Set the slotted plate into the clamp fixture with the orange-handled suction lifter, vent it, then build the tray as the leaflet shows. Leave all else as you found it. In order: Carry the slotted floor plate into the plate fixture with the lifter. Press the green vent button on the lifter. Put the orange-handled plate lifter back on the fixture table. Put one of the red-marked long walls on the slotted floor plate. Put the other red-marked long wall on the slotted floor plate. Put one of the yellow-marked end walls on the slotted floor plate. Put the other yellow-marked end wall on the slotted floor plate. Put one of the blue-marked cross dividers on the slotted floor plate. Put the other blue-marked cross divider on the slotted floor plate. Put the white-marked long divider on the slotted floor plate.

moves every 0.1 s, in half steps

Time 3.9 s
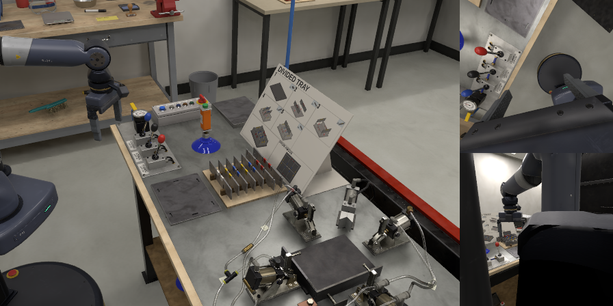C533 R414665531500600500471500404110e335588507

R499500497
R498496499
R498484499e500486500
R498470499e500470500
R501460498e500460500
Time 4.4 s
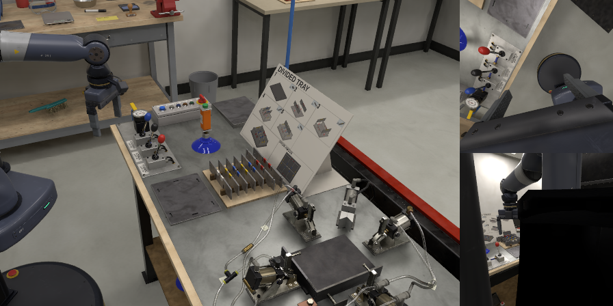C533 R414660531500600500471500404110e334585507

R501450498e500458500
R499448497e498458499
R498456499e498460499
R498460499e500460500
R499460497e500460500
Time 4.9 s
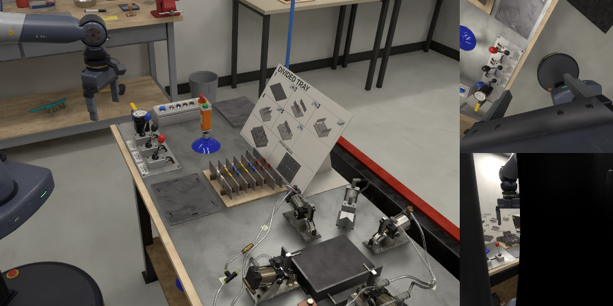C533 R414647531500600500471500404110e334574507

R499460497e500460500
R498460499e500460500
R500458500e500460500
R501460498e500460500
R499460497e500460500
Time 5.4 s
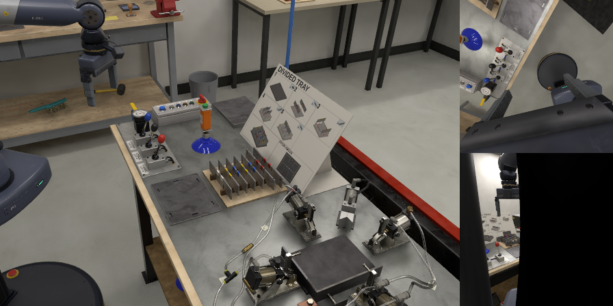C533 R414636531500600500471500404110e334563507

R498464499e500460500
R498472499e502460501
R499484497e502472501
hold
hold
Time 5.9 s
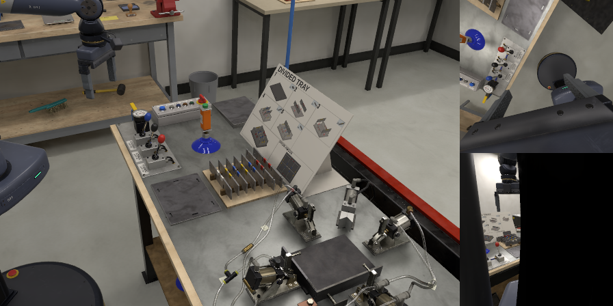C533 R414632531500600500471500404110e335554507

hold
hold
hold
B501498502
B505494506
B511489512
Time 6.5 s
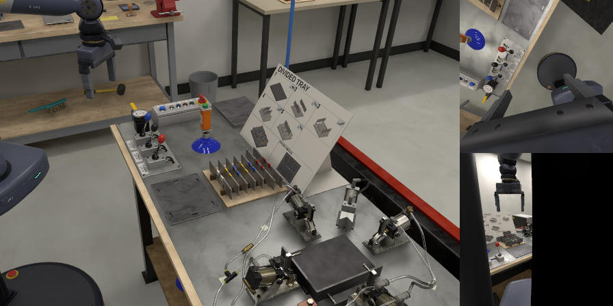C533 R414631531500600500472500404110e335555506

B517484518
B522478524
B526473529
B531468534
R501500498 B536464539
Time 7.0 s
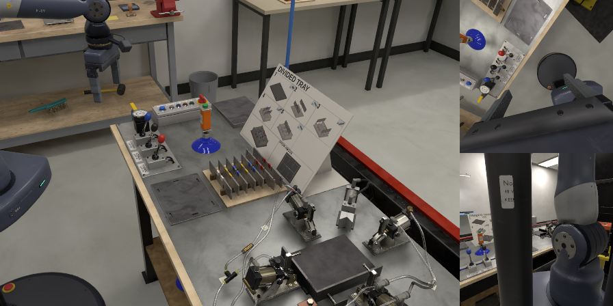C533 R420631525500600500481500402110e344555493

B540461543
B543459547
B546456550
B548453552
B549452554
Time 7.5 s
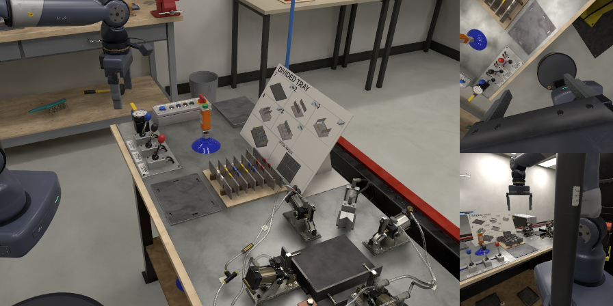C533 R433631516500600500500500400110e364555471

B550452555
B550451555
B550451554
B549452553
B547455551
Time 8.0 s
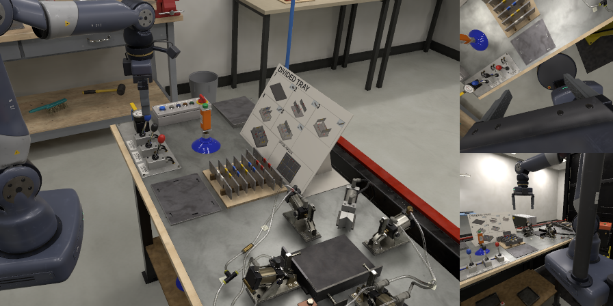C533 R449631508500600500520500402110e391555450

B545457549
B542459545
B538462541
B533467537
B529471533
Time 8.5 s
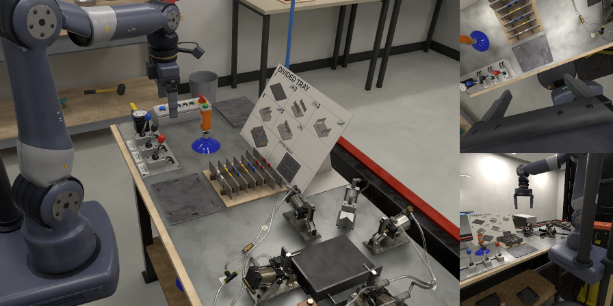C533 R463632505500600500536500407110e415555438

B525474528
B520479522
B515485517
B509491510
B504496504
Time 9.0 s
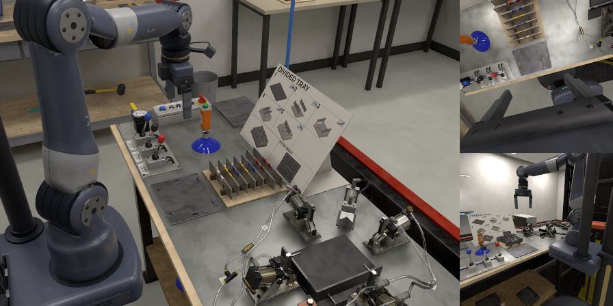C533 R470632505500600500544500410110e427555434

hold
hold
hold
hold
R504508519503490499460
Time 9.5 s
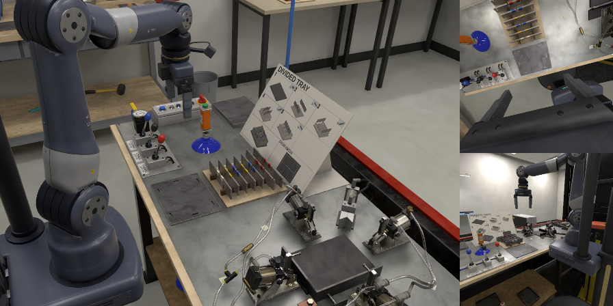C533 R470632505500600500545500411110e428555434

R506516541504478500460
R510528568507464498460
R513538589508452497468
R515542600510448495500
R515542602512446496500
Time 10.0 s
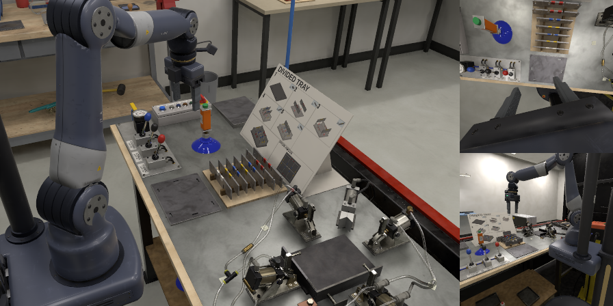C533 R473641527501600507576504435066e435558449

R515540602512444496500
R515540602510446495500
R515542602510446495500
R513542601511446498500
R513540601511446498500
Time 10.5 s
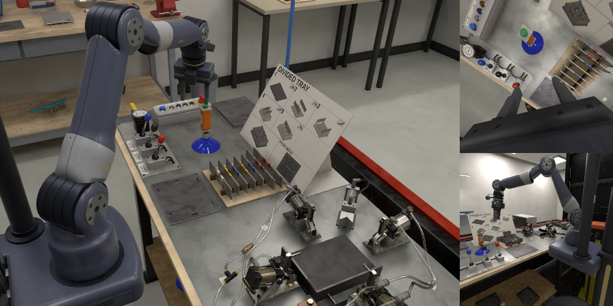C533 R477653556497599516598505482065e444570471

R514540599512446496500
R513540601512446496500
R514540599512446496500
R512536588510452495500
R510530574510460497500
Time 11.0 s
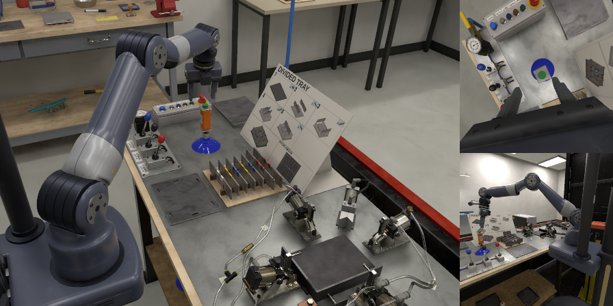C533 R480664583491597522595502531065e452591491

R506518552507472498500
R503510525504486500500
R501500509503494499500
R500498500
hold
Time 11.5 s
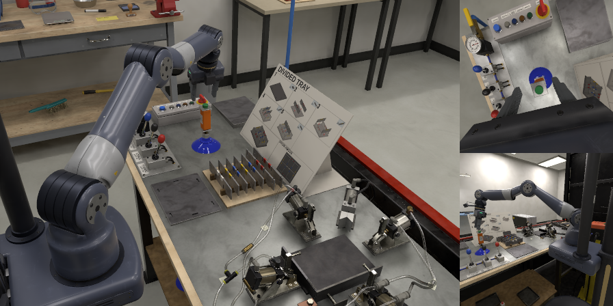C533 R481666588490597523591500541065e454601497

R499498497
R499500497
R501516498500498500500
R501536496
R501560496
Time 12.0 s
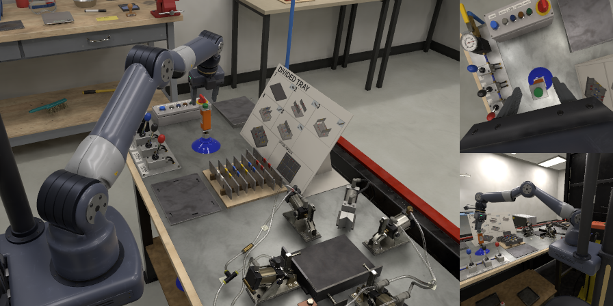C533 R482672588489597523591500541065e454602498

R500574496501500498487
R499568497
R499552497
R500536496
R500520496
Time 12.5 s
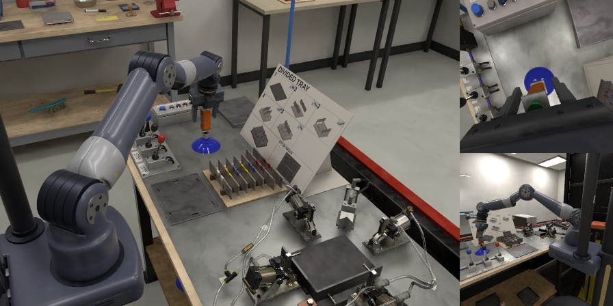C533 R482687588490597523591499541060e455606500

R499508497
hold
R499498497
R499498497502500501460
R499498497502500501460
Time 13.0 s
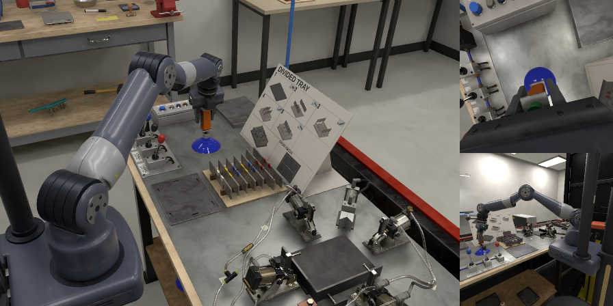C533 R481688588490597524591500541039e455607500

R499496497500500500460
R499498497500500500464
R499496497
R499492497
R499486497
R499482497
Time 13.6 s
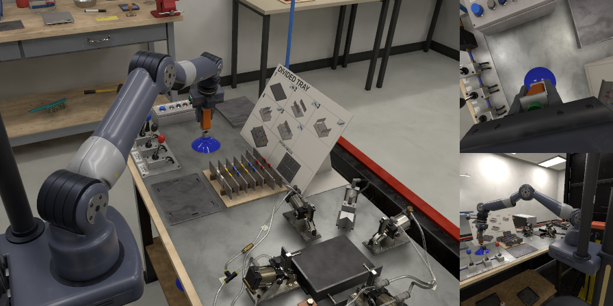C533 R481687588490597524591500541036e455606500

R499484497
R499488497
hold
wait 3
R500496496
R500494494
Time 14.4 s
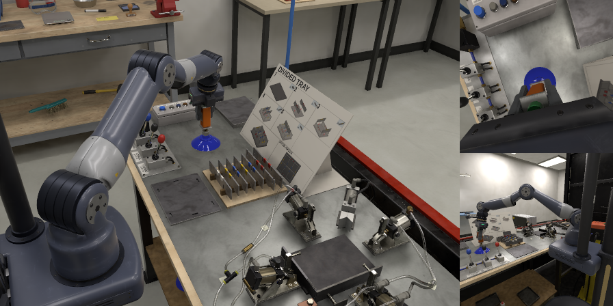C533 R481686588490597524591500541036e455605499

hold
hold
hold
R499476497
R497454497
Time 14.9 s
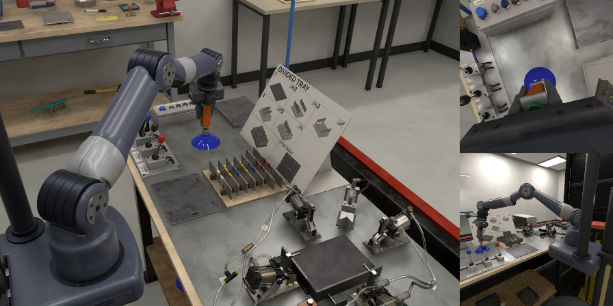C533 R481683588490597524591500541036e455604499

R497428492
R496416481
R494424455
R488446425
R482470406
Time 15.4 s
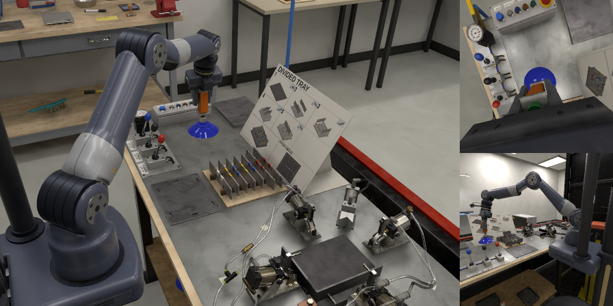C533 R479666576490596524591499541036e452589490

R481488397
R480496394
R482494395
R482494395497498501500
R481496397
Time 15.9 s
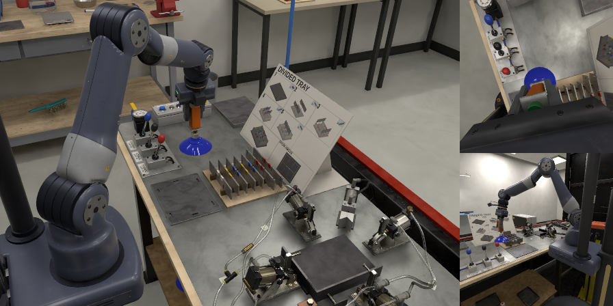C533 R474665548489597524591500542036e446570470

R482496395
R482496395
R482498395
R482502401
R484520413
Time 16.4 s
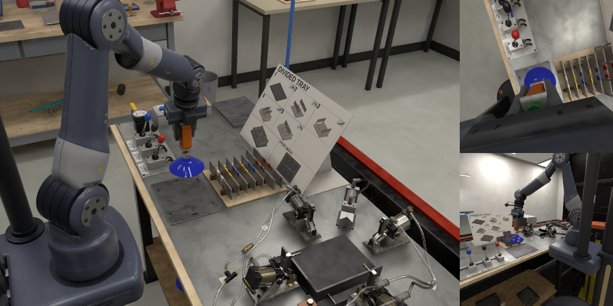C533 R469666521489597524591500542036e439560451

R488540431
R494552459
R497554480
R499540491
R500522496
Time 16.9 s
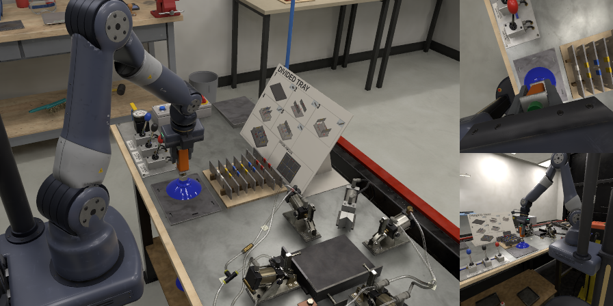C533 R468679513489597523591500542036e441560452

hold
hold
hold
R499512502
R500526504498502499500
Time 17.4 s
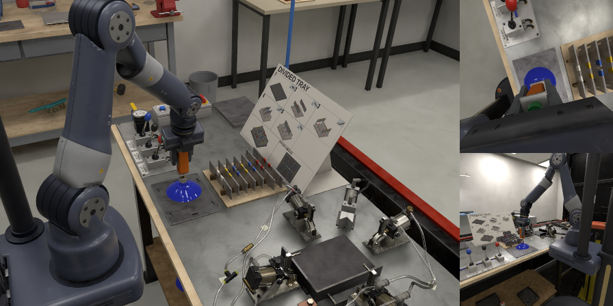C533 R468682514489597523591500542036e443561454

R501530503
R500522500
R499516497
R500512496
R501510496
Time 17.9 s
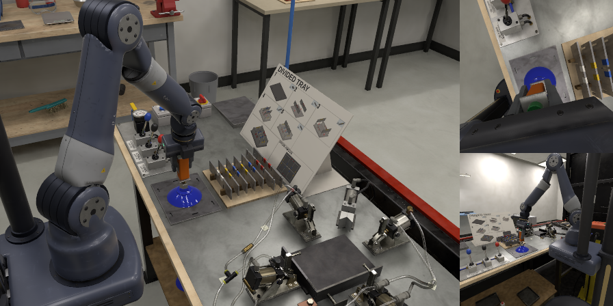C533 R468687514489597523591500541036e445564458

R501512498
hold
hold
R501494498
R501472498
R501440498
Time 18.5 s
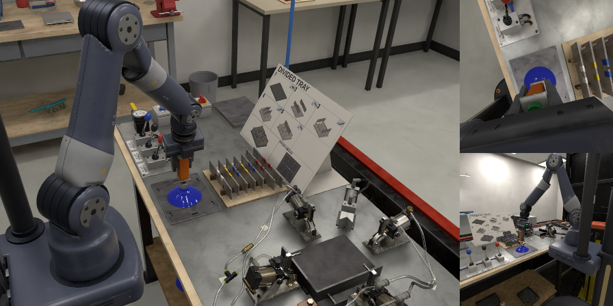C533 R468687514489597522591501541036e445563457

R501412498
R501402496
R501414498
R501438498
R501462498
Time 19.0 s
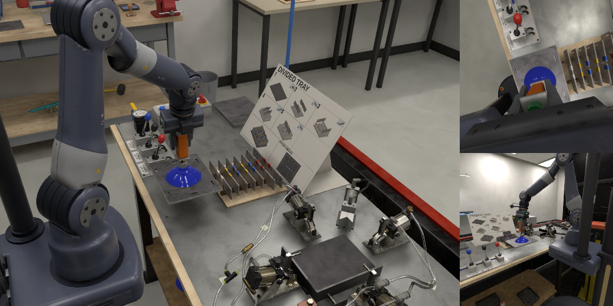C533 R468667514489597522591501541036e437558446

hold
hold
R501488496
hold
hold
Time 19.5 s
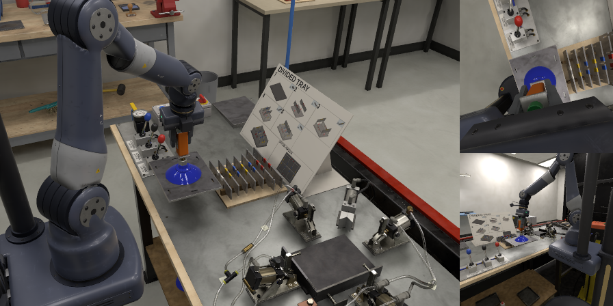C533 R468666514489597522591501541036e437558445

R515476489500506500500
R533464476500514500500
R555450461501522498500
R572442452499530497500
R583446446498534499500
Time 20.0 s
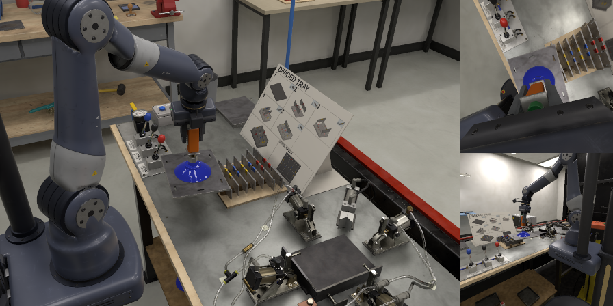C533 R479658507493597524597501526036e436556440

R588458444498536499500
R588472444498536499500
R588480444500538500500
R586488443500538500500
R586490443498538499500
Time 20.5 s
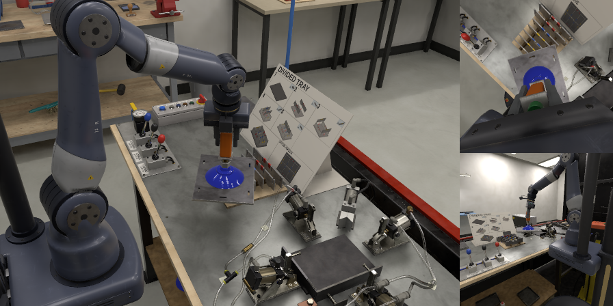C533 R504653492501597525599501490036e440557436

R586490443498536499500
R589490442498536499500
R589490442498536499500
R584490442498536499500
R584488442500538500500
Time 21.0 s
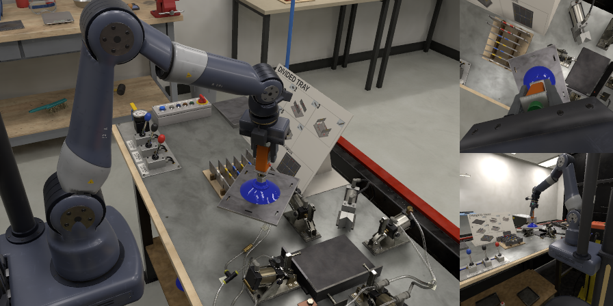C533 R528653477509597522590501456036e452560436

R586488443501538498500
R585490445499536497500
R585490445498536499500
R586488443500536500500
R584488442500536500500
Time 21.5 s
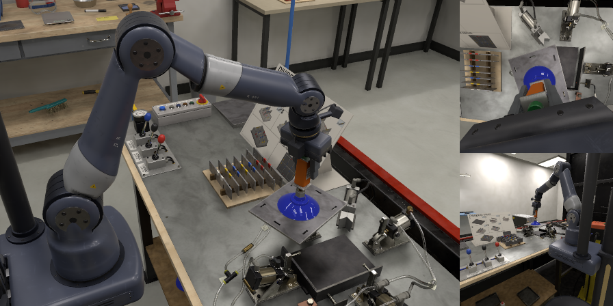C533 R552653462516597517568501427036e466566434

R587488441498538499500
R583490444498536499500
R569502453501530498500
R550518465501522498500
R524536481500512500500
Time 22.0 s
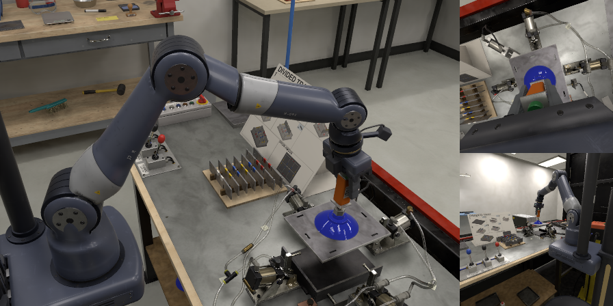C533 R573657448521597511543501410036e480575432

R506546496
R495552502
R493546502
R494530500
R496514499
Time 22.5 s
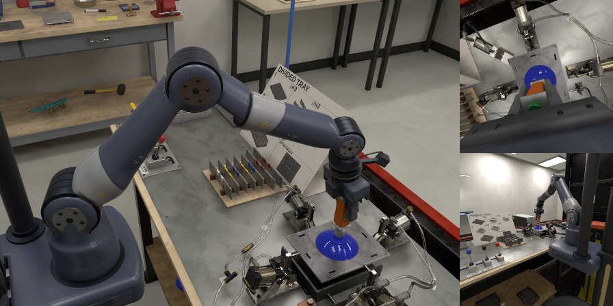C533 R574673448521597510541501409036e485580432

R496498500
hold
hold
hold
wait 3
R496488500
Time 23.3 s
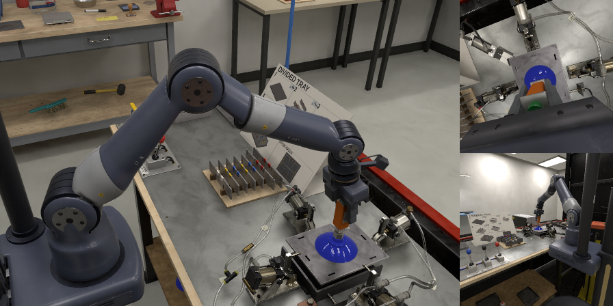C533 R574674448521597510542501409036e486580432

hold
hold
hold
R492494499
R487502501
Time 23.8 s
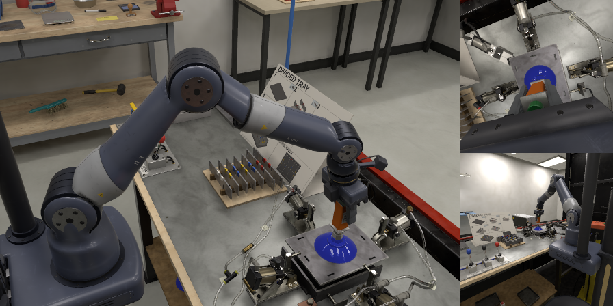C533 R573675448521597510542501409036e486580432

R487512501
R494516500
R497516497497500501500
R495510496
R493502495
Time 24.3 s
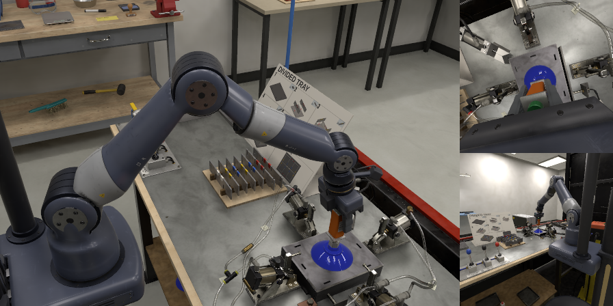C533 R572682448521597510542500409036e487582433

R494496493
R495494492
R494494493
R494496498
R496496499
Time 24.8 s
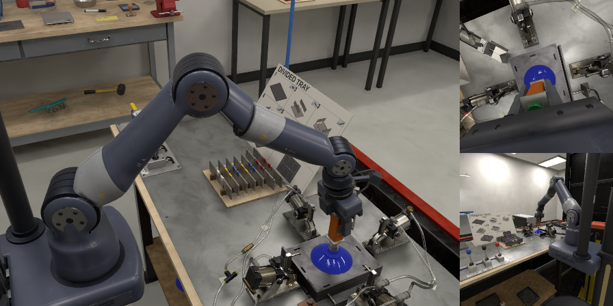C533 R572684447520597510542500409036e488583432

hold
R494494498
hold
hold
R496504500501500498510
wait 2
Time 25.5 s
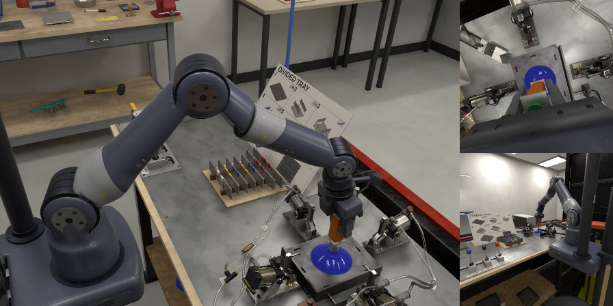C533 R572684447521597510542501409046e488583432

hold
R496494499499500502500
R495478496499500504500
R493458495498500506500
R491440495497500507500
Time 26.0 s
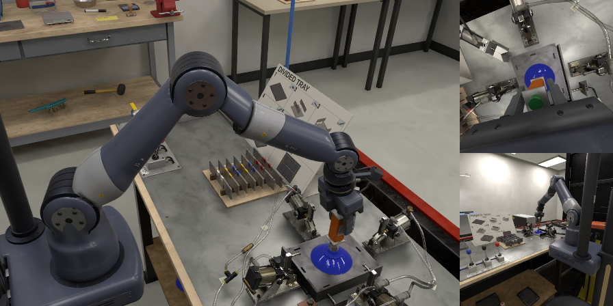C533 R571680447518598509542501409046e487582432

R491434495495498507500
R491440495495498507500
R493456495497500507500
R495472496
R497486497
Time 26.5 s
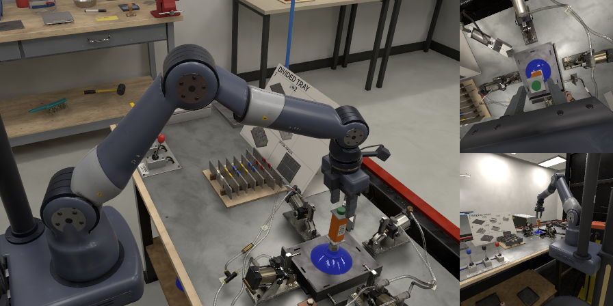C533 R570666446513599506542501409046e484579432

hold
hold
R498498499500500500460
R498498499500500500460
R498498499500500500460
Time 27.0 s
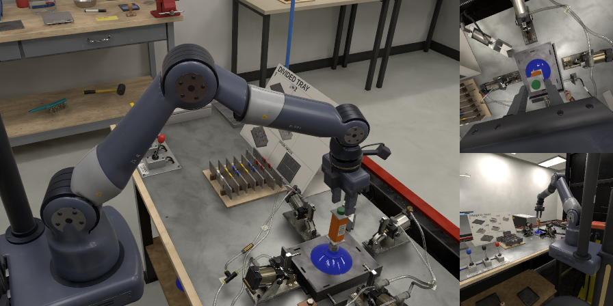C533 R570666445512599506542501409033e484578432

R498498499500500500467
hold
hold
hold
hold
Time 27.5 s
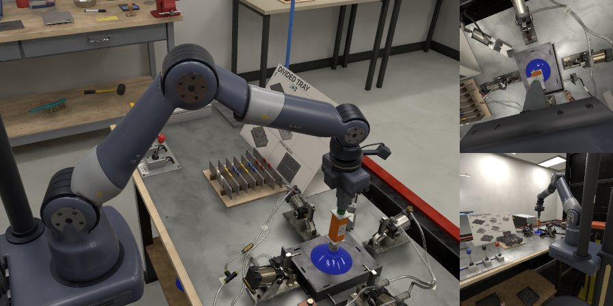C533 R570665445512599506542501409000e484578432

R498500499
R498506499
R498512499
R498514499
R498512499
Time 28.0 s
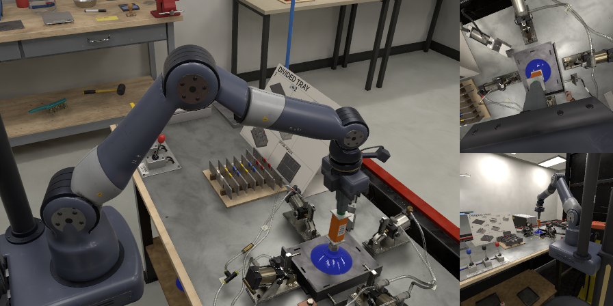C533 R570668446512599506542501409000e484579432

R498508499
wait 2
R498498499
R498492499
R498488499
R498490499500500500540
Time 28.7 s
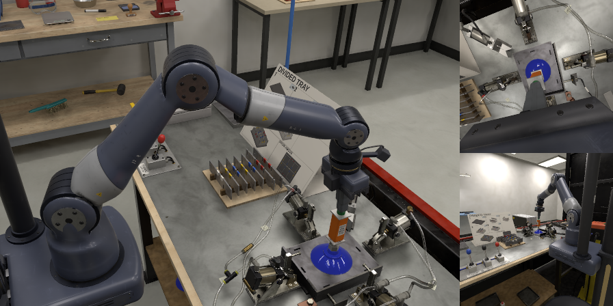C533 R570667446512599506542501409000e484579432

R498494499500500500540
R498496499500500500540
R498496499500500500538
hold
hold
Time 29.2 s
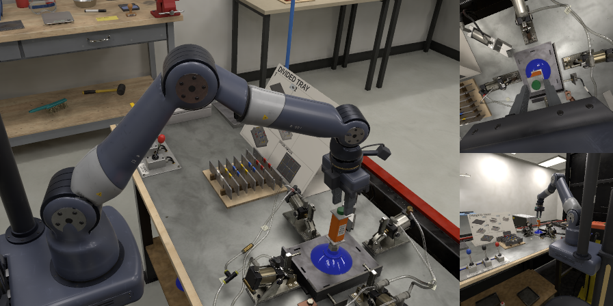C533 R570666446512599506542501409037e484579432

hold
hold
R498502499
R500514500501500496500
R504530501503500493500
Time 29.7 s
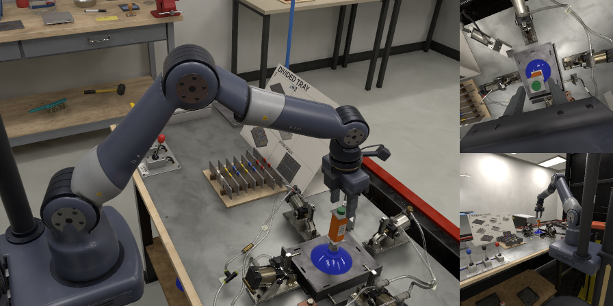C533 R570667446513599507542500409048e484579432

R509548504504500489500
R511560504507500488500
R509556504507500488500
R506544502504500491500
R502528501
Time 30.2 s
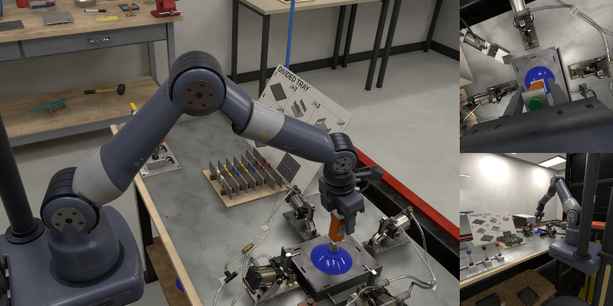C533 R573682447523597511542500409048e487582432

R500516500
R498508499
hold
hold
R498496499500500500460
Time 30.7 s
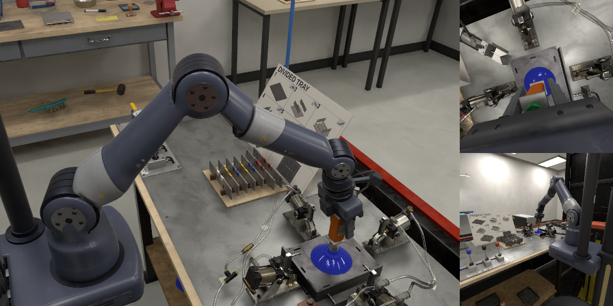C533 R573684447523597511542500409048e488583432

R498498499500500500460
R498498499500500500460
R498498499500500500464
hold
R498492499
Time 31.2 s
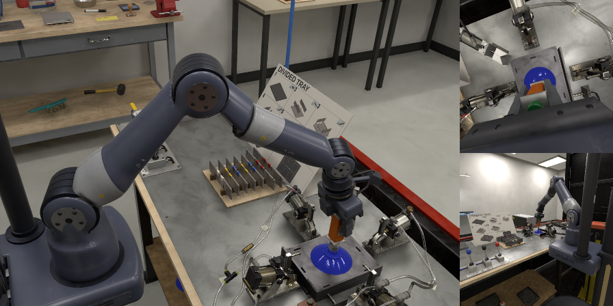C533 R573684447523597511542500409036e488583432

R498484499
R499480497
R499484497
R498488499
hold
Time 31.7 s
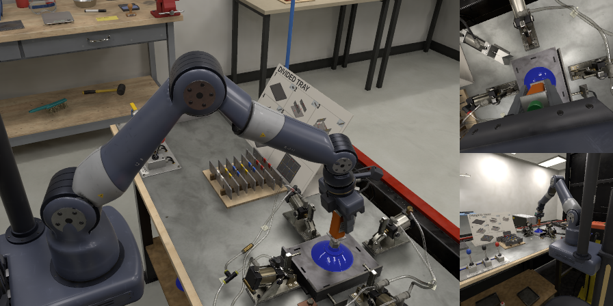C533 R573681447523597511542500409036e487582432

hold
hold
R498476499
R498452499
R499422497
R497404501
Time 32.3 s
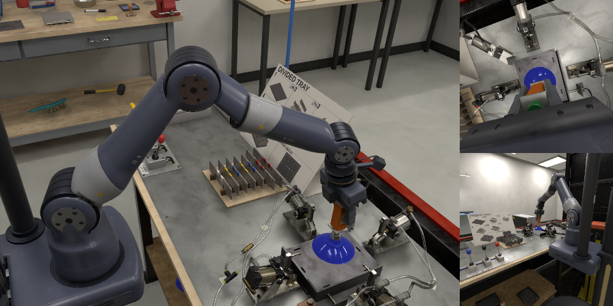C533 R573672447523597511542500409036e484578431

R487404517501494498500
R474418539501488498500
R459450563500480500500
R445478582500474500500
R438492590500472500500
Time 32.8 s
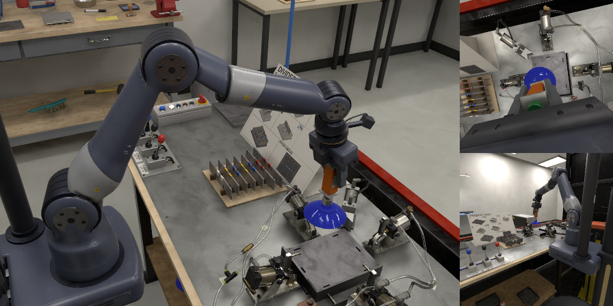C533 R565655460522597514555500416036e474571435

R438496590500470500500
R437496592502470501500
R437498592502470501500
R440496591500470500500
R440496591500470500500
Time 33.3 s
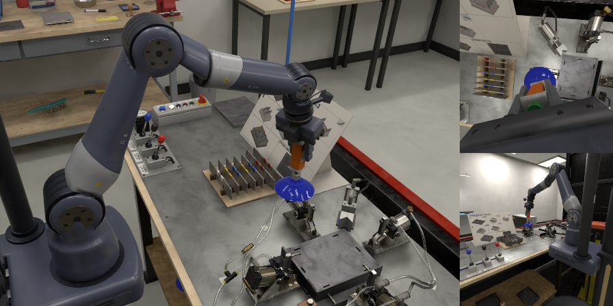C533 R548655486517597520576500435036e466567443

R439496588500472500500
R439496588500472500500
R440498591502470501500
R441500589502472501500
R439502586500472500500
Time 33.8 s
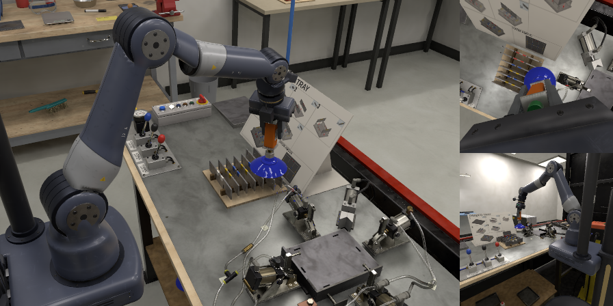C533 R532655512511597524591500458036e461568452

R439504588500470500500
R441508589500470500500
R439508588500472500500
R439508588502472501500
R439510586502472501500
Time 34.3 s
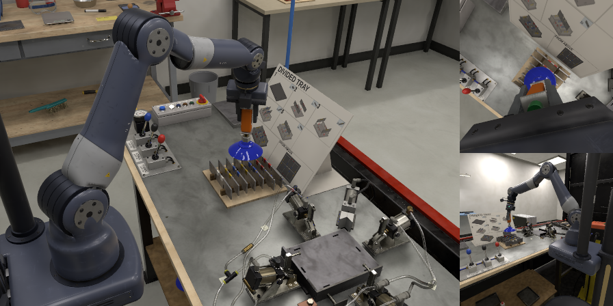C533 R515658537504597525599500485036e459572464

R439512586500470500500
R442512585500470500500
R442512585502472501500
R439512586502472501500
R439512588501472498500
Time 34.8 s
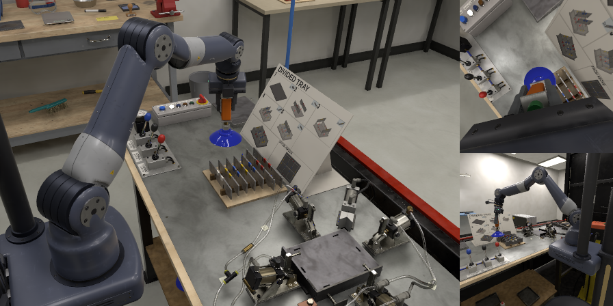C533 R499662562496597525599500513036e457581478

R441512587501472498500
R442514585502472501500
R444518579502472501500
R454536566500476500500
R465556547500484500500
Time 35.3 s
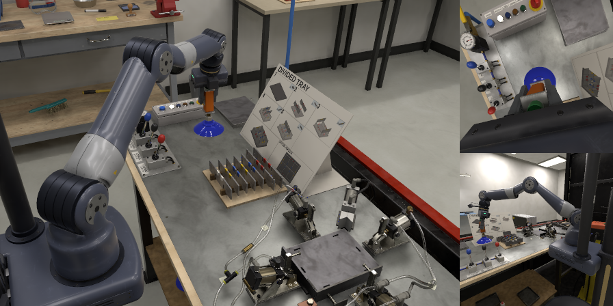C533 R484669585491597523592500538036e455597495

R483572523502492501500
R494574504
R500558496
R500538496
R499518497
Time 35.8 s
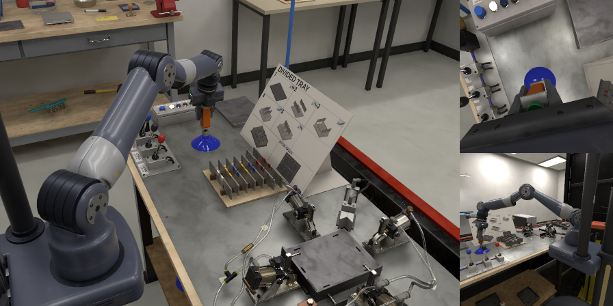C533 R481687588489597524591500541036e455606500

R500508496
hold
hold
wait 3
R501496496
R502496494
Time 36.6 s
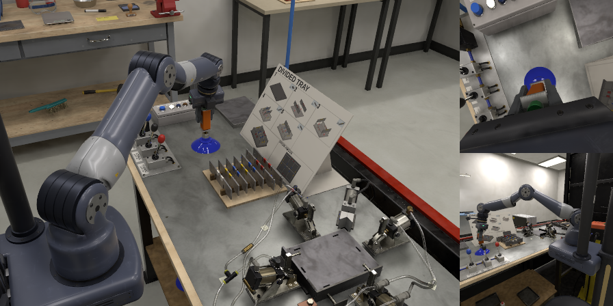C533 R481688588489597524591500541036e455606500

hold
hold
hold
R499498497500500500516
hold
hold
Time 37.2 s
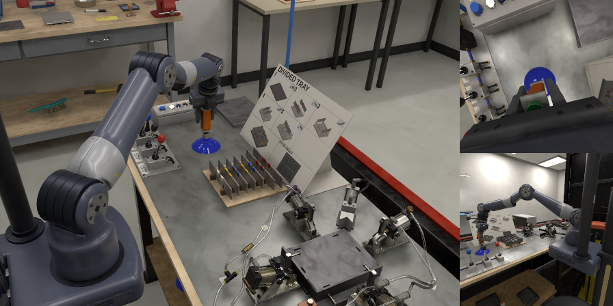C533 R482688588489597524591500541048e455606500

hold
R499488497
R499470497
R499444497
R499418497
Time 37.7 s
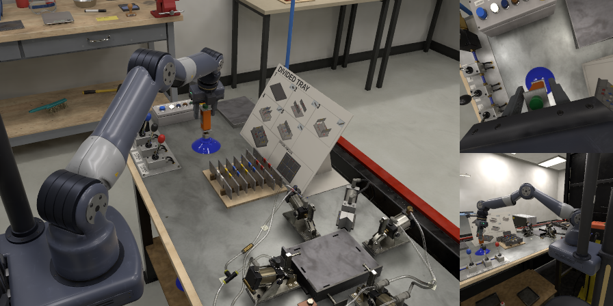C533 R482682588489597524591500541052e455604499

R507414488498500499500
R525432469497500497500
R545462449495500496500
R560486431491498496500
R568506423489498496500
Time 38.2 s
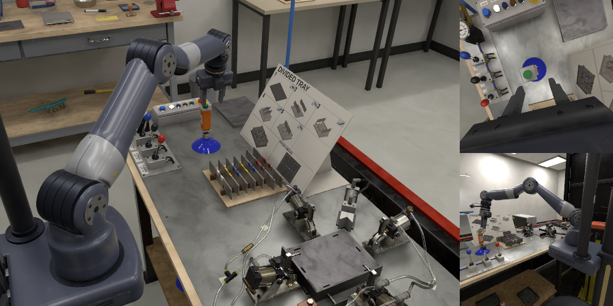C533 R491667578492598519591499542052e457595492

R571514420489500496500
R568520421489500496464
R568530421489500496500
R564540426491500495500
R561548429491500495500
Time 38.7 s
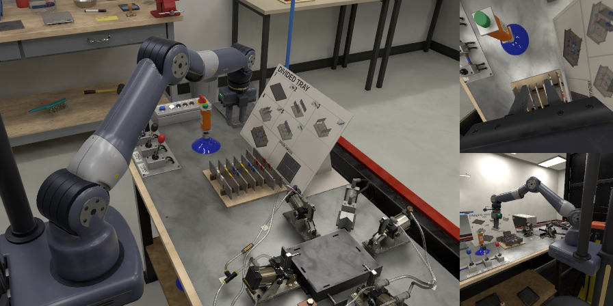C533 R510675557496599510591500542030e465593485

R560552431491500496500
R560554433491500496500
R554552437491500495500
R544544446493500495500
R533534459494500498500
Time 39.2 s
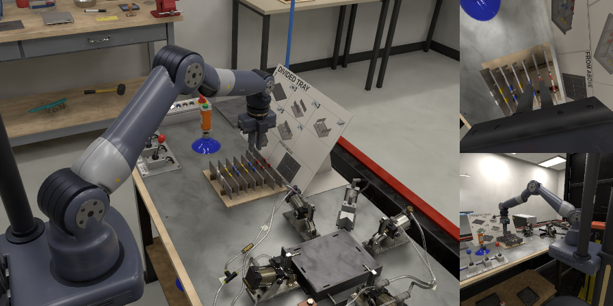C533 R525690540499600502591500542016e474597482

R521520474
R509508486499500497500
hold
hold
hold
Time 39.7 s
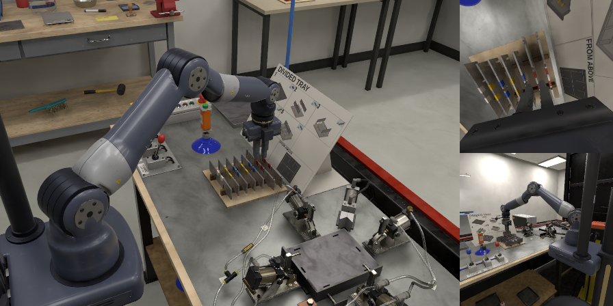C533 R528693537500600500591500542016e476598481

R501512498
R501528498
R501534498
R499532497
R499526497
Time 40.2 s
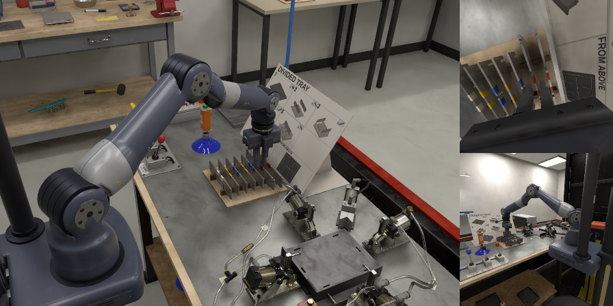C533 R529701537500600500591500542016e477602482

R499516497
R499506497
hold
hold
R499498497500500500484
hold
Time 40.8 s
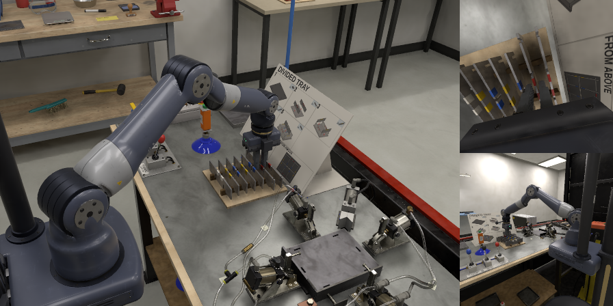C533 R529703537500600500591500542010e478603483

hold
hold
hold
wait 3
R499478497
R499454497
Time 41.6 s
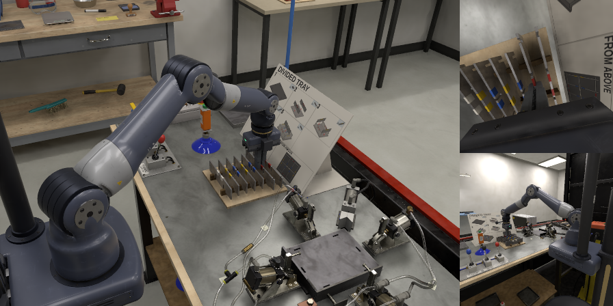C533 R529701537500600500591500542004e477602483

R501424498
R501402496
R506396483500506500500
R515404467500514500500
R527434440500524500500
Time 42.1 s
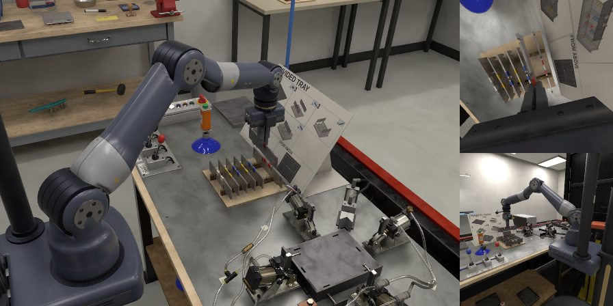C533 R530677533500600500593500537004e474591476

R536464415500534500500
R542484400500540500500
R544492395500544500500
R544498397500544500500
R544498397500542500500
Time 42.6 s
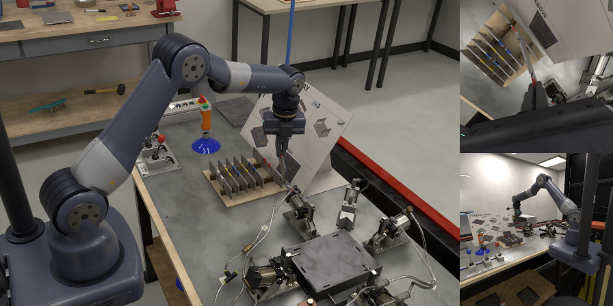C533 R542673508500600500600500500004e477583462

R544496397500542500500
R543496399500542500500
R545498397500542500500
R545498397500542500500
R544498397498542499500
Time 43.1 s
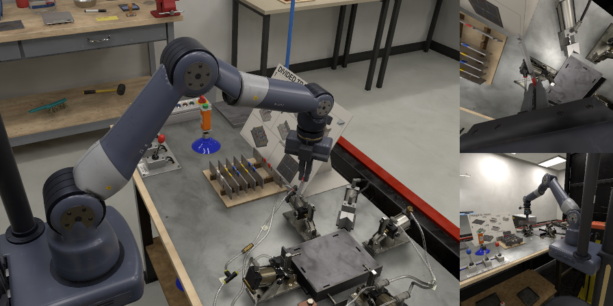C533 R554673480500600501592501461004e482582449

R544498397498542499500
R545498399500542500500
R545498399500542500500
R543498399500542500500
R543498399500542500500
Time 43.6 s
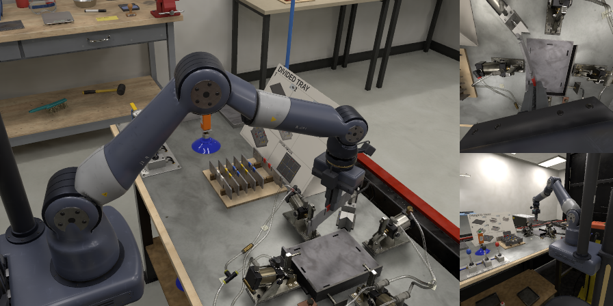C533 R567673451500600501568501427004e489585437

R543506403500542500500
R541518409500538500500
R529548430498528499500
R517576455499518497500
R505586481
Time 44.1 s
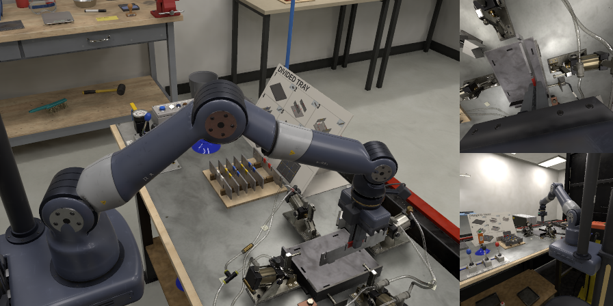C533 R577684430500600500543500410004e498595427

R498578495500502500500
R497550501
R497528501
R497508501
hold
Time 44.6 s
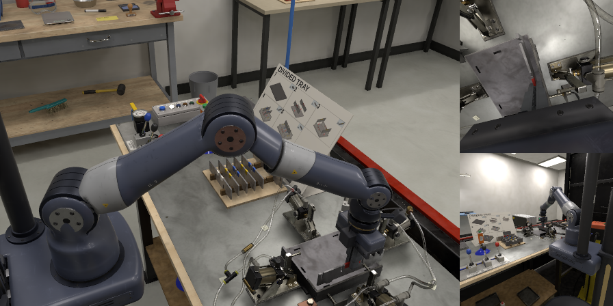C533 R577697430500600500542500409004e501600427

hold
R498498499
hold
R497498501
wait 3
R497506501
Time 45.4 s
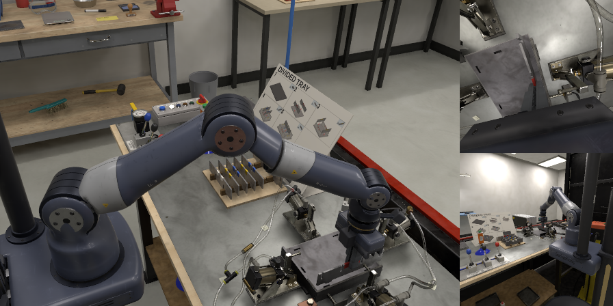C533 R577698430500600500542501409004e501600427

R495516502
R495518502
R497514501
R498510499
R498506499
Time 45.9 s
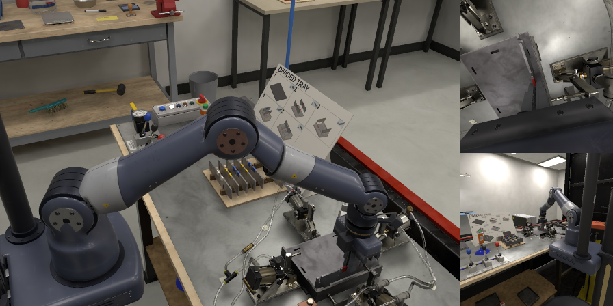C533 R576702430500600500542501409004e502602427

R498512499
R498516499
hold
hold
R498508499499502502500
R498498499
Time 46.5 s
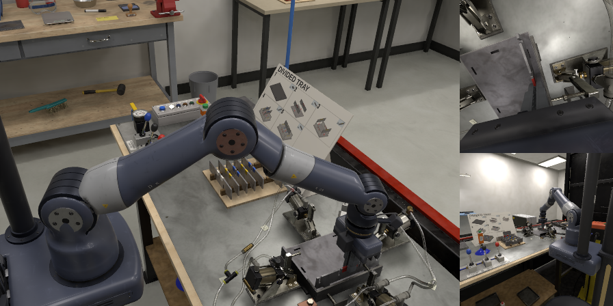C533 R576702430500600500542501409004e503602427

R498490499
R498480499500500500500
R498476499
R498480499
R498488499
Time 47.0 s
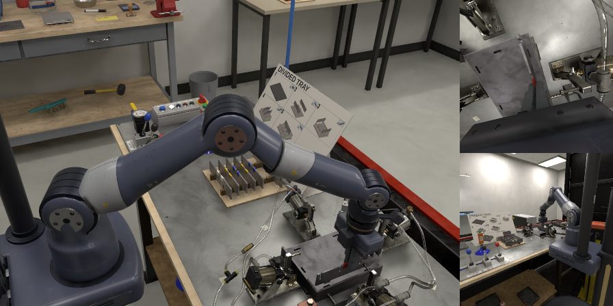C533 R576698430499600500542501409004e502601427

hold
R498496499
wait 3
R498506499
R499516497
R499518497
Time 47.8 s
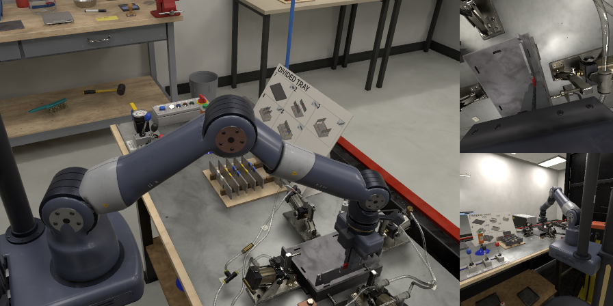C533 R576700430499600500542501409004e502601427

R498512499
R497508501498500499500
R497506501
R498506499
R498506499
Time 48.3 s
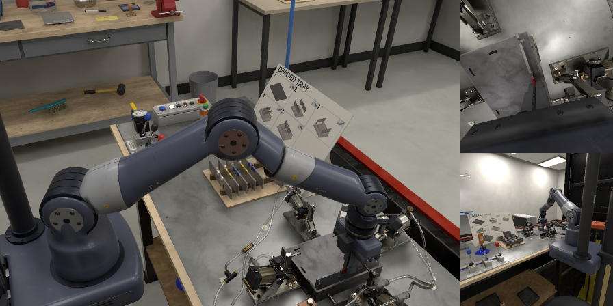C533 R576703430499600500542500409004e503603427

R498504499
hold
hold
R498506499500500500512
hold
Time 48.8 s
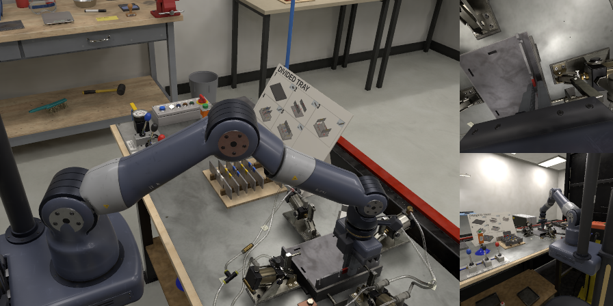C533 R576704430499600500542500409013e503603427

hold
hold
R498488499
R498470499
R498446499
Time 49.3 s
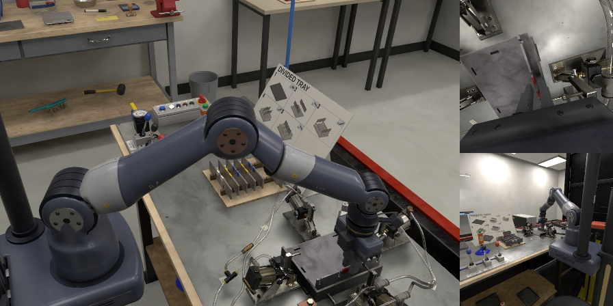C533 R576700430499600500542500409016e502602427

R498422499
R495412509500496500500
R488412525500490500500
R479434550500480500500
R469464576500468500500
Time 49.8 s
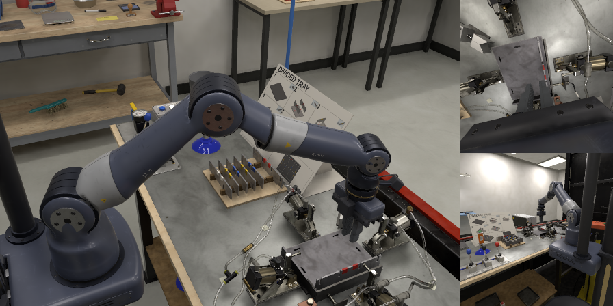C533 R573679438500600499552500415016e495591430

R463488593500460500500
R461496597500460500500
R461498597502460501500
R461498597502460501500
R461498597500460500500
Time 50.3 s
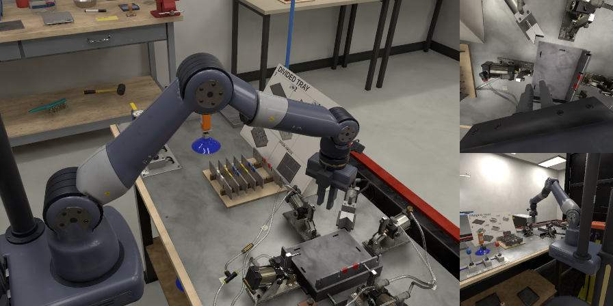C533 R563679465500600499580500440016e489587442

R460498598500460500500
R461498597502460501500
R462500595502460501500
R462504595500460500500
R461508597500460500500
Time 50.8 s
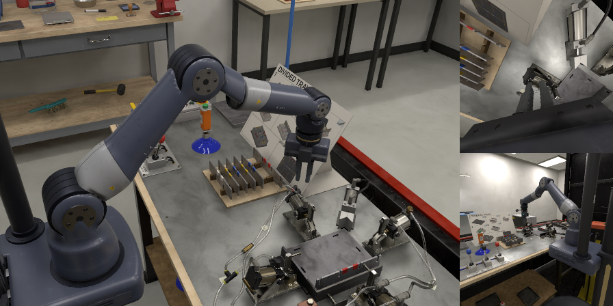C533 R553680493500600499597500476016e485587455

R461512597500460500500
R463514593503460499500
R461520592503460499500
R463524593500462500500
R464528593500462500500
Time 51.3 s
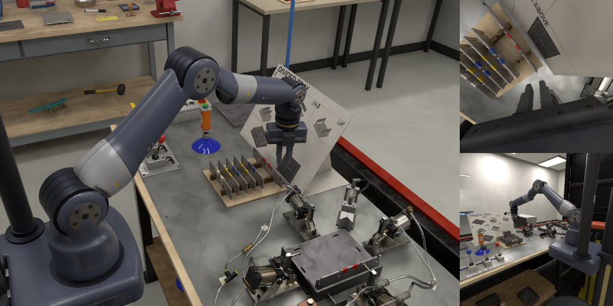C533 R543685519500600499599500513016e482593470

R463530591502462501500
R466530583502464501500
R470526572503470499500
R478518552501478498500
R486510531500486500500
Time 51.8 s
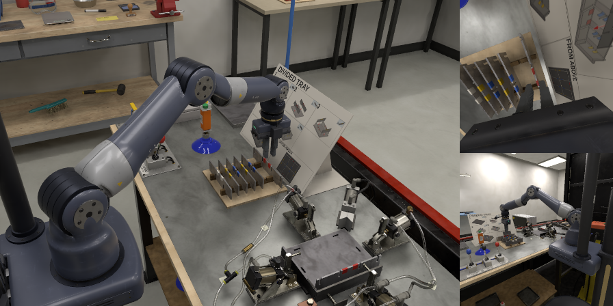C533 R535692539501600499592500540016e479604482

R492504514502494501500
hold
R499498497
R501498498500500500500
hold
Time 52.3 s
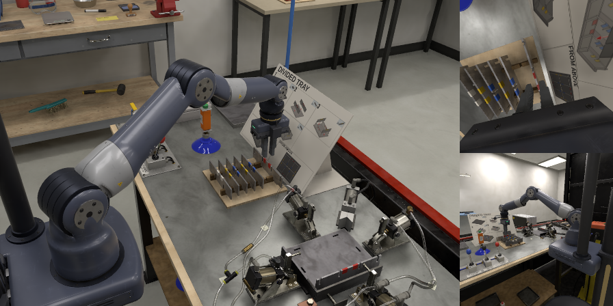C533 R535693540500600500591500542016e479605483

R499498497
hold
hold
R500496496
R500496494
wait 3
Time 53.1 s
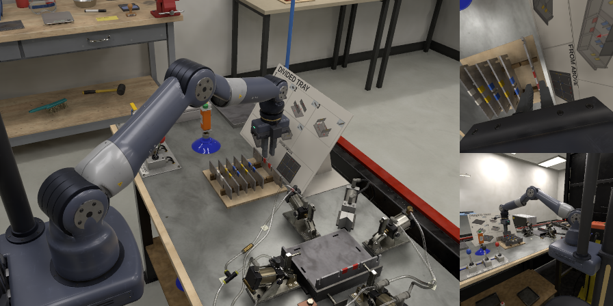C533 R535693540500600500591500542016e479605483

R499514497
R499528497
R499536497
R499534497
R499526497
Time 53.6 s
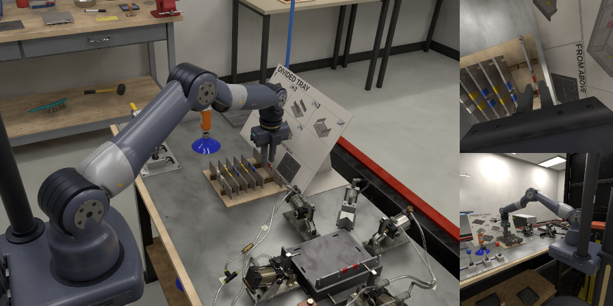C533 R535700540500600500591500542016e480608484

R499516497
R499508497
hold
hold
R499498497500500500484
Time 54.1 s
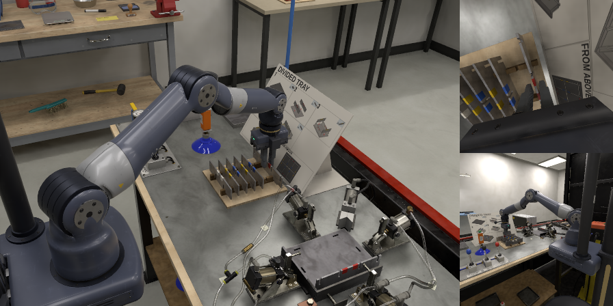C533 R535703540500600500591500542016e481610484

hold
hold
hold
hold
hold
R499478497
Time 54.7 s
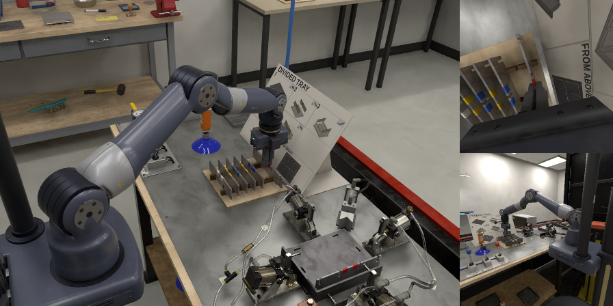C533 R535703540500600500591500542004e481610484

R499456497
R501428498
R501408496
R503398486500506500500
R509404471500514500500
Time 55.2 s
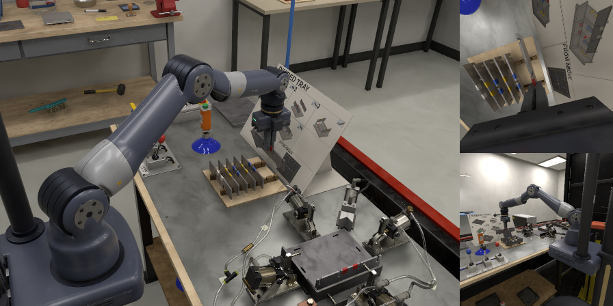C533 R535683539500600500592500540004e478601481

R519428445500530500500
R526456420500544500500
R532480403502552501500
R532492399502556501500
R532496399500556500500
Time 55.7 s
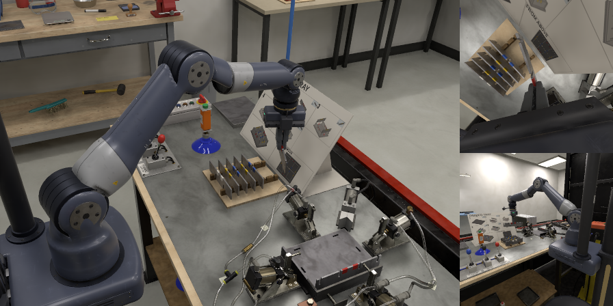C533 R543673518500600501600500500004e479589468

R534496399498556499500
R535498398500556500500
R532498399500554500500
R532496399500556500500
R533496401500556500500
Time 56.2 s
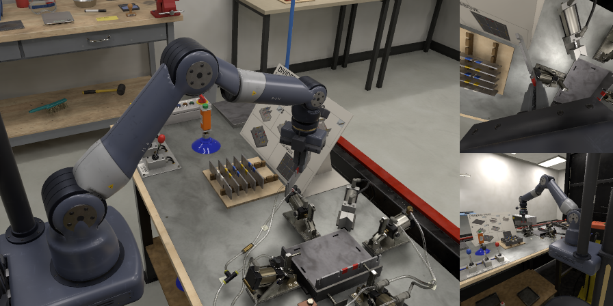C533 R552673490500600500586500448004e482583454

R534496399500556500500
R534500399500554500500
R531508403500554500500
R528520410500550500500
R519552439500534500500
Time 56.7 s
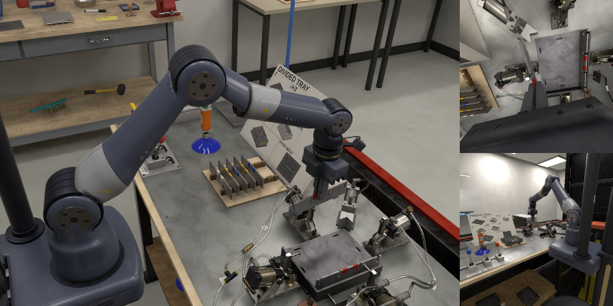C533 R561676463500600501548501412004e487583442

R509580471498516499500
R502584490
R499572497500500500500
R496548499
R498524499
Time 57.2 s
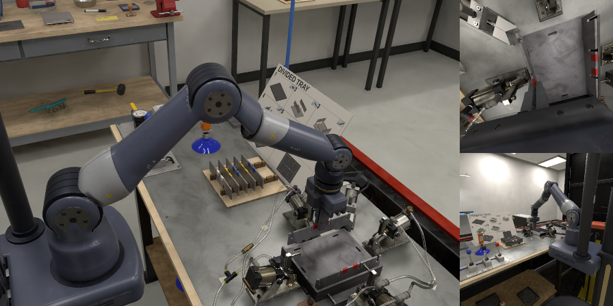C533 R563696460500600500542500409004e494592442

R498508499
hold
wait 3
R497498501
hold
R497496501
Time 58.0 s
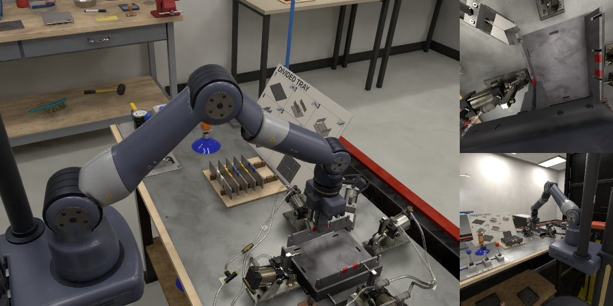C533 R563697460500600500542500409004e494592442

hold
hold
hold
R498506499
R497516501
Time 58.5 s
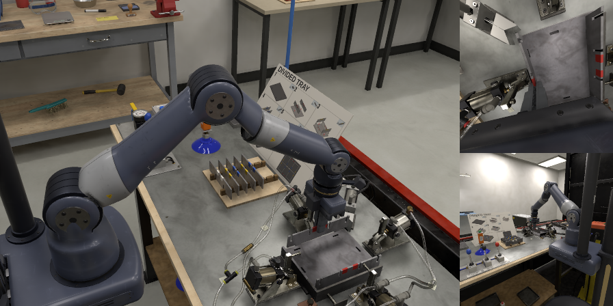C533 R563698460500600500542500409004e494593442

R497518501
R498514499
R498512499
R498508499
R498506499
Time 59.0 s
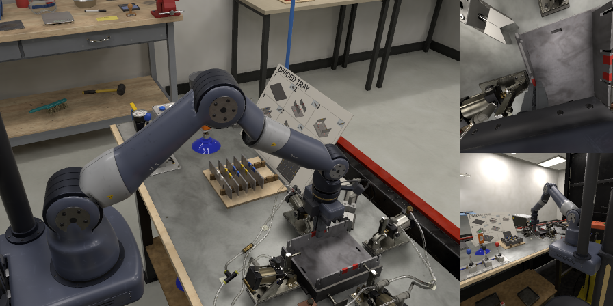C533 R563702460500600500542500409004e496595443

R498508499
hold
hold
R498502499500500500512
hold
hold
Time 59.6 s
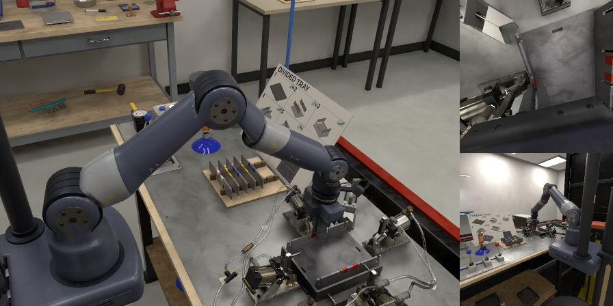C533 R563704460500600500542500409012e496596443

hold
R498488499
R498468499
R498442499
R500416500
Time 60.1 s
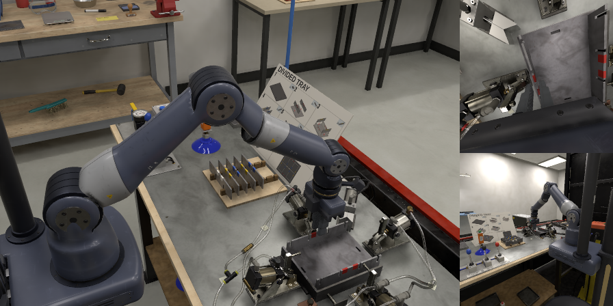C533 R563697460500600500542500409016e494592443

R491408507500494500500
R476412525497482501500
R455438545496468500500
R437470564496454500500
R426490577495446502500
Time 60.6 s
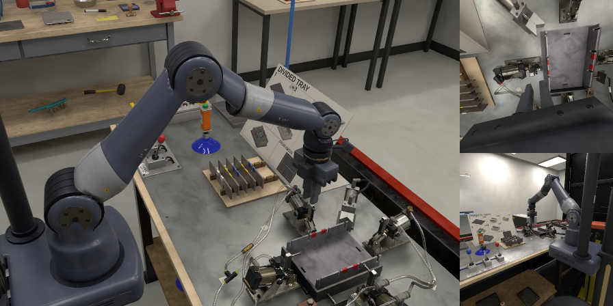C533 R554679470500600498562498421016e483581446

R423496580495444502500
R423500578495444502500
R426502577495444502500
R425504579495444502500
R425508579495444502500
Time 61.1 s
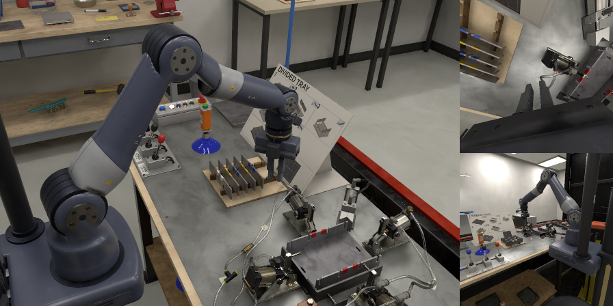C533 R533679493501600492594496465016e472577457

R427516575497446503500
R426522577496446505500
R427528575495446502500
R429534574495448502500
R436536568497452503500
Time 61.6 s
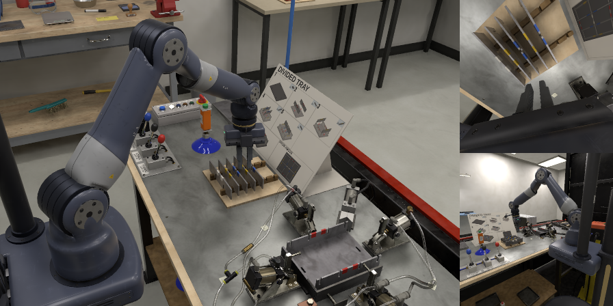C533 R513686514504599488599498516016e464579470

R443536560497456501500
R458526544497468501500
R474516524499482502500
R488508510502490501500
R495502502
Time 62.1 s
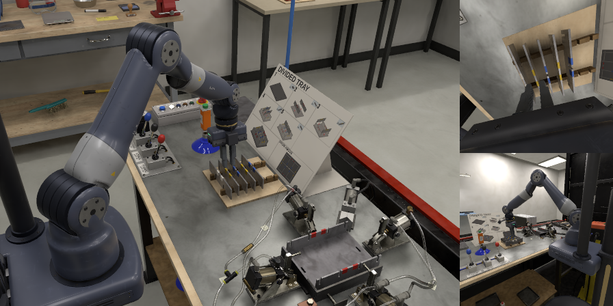C533 R503693525506599487591500542016e461583478

R498498499
hold
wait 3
R501498496
hold
R500498496
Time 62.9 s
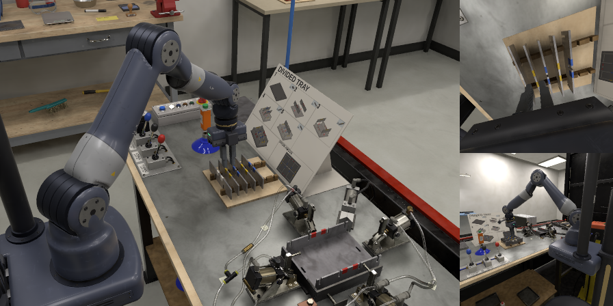C533 R503693525506599487591500542016e461583478

hold
hold
R498514499
R498528499
R500534500
R501534498
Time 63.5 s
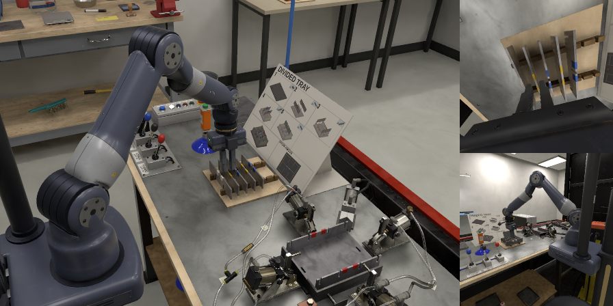C533 R503698525506599487591500542016e462585480

R499528497500500500500
R499518497
hold
hold
R499498497500500500484
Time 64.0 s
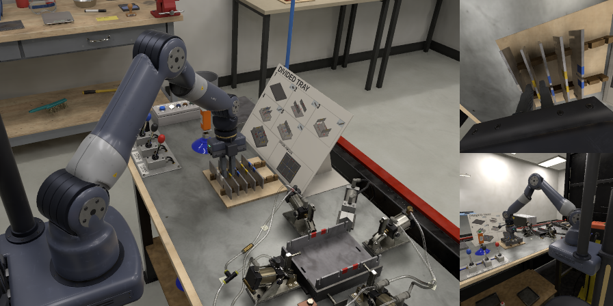C533 R503703525506599487591500542016e463588482

hold
hold
hold
hold
hold
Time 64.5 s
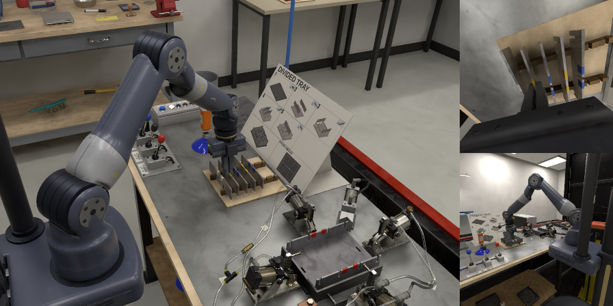C533 R503703525506599487591500542004e463588482

R499480497
R501458498
R501432498
R501412496
R505402491
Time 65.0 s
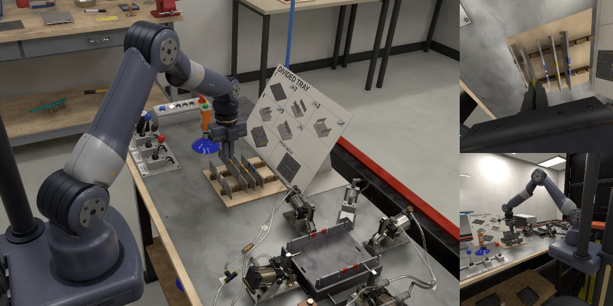C533 R504687525506599487591500542004e460581477

R517404483
R539428466
R560454448
R573478438
R579492434
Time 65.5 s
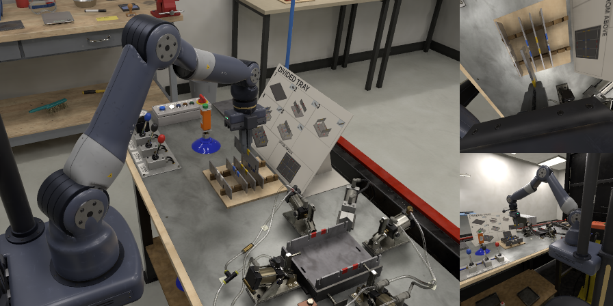C533 R518673513505599487591500542004e462575467

R579498432
R579498432
R579498432
R579498432
R579496434
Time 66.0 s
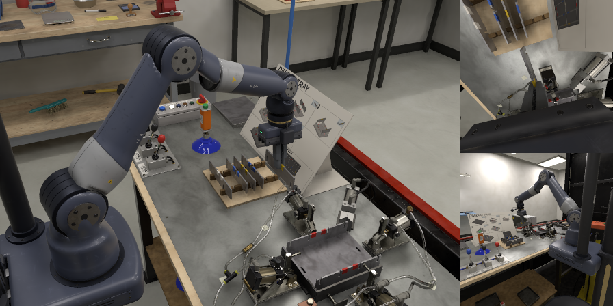C533 R541673495505599487591501542004e473578460

R577496433
R579498432
R579498434
R579498434
R577498433
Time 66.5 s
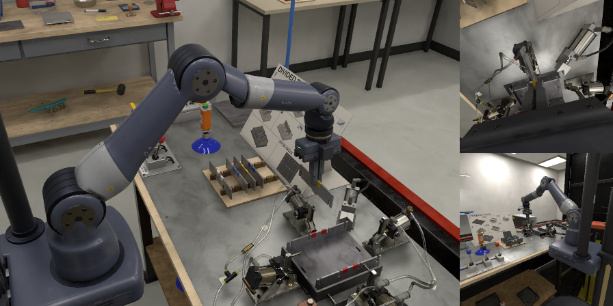C533 R563673476505599487591501542004e485586453

R579498432
R579498432
R579498434
R576502435
R566526444
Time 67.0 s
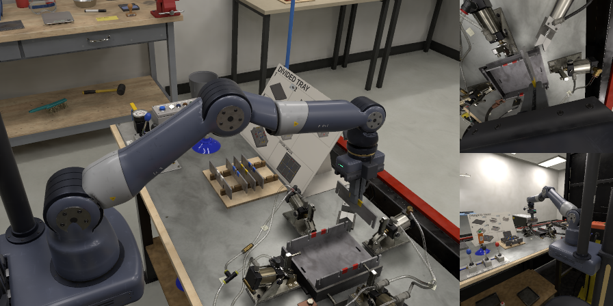C533 R584674458505599487591501542004e499601445

R551550457
R526564478
R507562492
R498544499
R496524500
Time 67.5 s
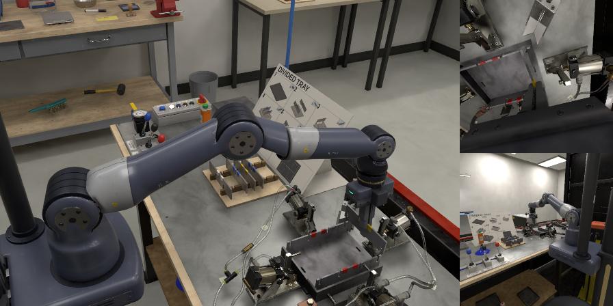C533 R590689454506599487591500542004e505613443

R497508501
hold
hold
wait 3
R496498500
hold
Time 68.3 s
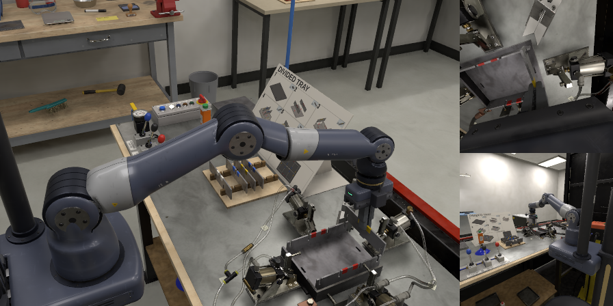C533 R589690454506599487591500542004e505614443

hold
hold
R496504499
R496510499
R496512499
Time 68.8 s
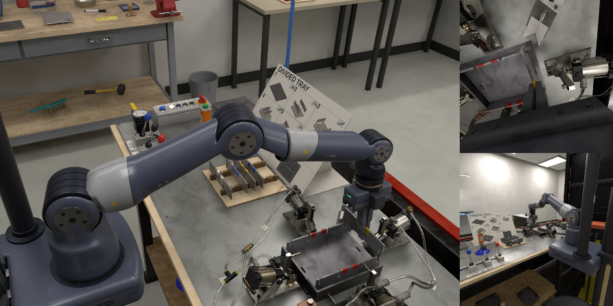C533 R589692454506599487591500542004e505614443

R498508499
R498506499
R498508499
R498514499
R498520499
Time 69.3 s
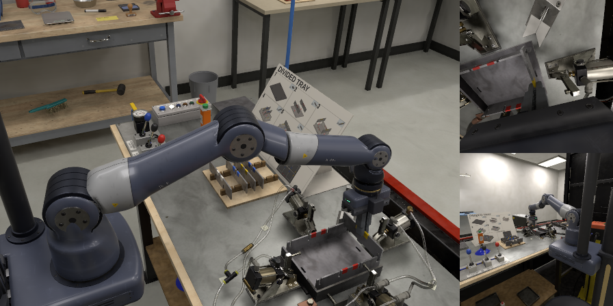C533 R589696454505599487591500542004e506615443

R498526499
R498528499
R496522499
R497514501
R497508501
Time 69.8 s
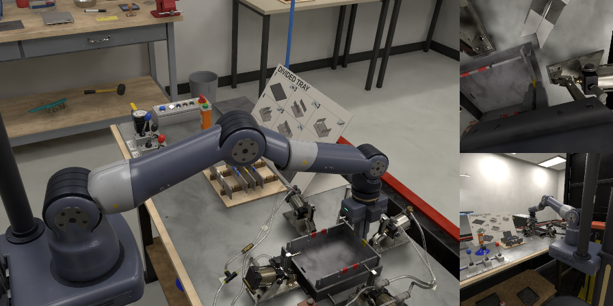C533 R589702454506599487591500542004e507618444

R497508501
R497504501
R496502500
hold
R496502500500500500500
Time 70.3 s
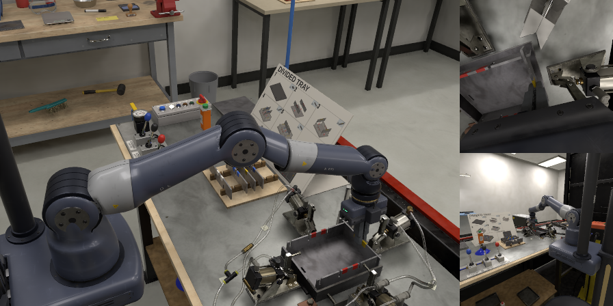C533 R589703454506599487591500542004e507619444

hold
R497504501500500500512
hold
hold
hold
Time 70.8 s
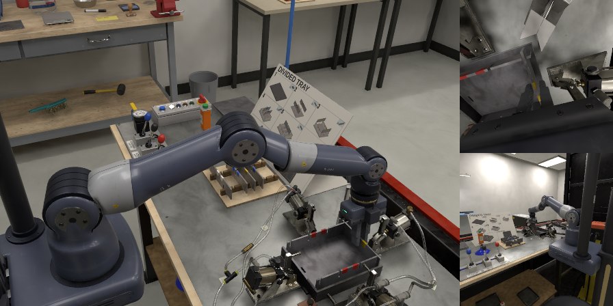C533 R589704455506599487591500542016e507619444

R499494497
R499478497
R499458497
R498434499
R496416500
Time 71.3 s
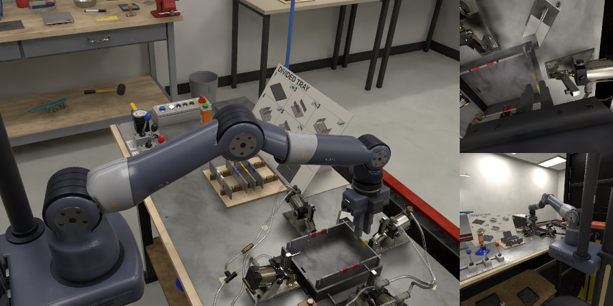C533 R589693454506599487591500542016e506615443

R487410512
R473420526
R452448548502500501500
R433476564504500501500
R424494576503500503500
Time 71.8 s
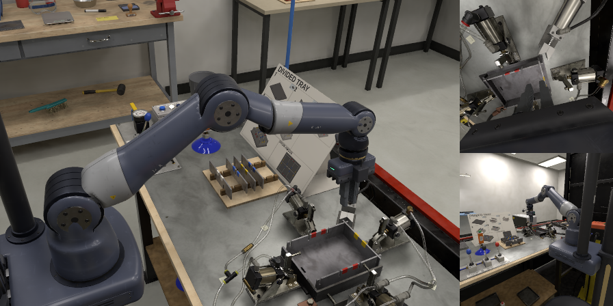C533 R577678467506599489591499542016e497599447

R424498576505500504500
R427498575
R425498574504500501500
R425498574506500502500
R427500575
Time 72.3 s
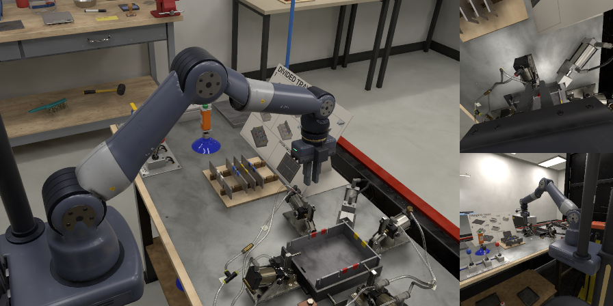C533 R557678488504600492591499542016e486588456

R426504577504500501500
R425508574505500504500
R425512572
R427516573504500501500
R427520573506500502500
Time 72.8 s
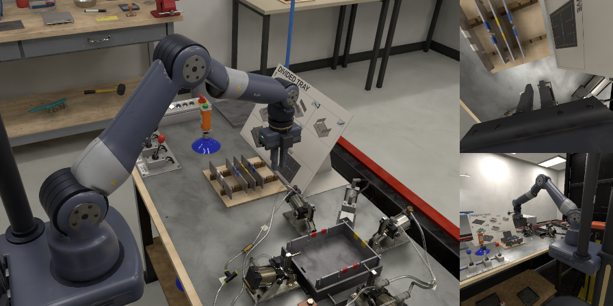C533 R537682509503600496591500542016e477585465

R428524571506500502500
R431530570504500501500
R431534568504500501500
R439532560504500501500
R449524549504500501500
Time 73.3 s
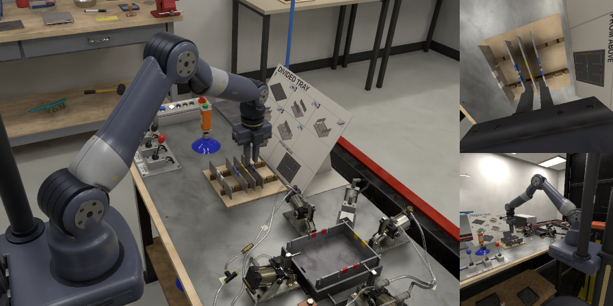C533 R519691528501600499591499542016e470587475

R467516530504500501500
R482508514
R492502503
hold
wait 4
R501496496
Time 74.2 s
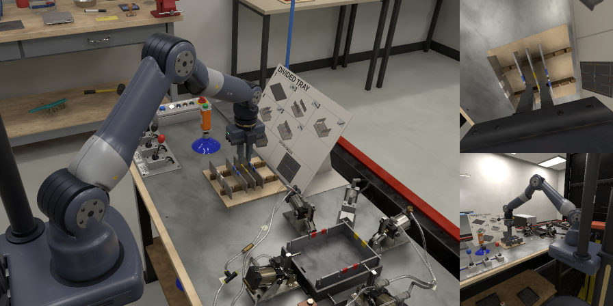C533 R516693531501600500591499542016e469588478

hold
hold
hold
R499512497
R499528497
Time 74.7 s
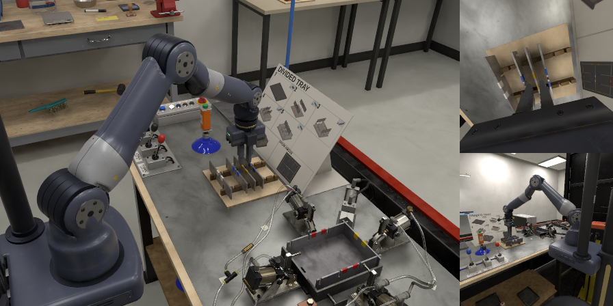C533 R516695531501600500591499542016e469589478

R499536497499500502500
R501534498
R501526498
R499516497
R499506497
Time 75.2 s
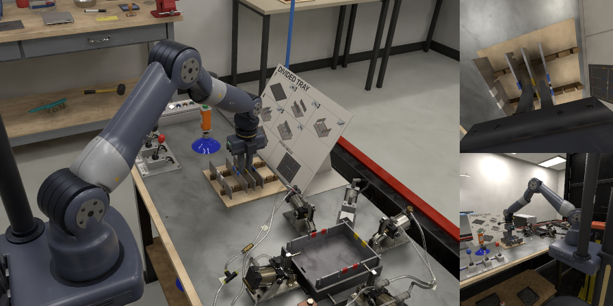C533 R516702531500600499591500542016e472593480

hold
hold
R499498497500500500485
hold
hold
hold
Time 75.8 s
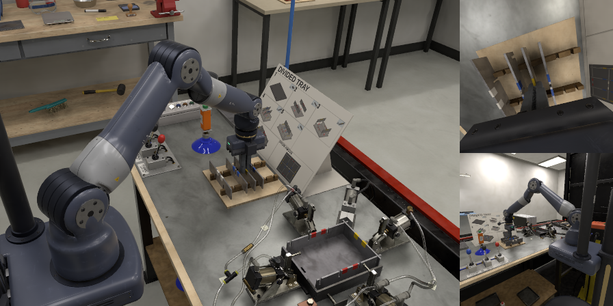C533 R516703531500600499591500542004e472593481

hold
hold
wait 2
R499480497
R499458497
R499430497
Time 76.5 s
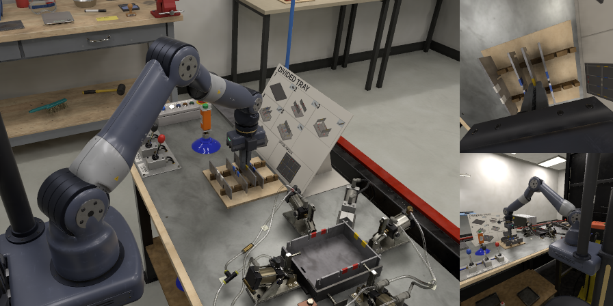C533 R516697531500600499591500542004e471591479

R500410496
R504400489
R509408476
R517430449
R525454422
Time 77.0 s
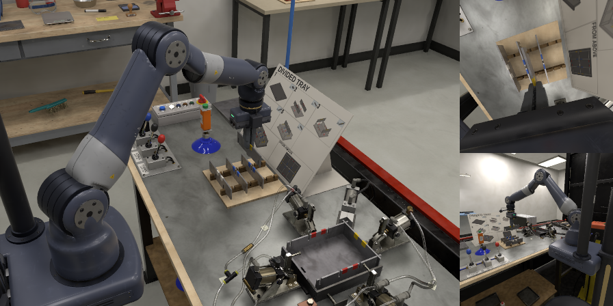C533 R519675523500600500591500542004e466580470

R531478407
R533492401
R534498399
R534496399501500498500
R533496401
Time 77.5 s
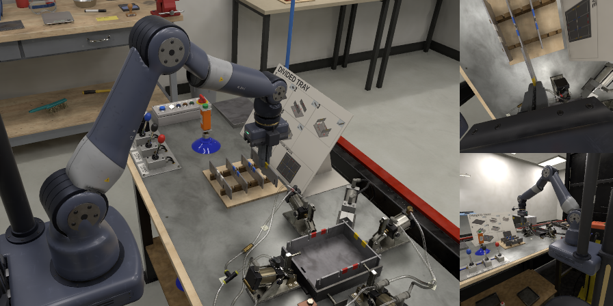C533 R529673496500600500591500542004e467573456

R533498401
R533498401
R534498399
R533498401
R534496399
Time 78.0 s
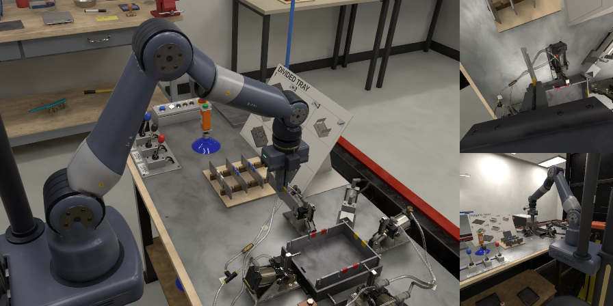C533 R538673469500600500591500542004e470571444

R534496399
R533498401
R535500402
R534502404
R527524418
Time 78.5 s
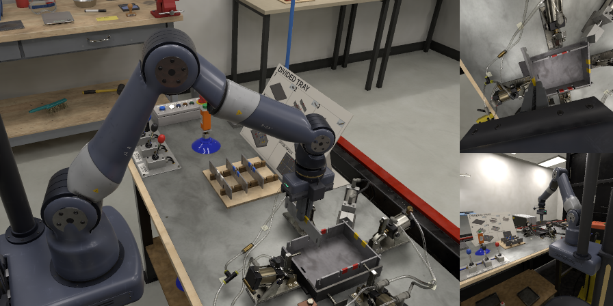C533 R548674442500600500591500542004e475572433

R520548437
R511562466
R502562488
R498546499
R497524501
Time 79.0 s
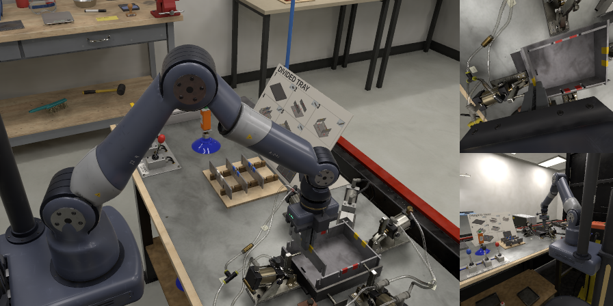C533 R550689436500600500591500542004e483578430

R497508501
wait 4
R498498499
R497498501
hold
hold
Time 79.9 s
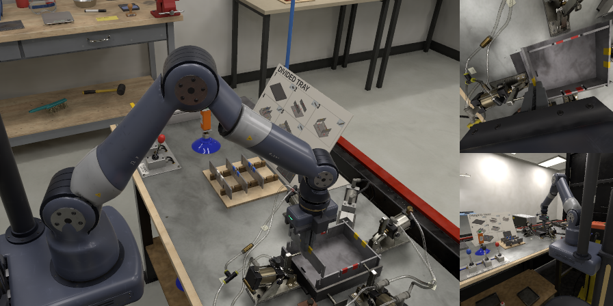C533 R550690436500600500591500542004e484579430

hold
R498506499
R500514500
R500512500
R501508498
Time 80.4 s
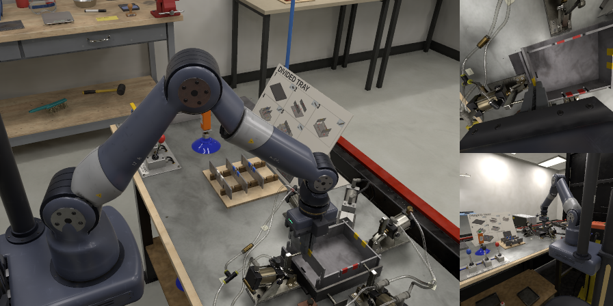C533 R550693436500600500591500542004e485580430

R499506497
R498508499
R498514499
R498522499
R498526499
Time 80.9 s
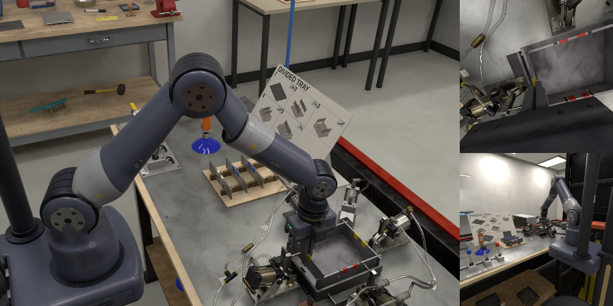C533 R550698436500600500591500542004e487582430

R498526499
R498522499
R498516499
R498510499
R497510501
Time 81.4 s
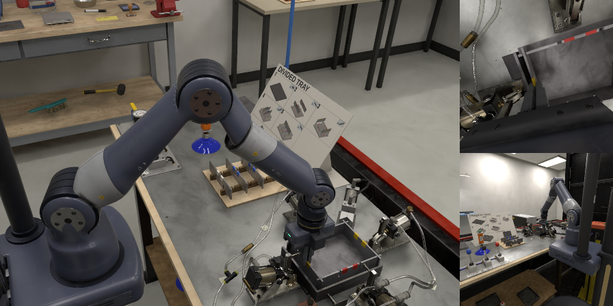C533 R550703436500600500591500542004e490585431

hold
hold
R498506499500500500512
hold
hold
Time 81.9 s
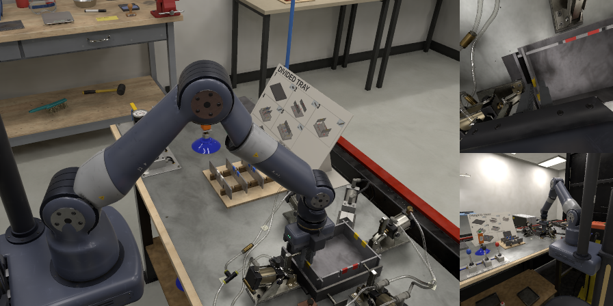C533 R550704436500600500591500542016e491586431

hold
R498486499
R498466499
R498442499
R498420499
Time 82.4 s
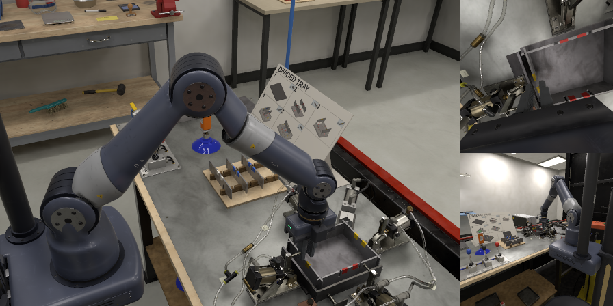C533 R550695436500600500591500542016e487582430

R494410511
R484414530
R474436557
R463470580
R457492597
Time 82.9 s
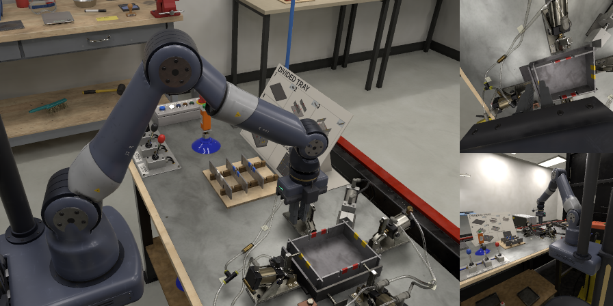C533 R544679451501600500591500542016e476573435

R453498602
R453498600
R454498598
R453500600
R454504598
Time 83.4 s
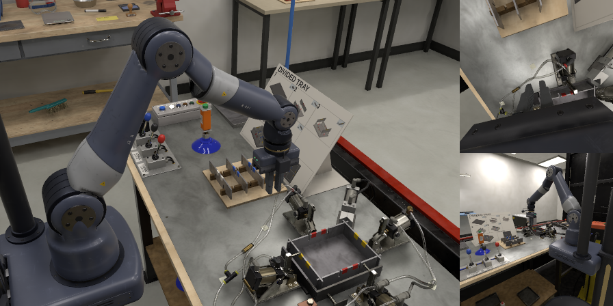C533 R531679479501600499591500542016e470571447

R454508598
R454512598
R455518596
R457524595
R457528595
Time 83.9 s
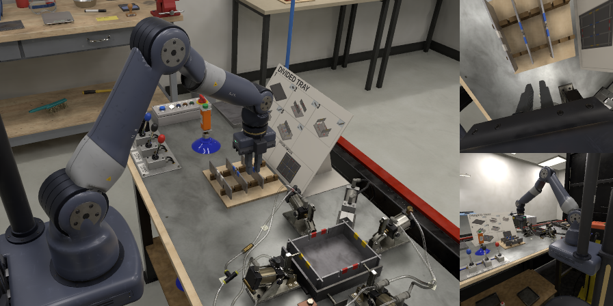C533 R519684507501600499591500542016e467575461

R456532594
R458534587
R465532575
R474524557
R485514533
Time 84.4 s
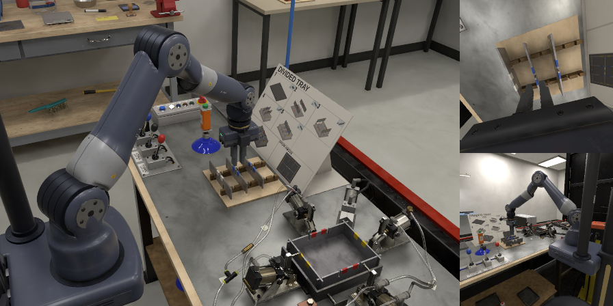C533 R510692527500600499591500542016e466583475

R492506516
hold
hold
hold
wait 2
R500498494
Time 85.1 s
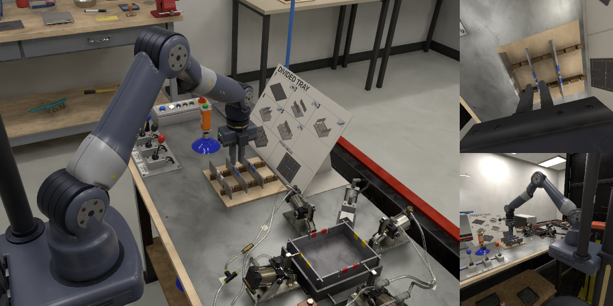C533 R510693529500600500591500542016e466584476

hold
hold
hold
R499514497
R499528497
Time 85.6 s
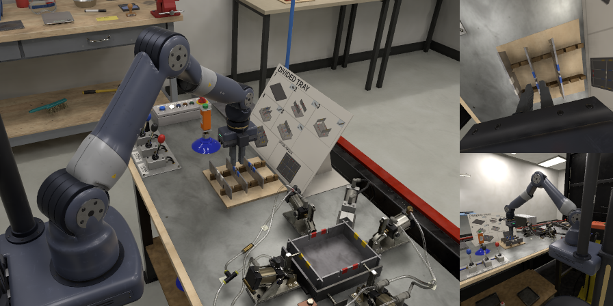C533 R510694528501600500591500542016e466585476

R499536497
R499534497
R499526497
R499516497
R499508497
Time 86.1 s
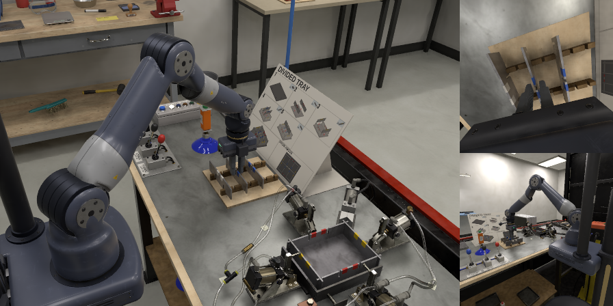C533 R510702528500600500591500542016e468589479

hold
R499498497
R499498497500500500484
hold
hold
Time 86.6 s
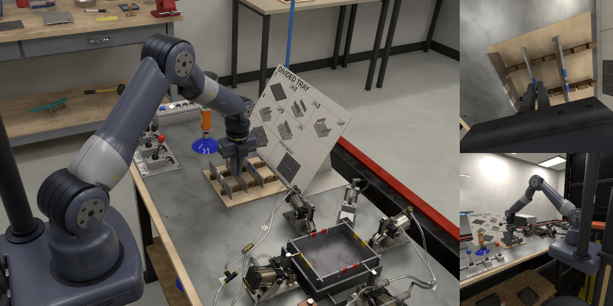C533 R510703528500600500591500542004e468589479

hold
hold
hold
R499478497
R499456497
R501430498
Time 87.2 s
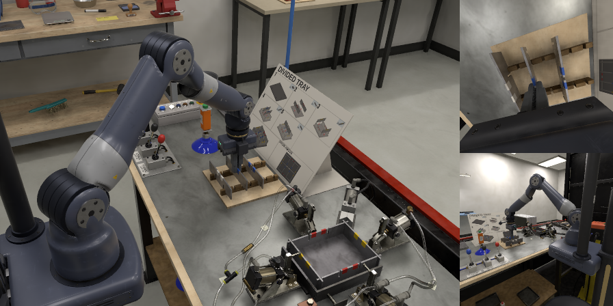C533 R510699528500600500591500542004e467587478

R501410496
R506400489
R517404479
R536430456
R553456434
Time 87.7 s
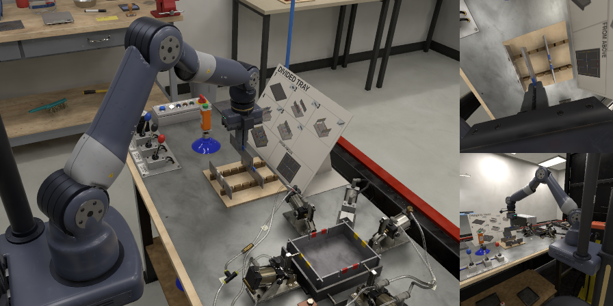C533 R514675523501600500591500542004e463577468

R562480421
R568492417
R567498419
R567498419500500500500
R568498417
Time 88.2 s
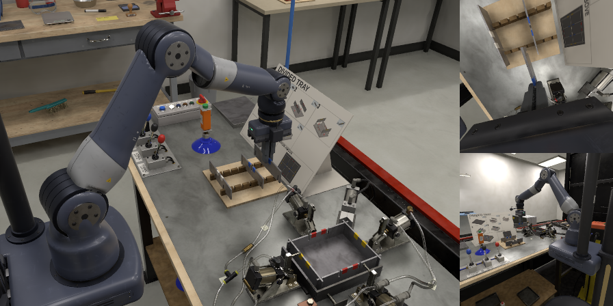C533 R532673501500600500591500542004e471576458

R568498417
R566498416
R565498418
R568498417
R565498418
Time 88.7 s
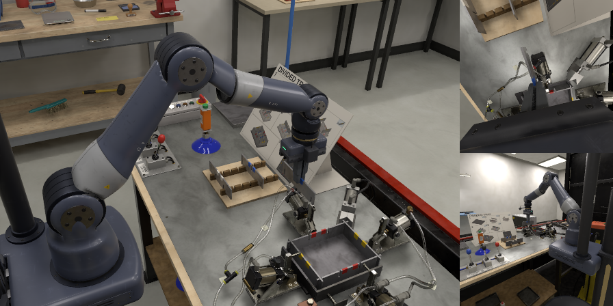C533 R552673479500600500591500542004e481580449

R565498418
R567498419
R567500419
R564504422
R557526430
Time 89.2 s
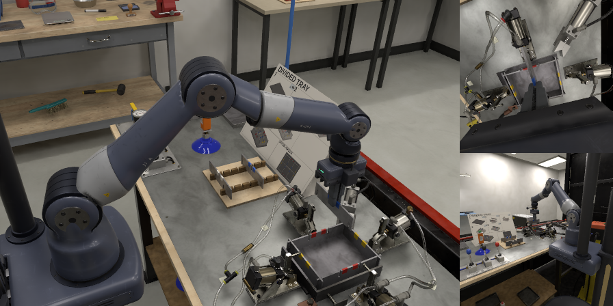C533 R570674456500600500591500542004e492589439

R542548445
R525562469
R509562486
R499544497
R496524499
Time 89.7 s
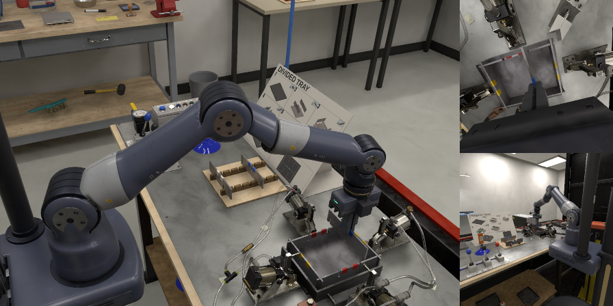C533 R577689448500600500591500542004e499598436

R498508499
hold
hold
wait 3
R497498503
hold
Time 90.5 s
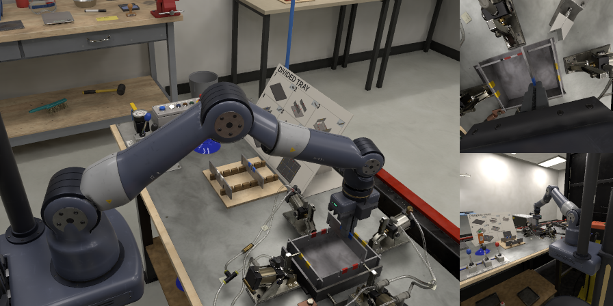C533 R577690448500600500591500542004e500599436

hold
hold
R497504497
R497510497
R499512497
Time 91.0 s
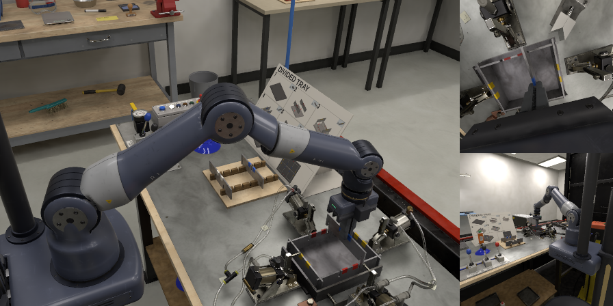C533 R576692448500600500591500542004e500599436

R498508499
R498506499
R498506499
R498514499
R498522499
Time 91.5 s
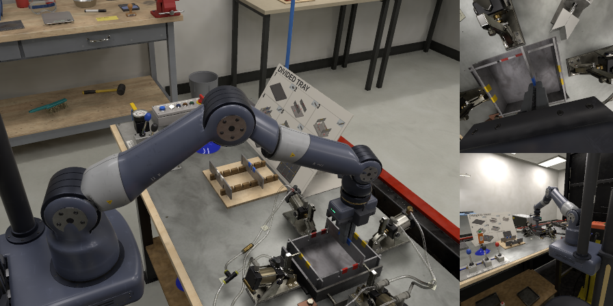C533 R577696448500600500591500542004e501601436

R498528499
R498526499
R498520499
R498514499
R498512499
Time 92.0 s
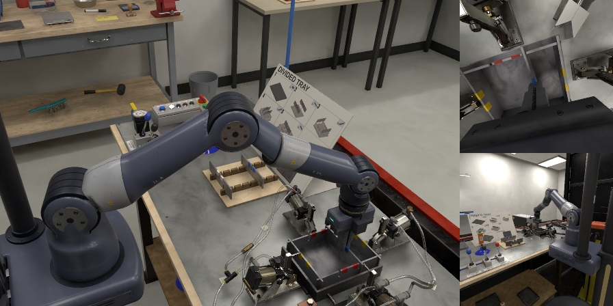C533 R577702448500600500591500542004e502604437

R498508499
R498504499
hold
hold
R498504499500500500512
hold
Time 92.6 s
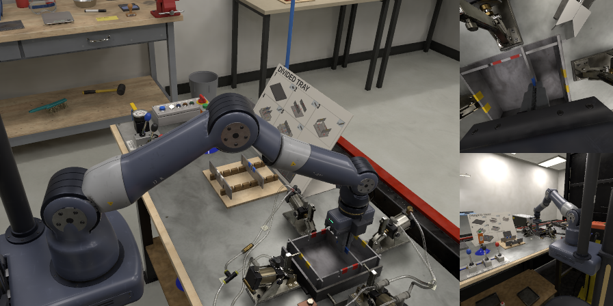C533 R577703448500600500591500542010e503605437

hold
hold
R496486499
R498466499
R498442499
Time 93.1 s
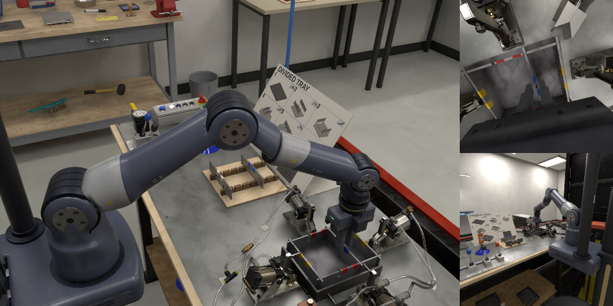C533 R577699448500600500591500542016e502603437

R498418499
R491408512
R479414533
R463438557
R447468576
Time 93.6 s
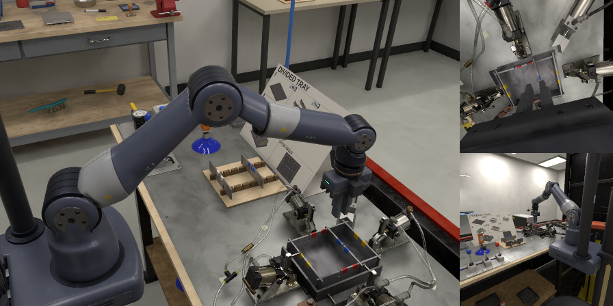C533 R571679458500600500591500542016e494592439

R441492589
R440498591
R440498591
R439498592
R439500592
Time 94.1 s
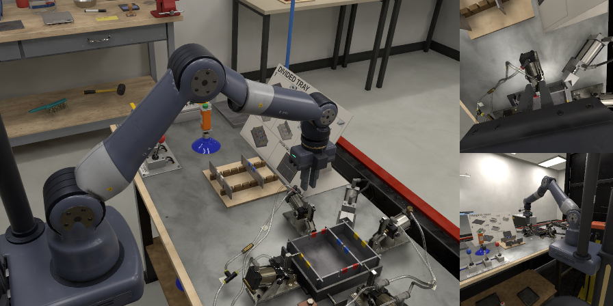C533 R555679483500600500591500542016e485585451

R437502592
R440506591
R440512591
R441518589
R441522589
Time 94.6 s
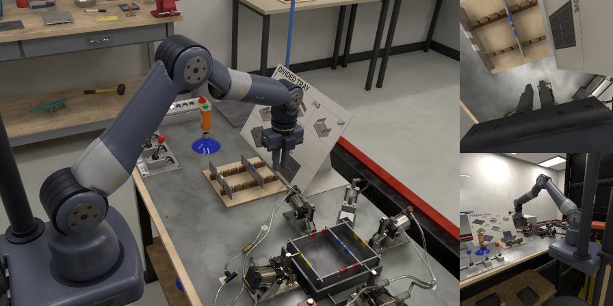C533 R538682509500600499591500542016e478585463

R441528587
R443532588
R446534580
R452532570
R465524553
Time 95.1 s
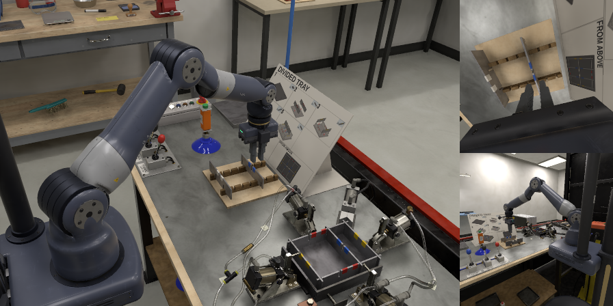C533 R524691531500600499591500542016e473591477

R478514530
R489506513503500499500
hold
hold
hold
hold
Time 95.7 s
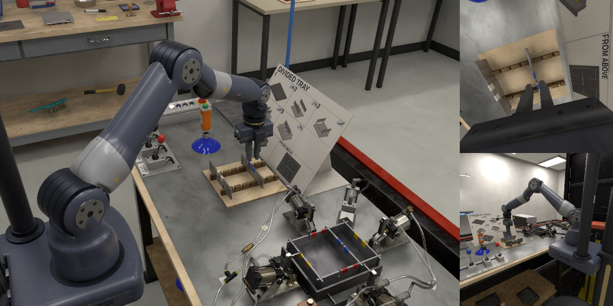C533 R522693534501600500591499542016e472593479

hold
R500498496
hold
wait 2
R499512497
R499528497
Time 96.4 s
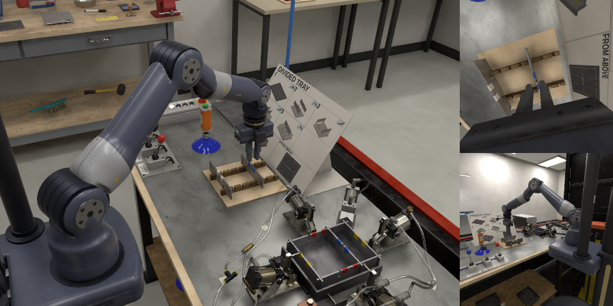C533 R522694534501600500591499542016e473593480

R500536496499500502500
R499534497
R499526497
R499516497
R499506497
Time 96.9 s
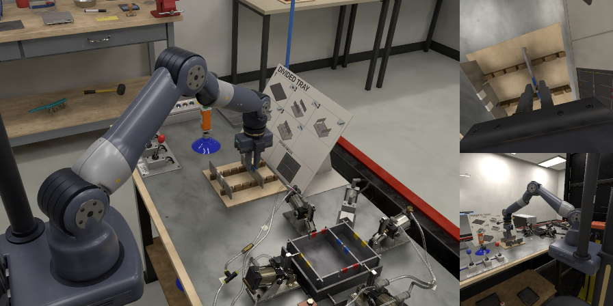C533 R522702534500600500591500542016e475598482

hold
R499498497
R499498497500500500484
hold
hold
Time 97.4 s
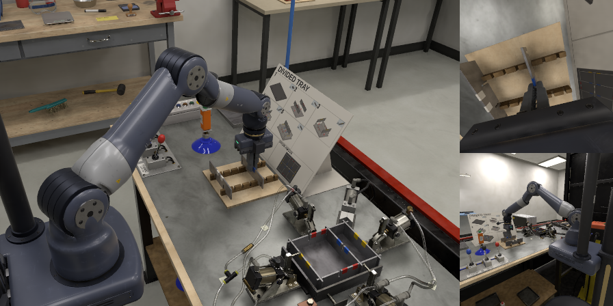C533 R522703534500600500591500542004e475598482

hold
hold
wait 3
R499480497
R499458497
R501430498
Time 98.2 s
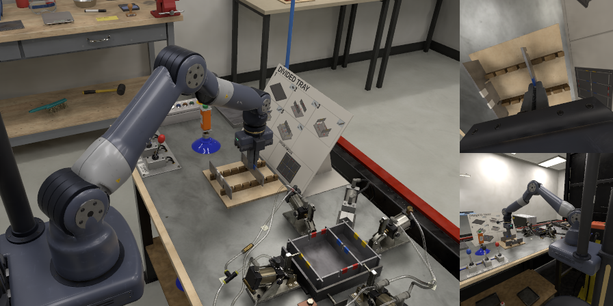C533 R522699534500600500591500542004e474596481

R501410496
R504400489
R509408478
R520428452
R530454426
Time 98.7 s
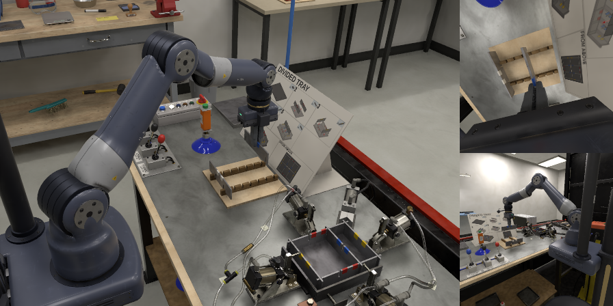C533 R525676529500600500591500542004e470585473

R537476409
R540490406
R541498404
R541498402
R541496402
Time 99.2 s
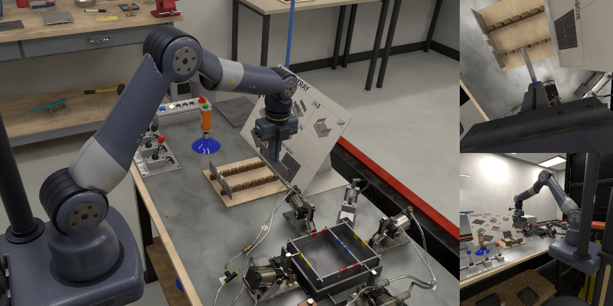C533 R536673503500600500591500542004e473579460

R540496402
R540498402
R540496406
R541498404
R541498404
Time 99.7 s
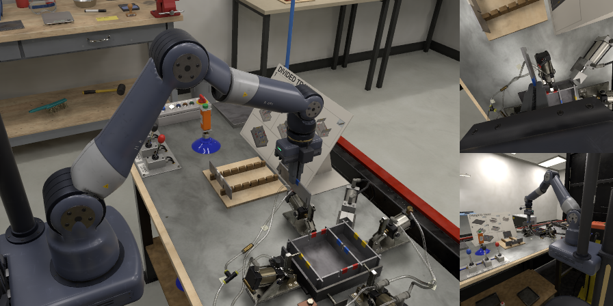C533 R548673477500600500591500542004e478577447

R541498404
R541498404
R541500404
R539506408
R532528420
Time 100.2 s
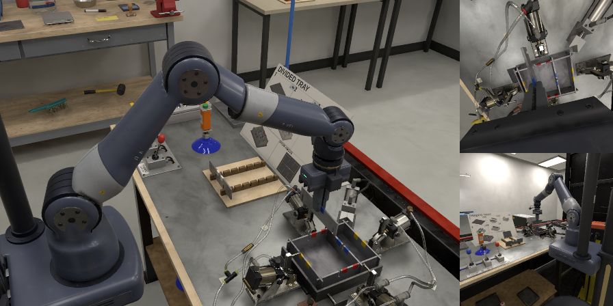C533 R559674451499600500591500542004e484580436

R523548438
R512560464
R504558484
R499542497
R498524499
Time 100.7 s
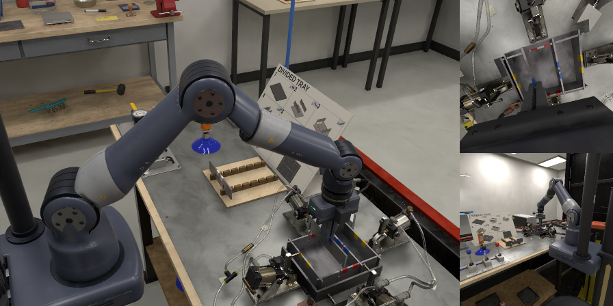C533 R563689442499600500591501542004e491586433

R498508499501500498500
hold
hold
R498498499
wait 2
R497498501
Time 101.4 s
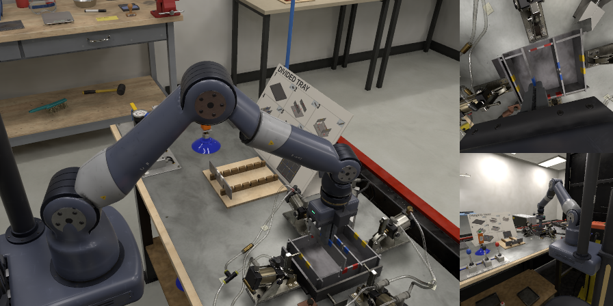C533 R563690442500600500591500542004e492587433

hold
hold
hold
R497504501
R497512501
R498514499
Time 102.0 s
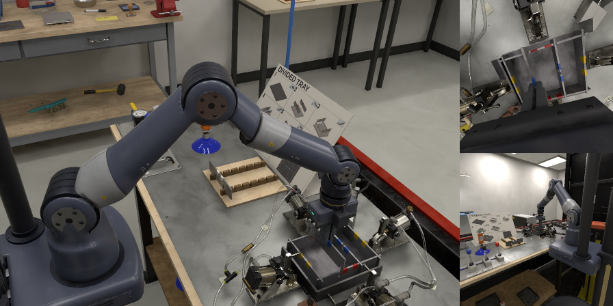C533 R563692442500600500591500542004e492588433

R498508499
R498504499
R498506499
R498514499
R496522499
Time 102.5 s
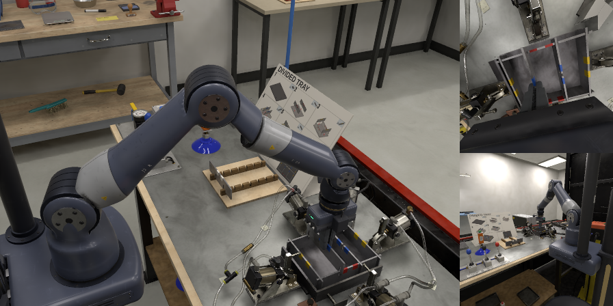C533 R563695442500600500591500542004e493589433

R496526499
R498528499
R498522499
R498516499
R498510499
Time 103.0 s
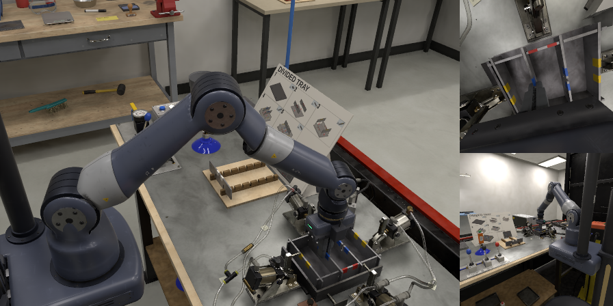C533 R563702442500600500591500542004e496593434

R498508499
R497504501
hold
hold
R497504501500500500512
hold
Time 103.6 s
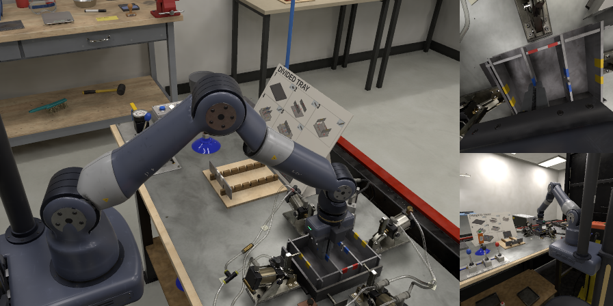C533 R563703442500600500591500542005e496593434

hold
hold
R497488497
R499470497
R498448499
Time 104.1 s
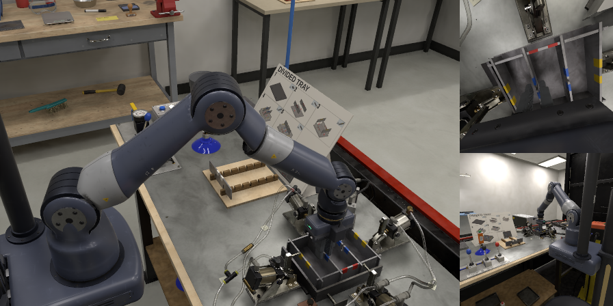C533 R563701442500600500591500542016e495592433

R498426499
R493412506
R483412517
R466432538
R447462561
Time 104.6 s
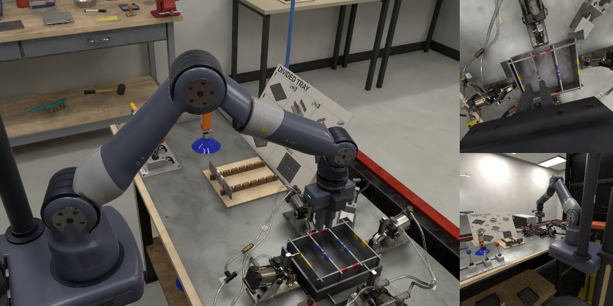C533 R559680447500600500591500542016e486581435

R437484575
R432494579
R432498579
R432500577
R432500579
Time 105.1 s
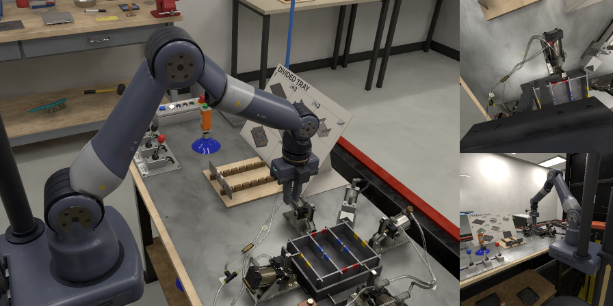C533 R541679468501600500591500542016e475573444

R432498579
R434502578
R434506578
R434510578
R435514576
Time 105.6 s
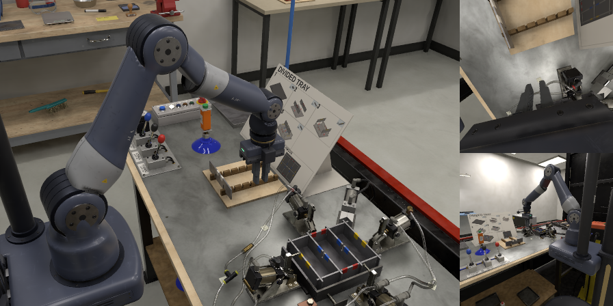C533 R523680491501600500591500542016e466571453

R435520576
R435524576
R436528572
R436532572
R443532566
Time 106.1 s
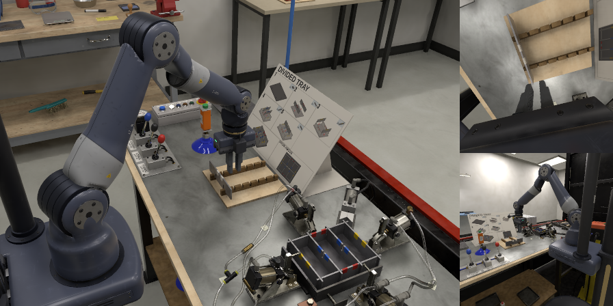C533 R506688512501600499591500542016e461574465

R450530558
R463522542
R478512524
R489504511
hold
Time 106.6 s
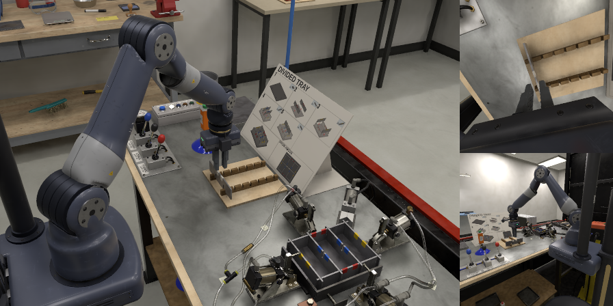C533 R497693522500600500591500542016e459577473

hold
hold
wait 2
R500498496
hold
R501498496
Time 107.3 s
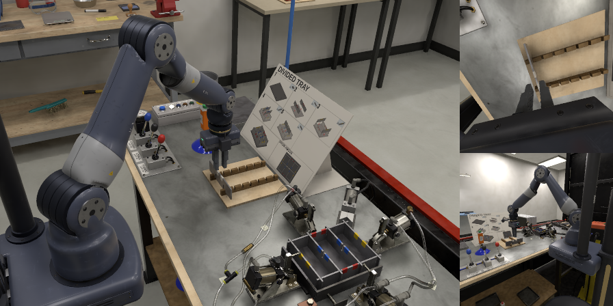C533 R497693522500600500591500542016e459577473

hold
hold
R498514499
R500530500
R500536500
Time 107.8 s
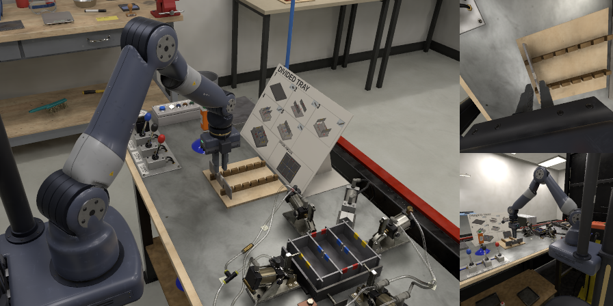C533 R497696523500600500591500542016e460579474

R501534498
R499526497500500500500
R499518497
hold
hold
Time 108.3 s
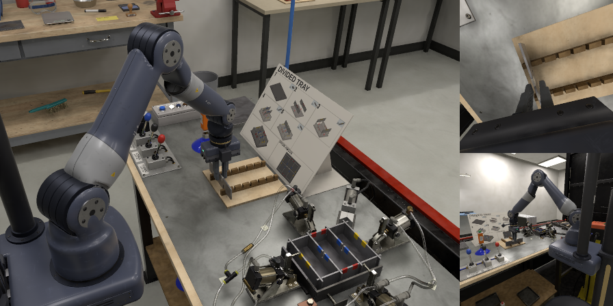C533 R497703523500600500591500542016e462582477

R499498497500500500484
hold
hold
hold
hold
hold
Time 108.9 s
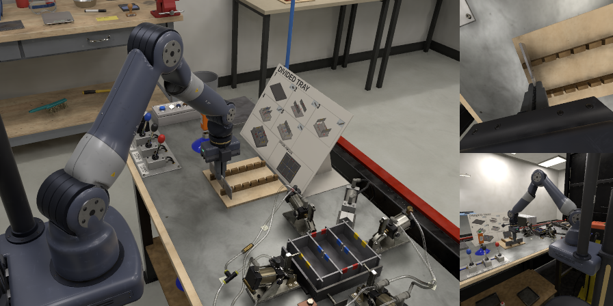C533 R497703523500600499591500542004e462582477

R501480498
R501458498
R501428498
R501408496
R509398488500506500500
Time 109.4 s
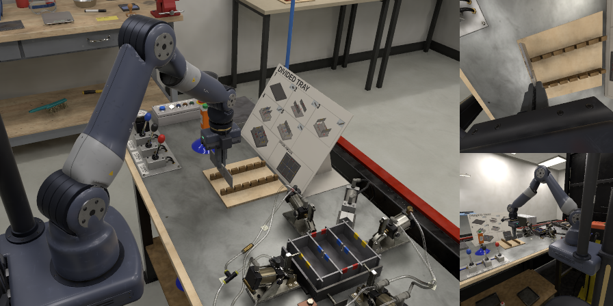C533 R497689523500600500591500542004e458576471

R519406477500512500500
R540430457500524500500
R556458436500536500500
R570480424500542500500
R570494422500544500500
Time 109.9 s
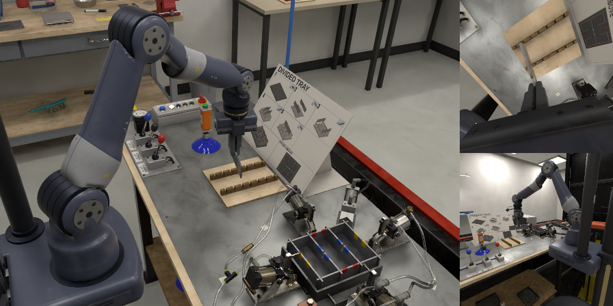C533 R510673509500600500599500517004e458569460

R573498421500546500500
R574498419501546498500
R573498421501546498500
R573498421498546499500
R573498421498546499500
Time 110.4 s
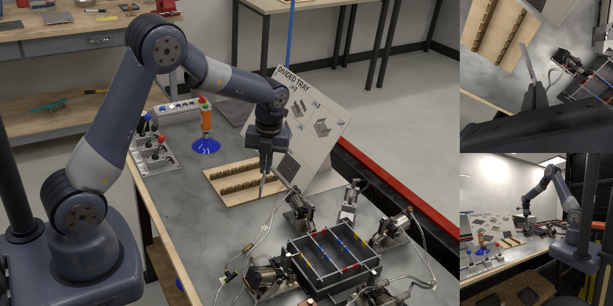C533 R530673488500600500596500473004e468571451

R574498419501546498500
R572498418500546500500
R570498422500544500500
R572498423501544498500
R573498421499544497500
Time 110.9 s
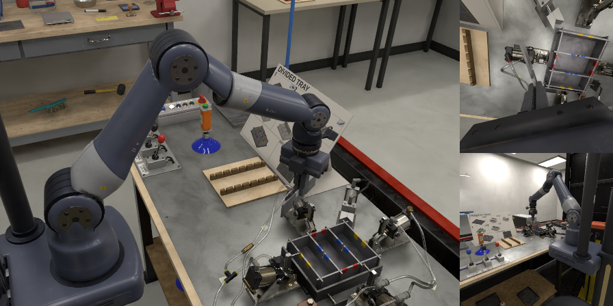C533 R550673466500600500575500434004e479576442

R572498423498546499500
R570504424500544500500
R560524433501538498500
R548548446501532498500
R527562468500520500500
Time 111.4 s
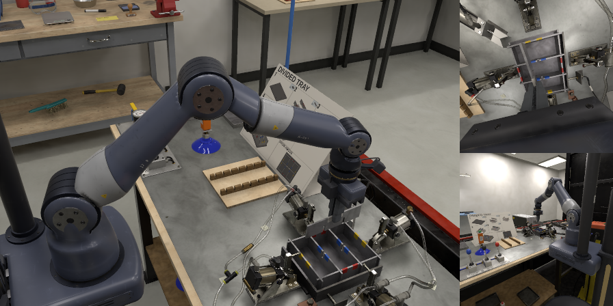C533 R568679447500600500545500411004e491587435

R509562486
R501544496
R498524499
R497508501
R497500501
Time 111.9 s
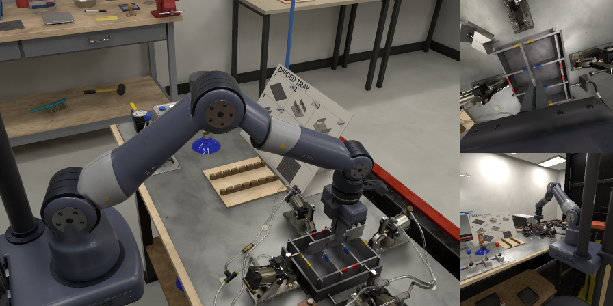C533 R570690445500600500542500409004e496592435

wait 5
R497498501
hold
hold
hold
R496504499
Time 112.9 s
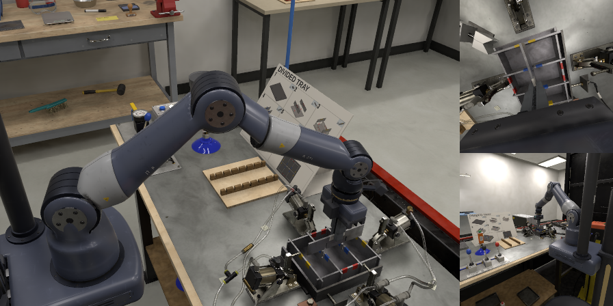C533 R570690445500600500542500409004e496592435

R496512499499502502500
R496512499
R498508499
R498506499
R498508499
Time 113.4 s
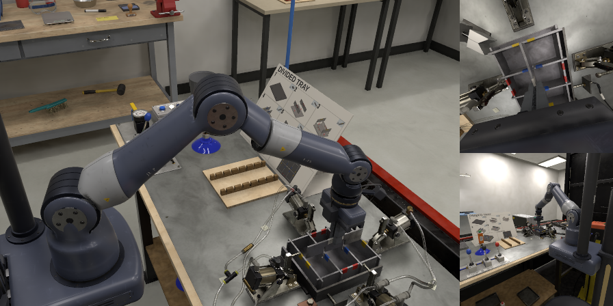C533 R570693445499600500541500409004e497594435

R498514499
R498522499
R498526499
R498526499
R496522499
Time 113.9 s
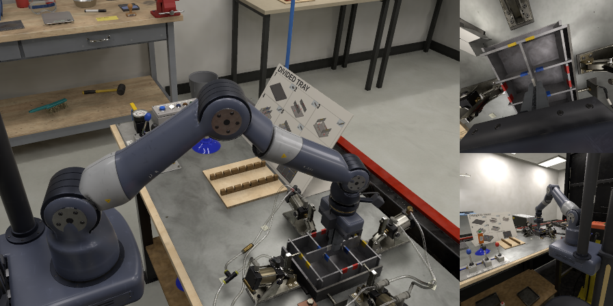C533 R570700445499600500541500409004e499597435

R498514499
R498510499
R498508499
R498504499
hold
hold
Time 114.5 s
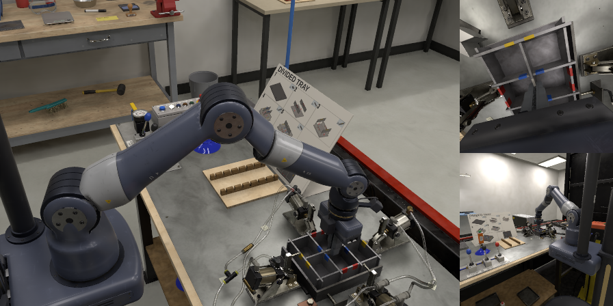C533 R570703445499600500541500409004e500599435

R498504499500500500512
hold
hold
hold
R498488499
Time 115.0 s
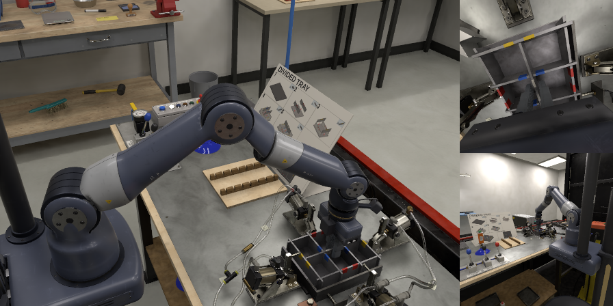C533 R570704445499600500541500409016e500599435

R498472499
R498454499
R498438499
R494422498
R489406494
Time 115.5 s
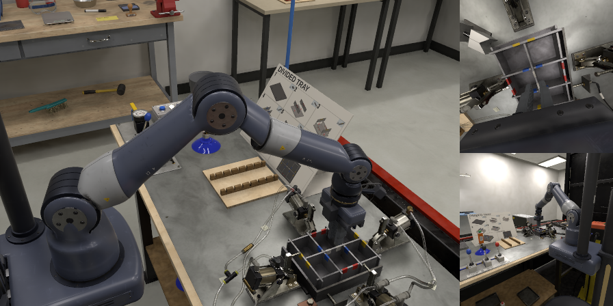C533 R569690445499600500541500409016e495592435

R473404486500500500540
R449416476500500500540
R429430467500500500540
R421440461500500500540
R422448462500500500540
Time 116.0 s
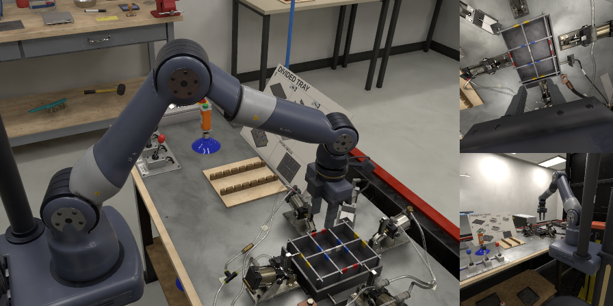C533 R555668438500600500541500409048e479574430

R429454467500500500540
R447466476500500500540
R468480483500500500540
R484490492501500503535
hold
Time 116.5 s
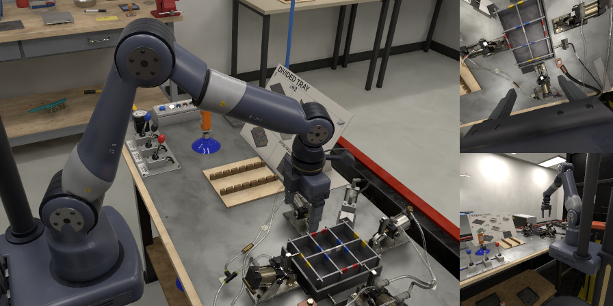C533 R542661433500600500542500409093e466566427

R500500500500500500500
hold
R498498499
hold
hold
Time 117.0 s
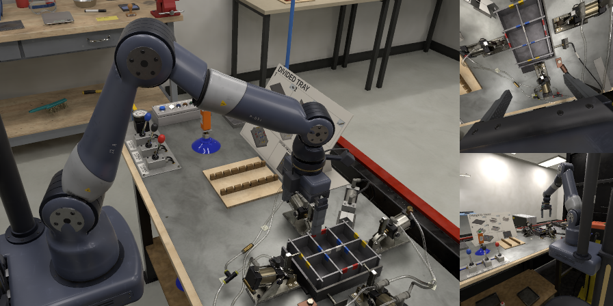C533 R542661433500600500542500409110e466566427

hold
hold
hold
hold
hold
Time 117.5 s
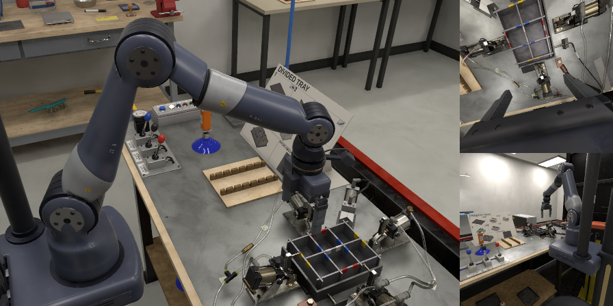C533 R542661433500600500542500409110e466566427

hold
hold
hold
hold
hold
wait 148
done
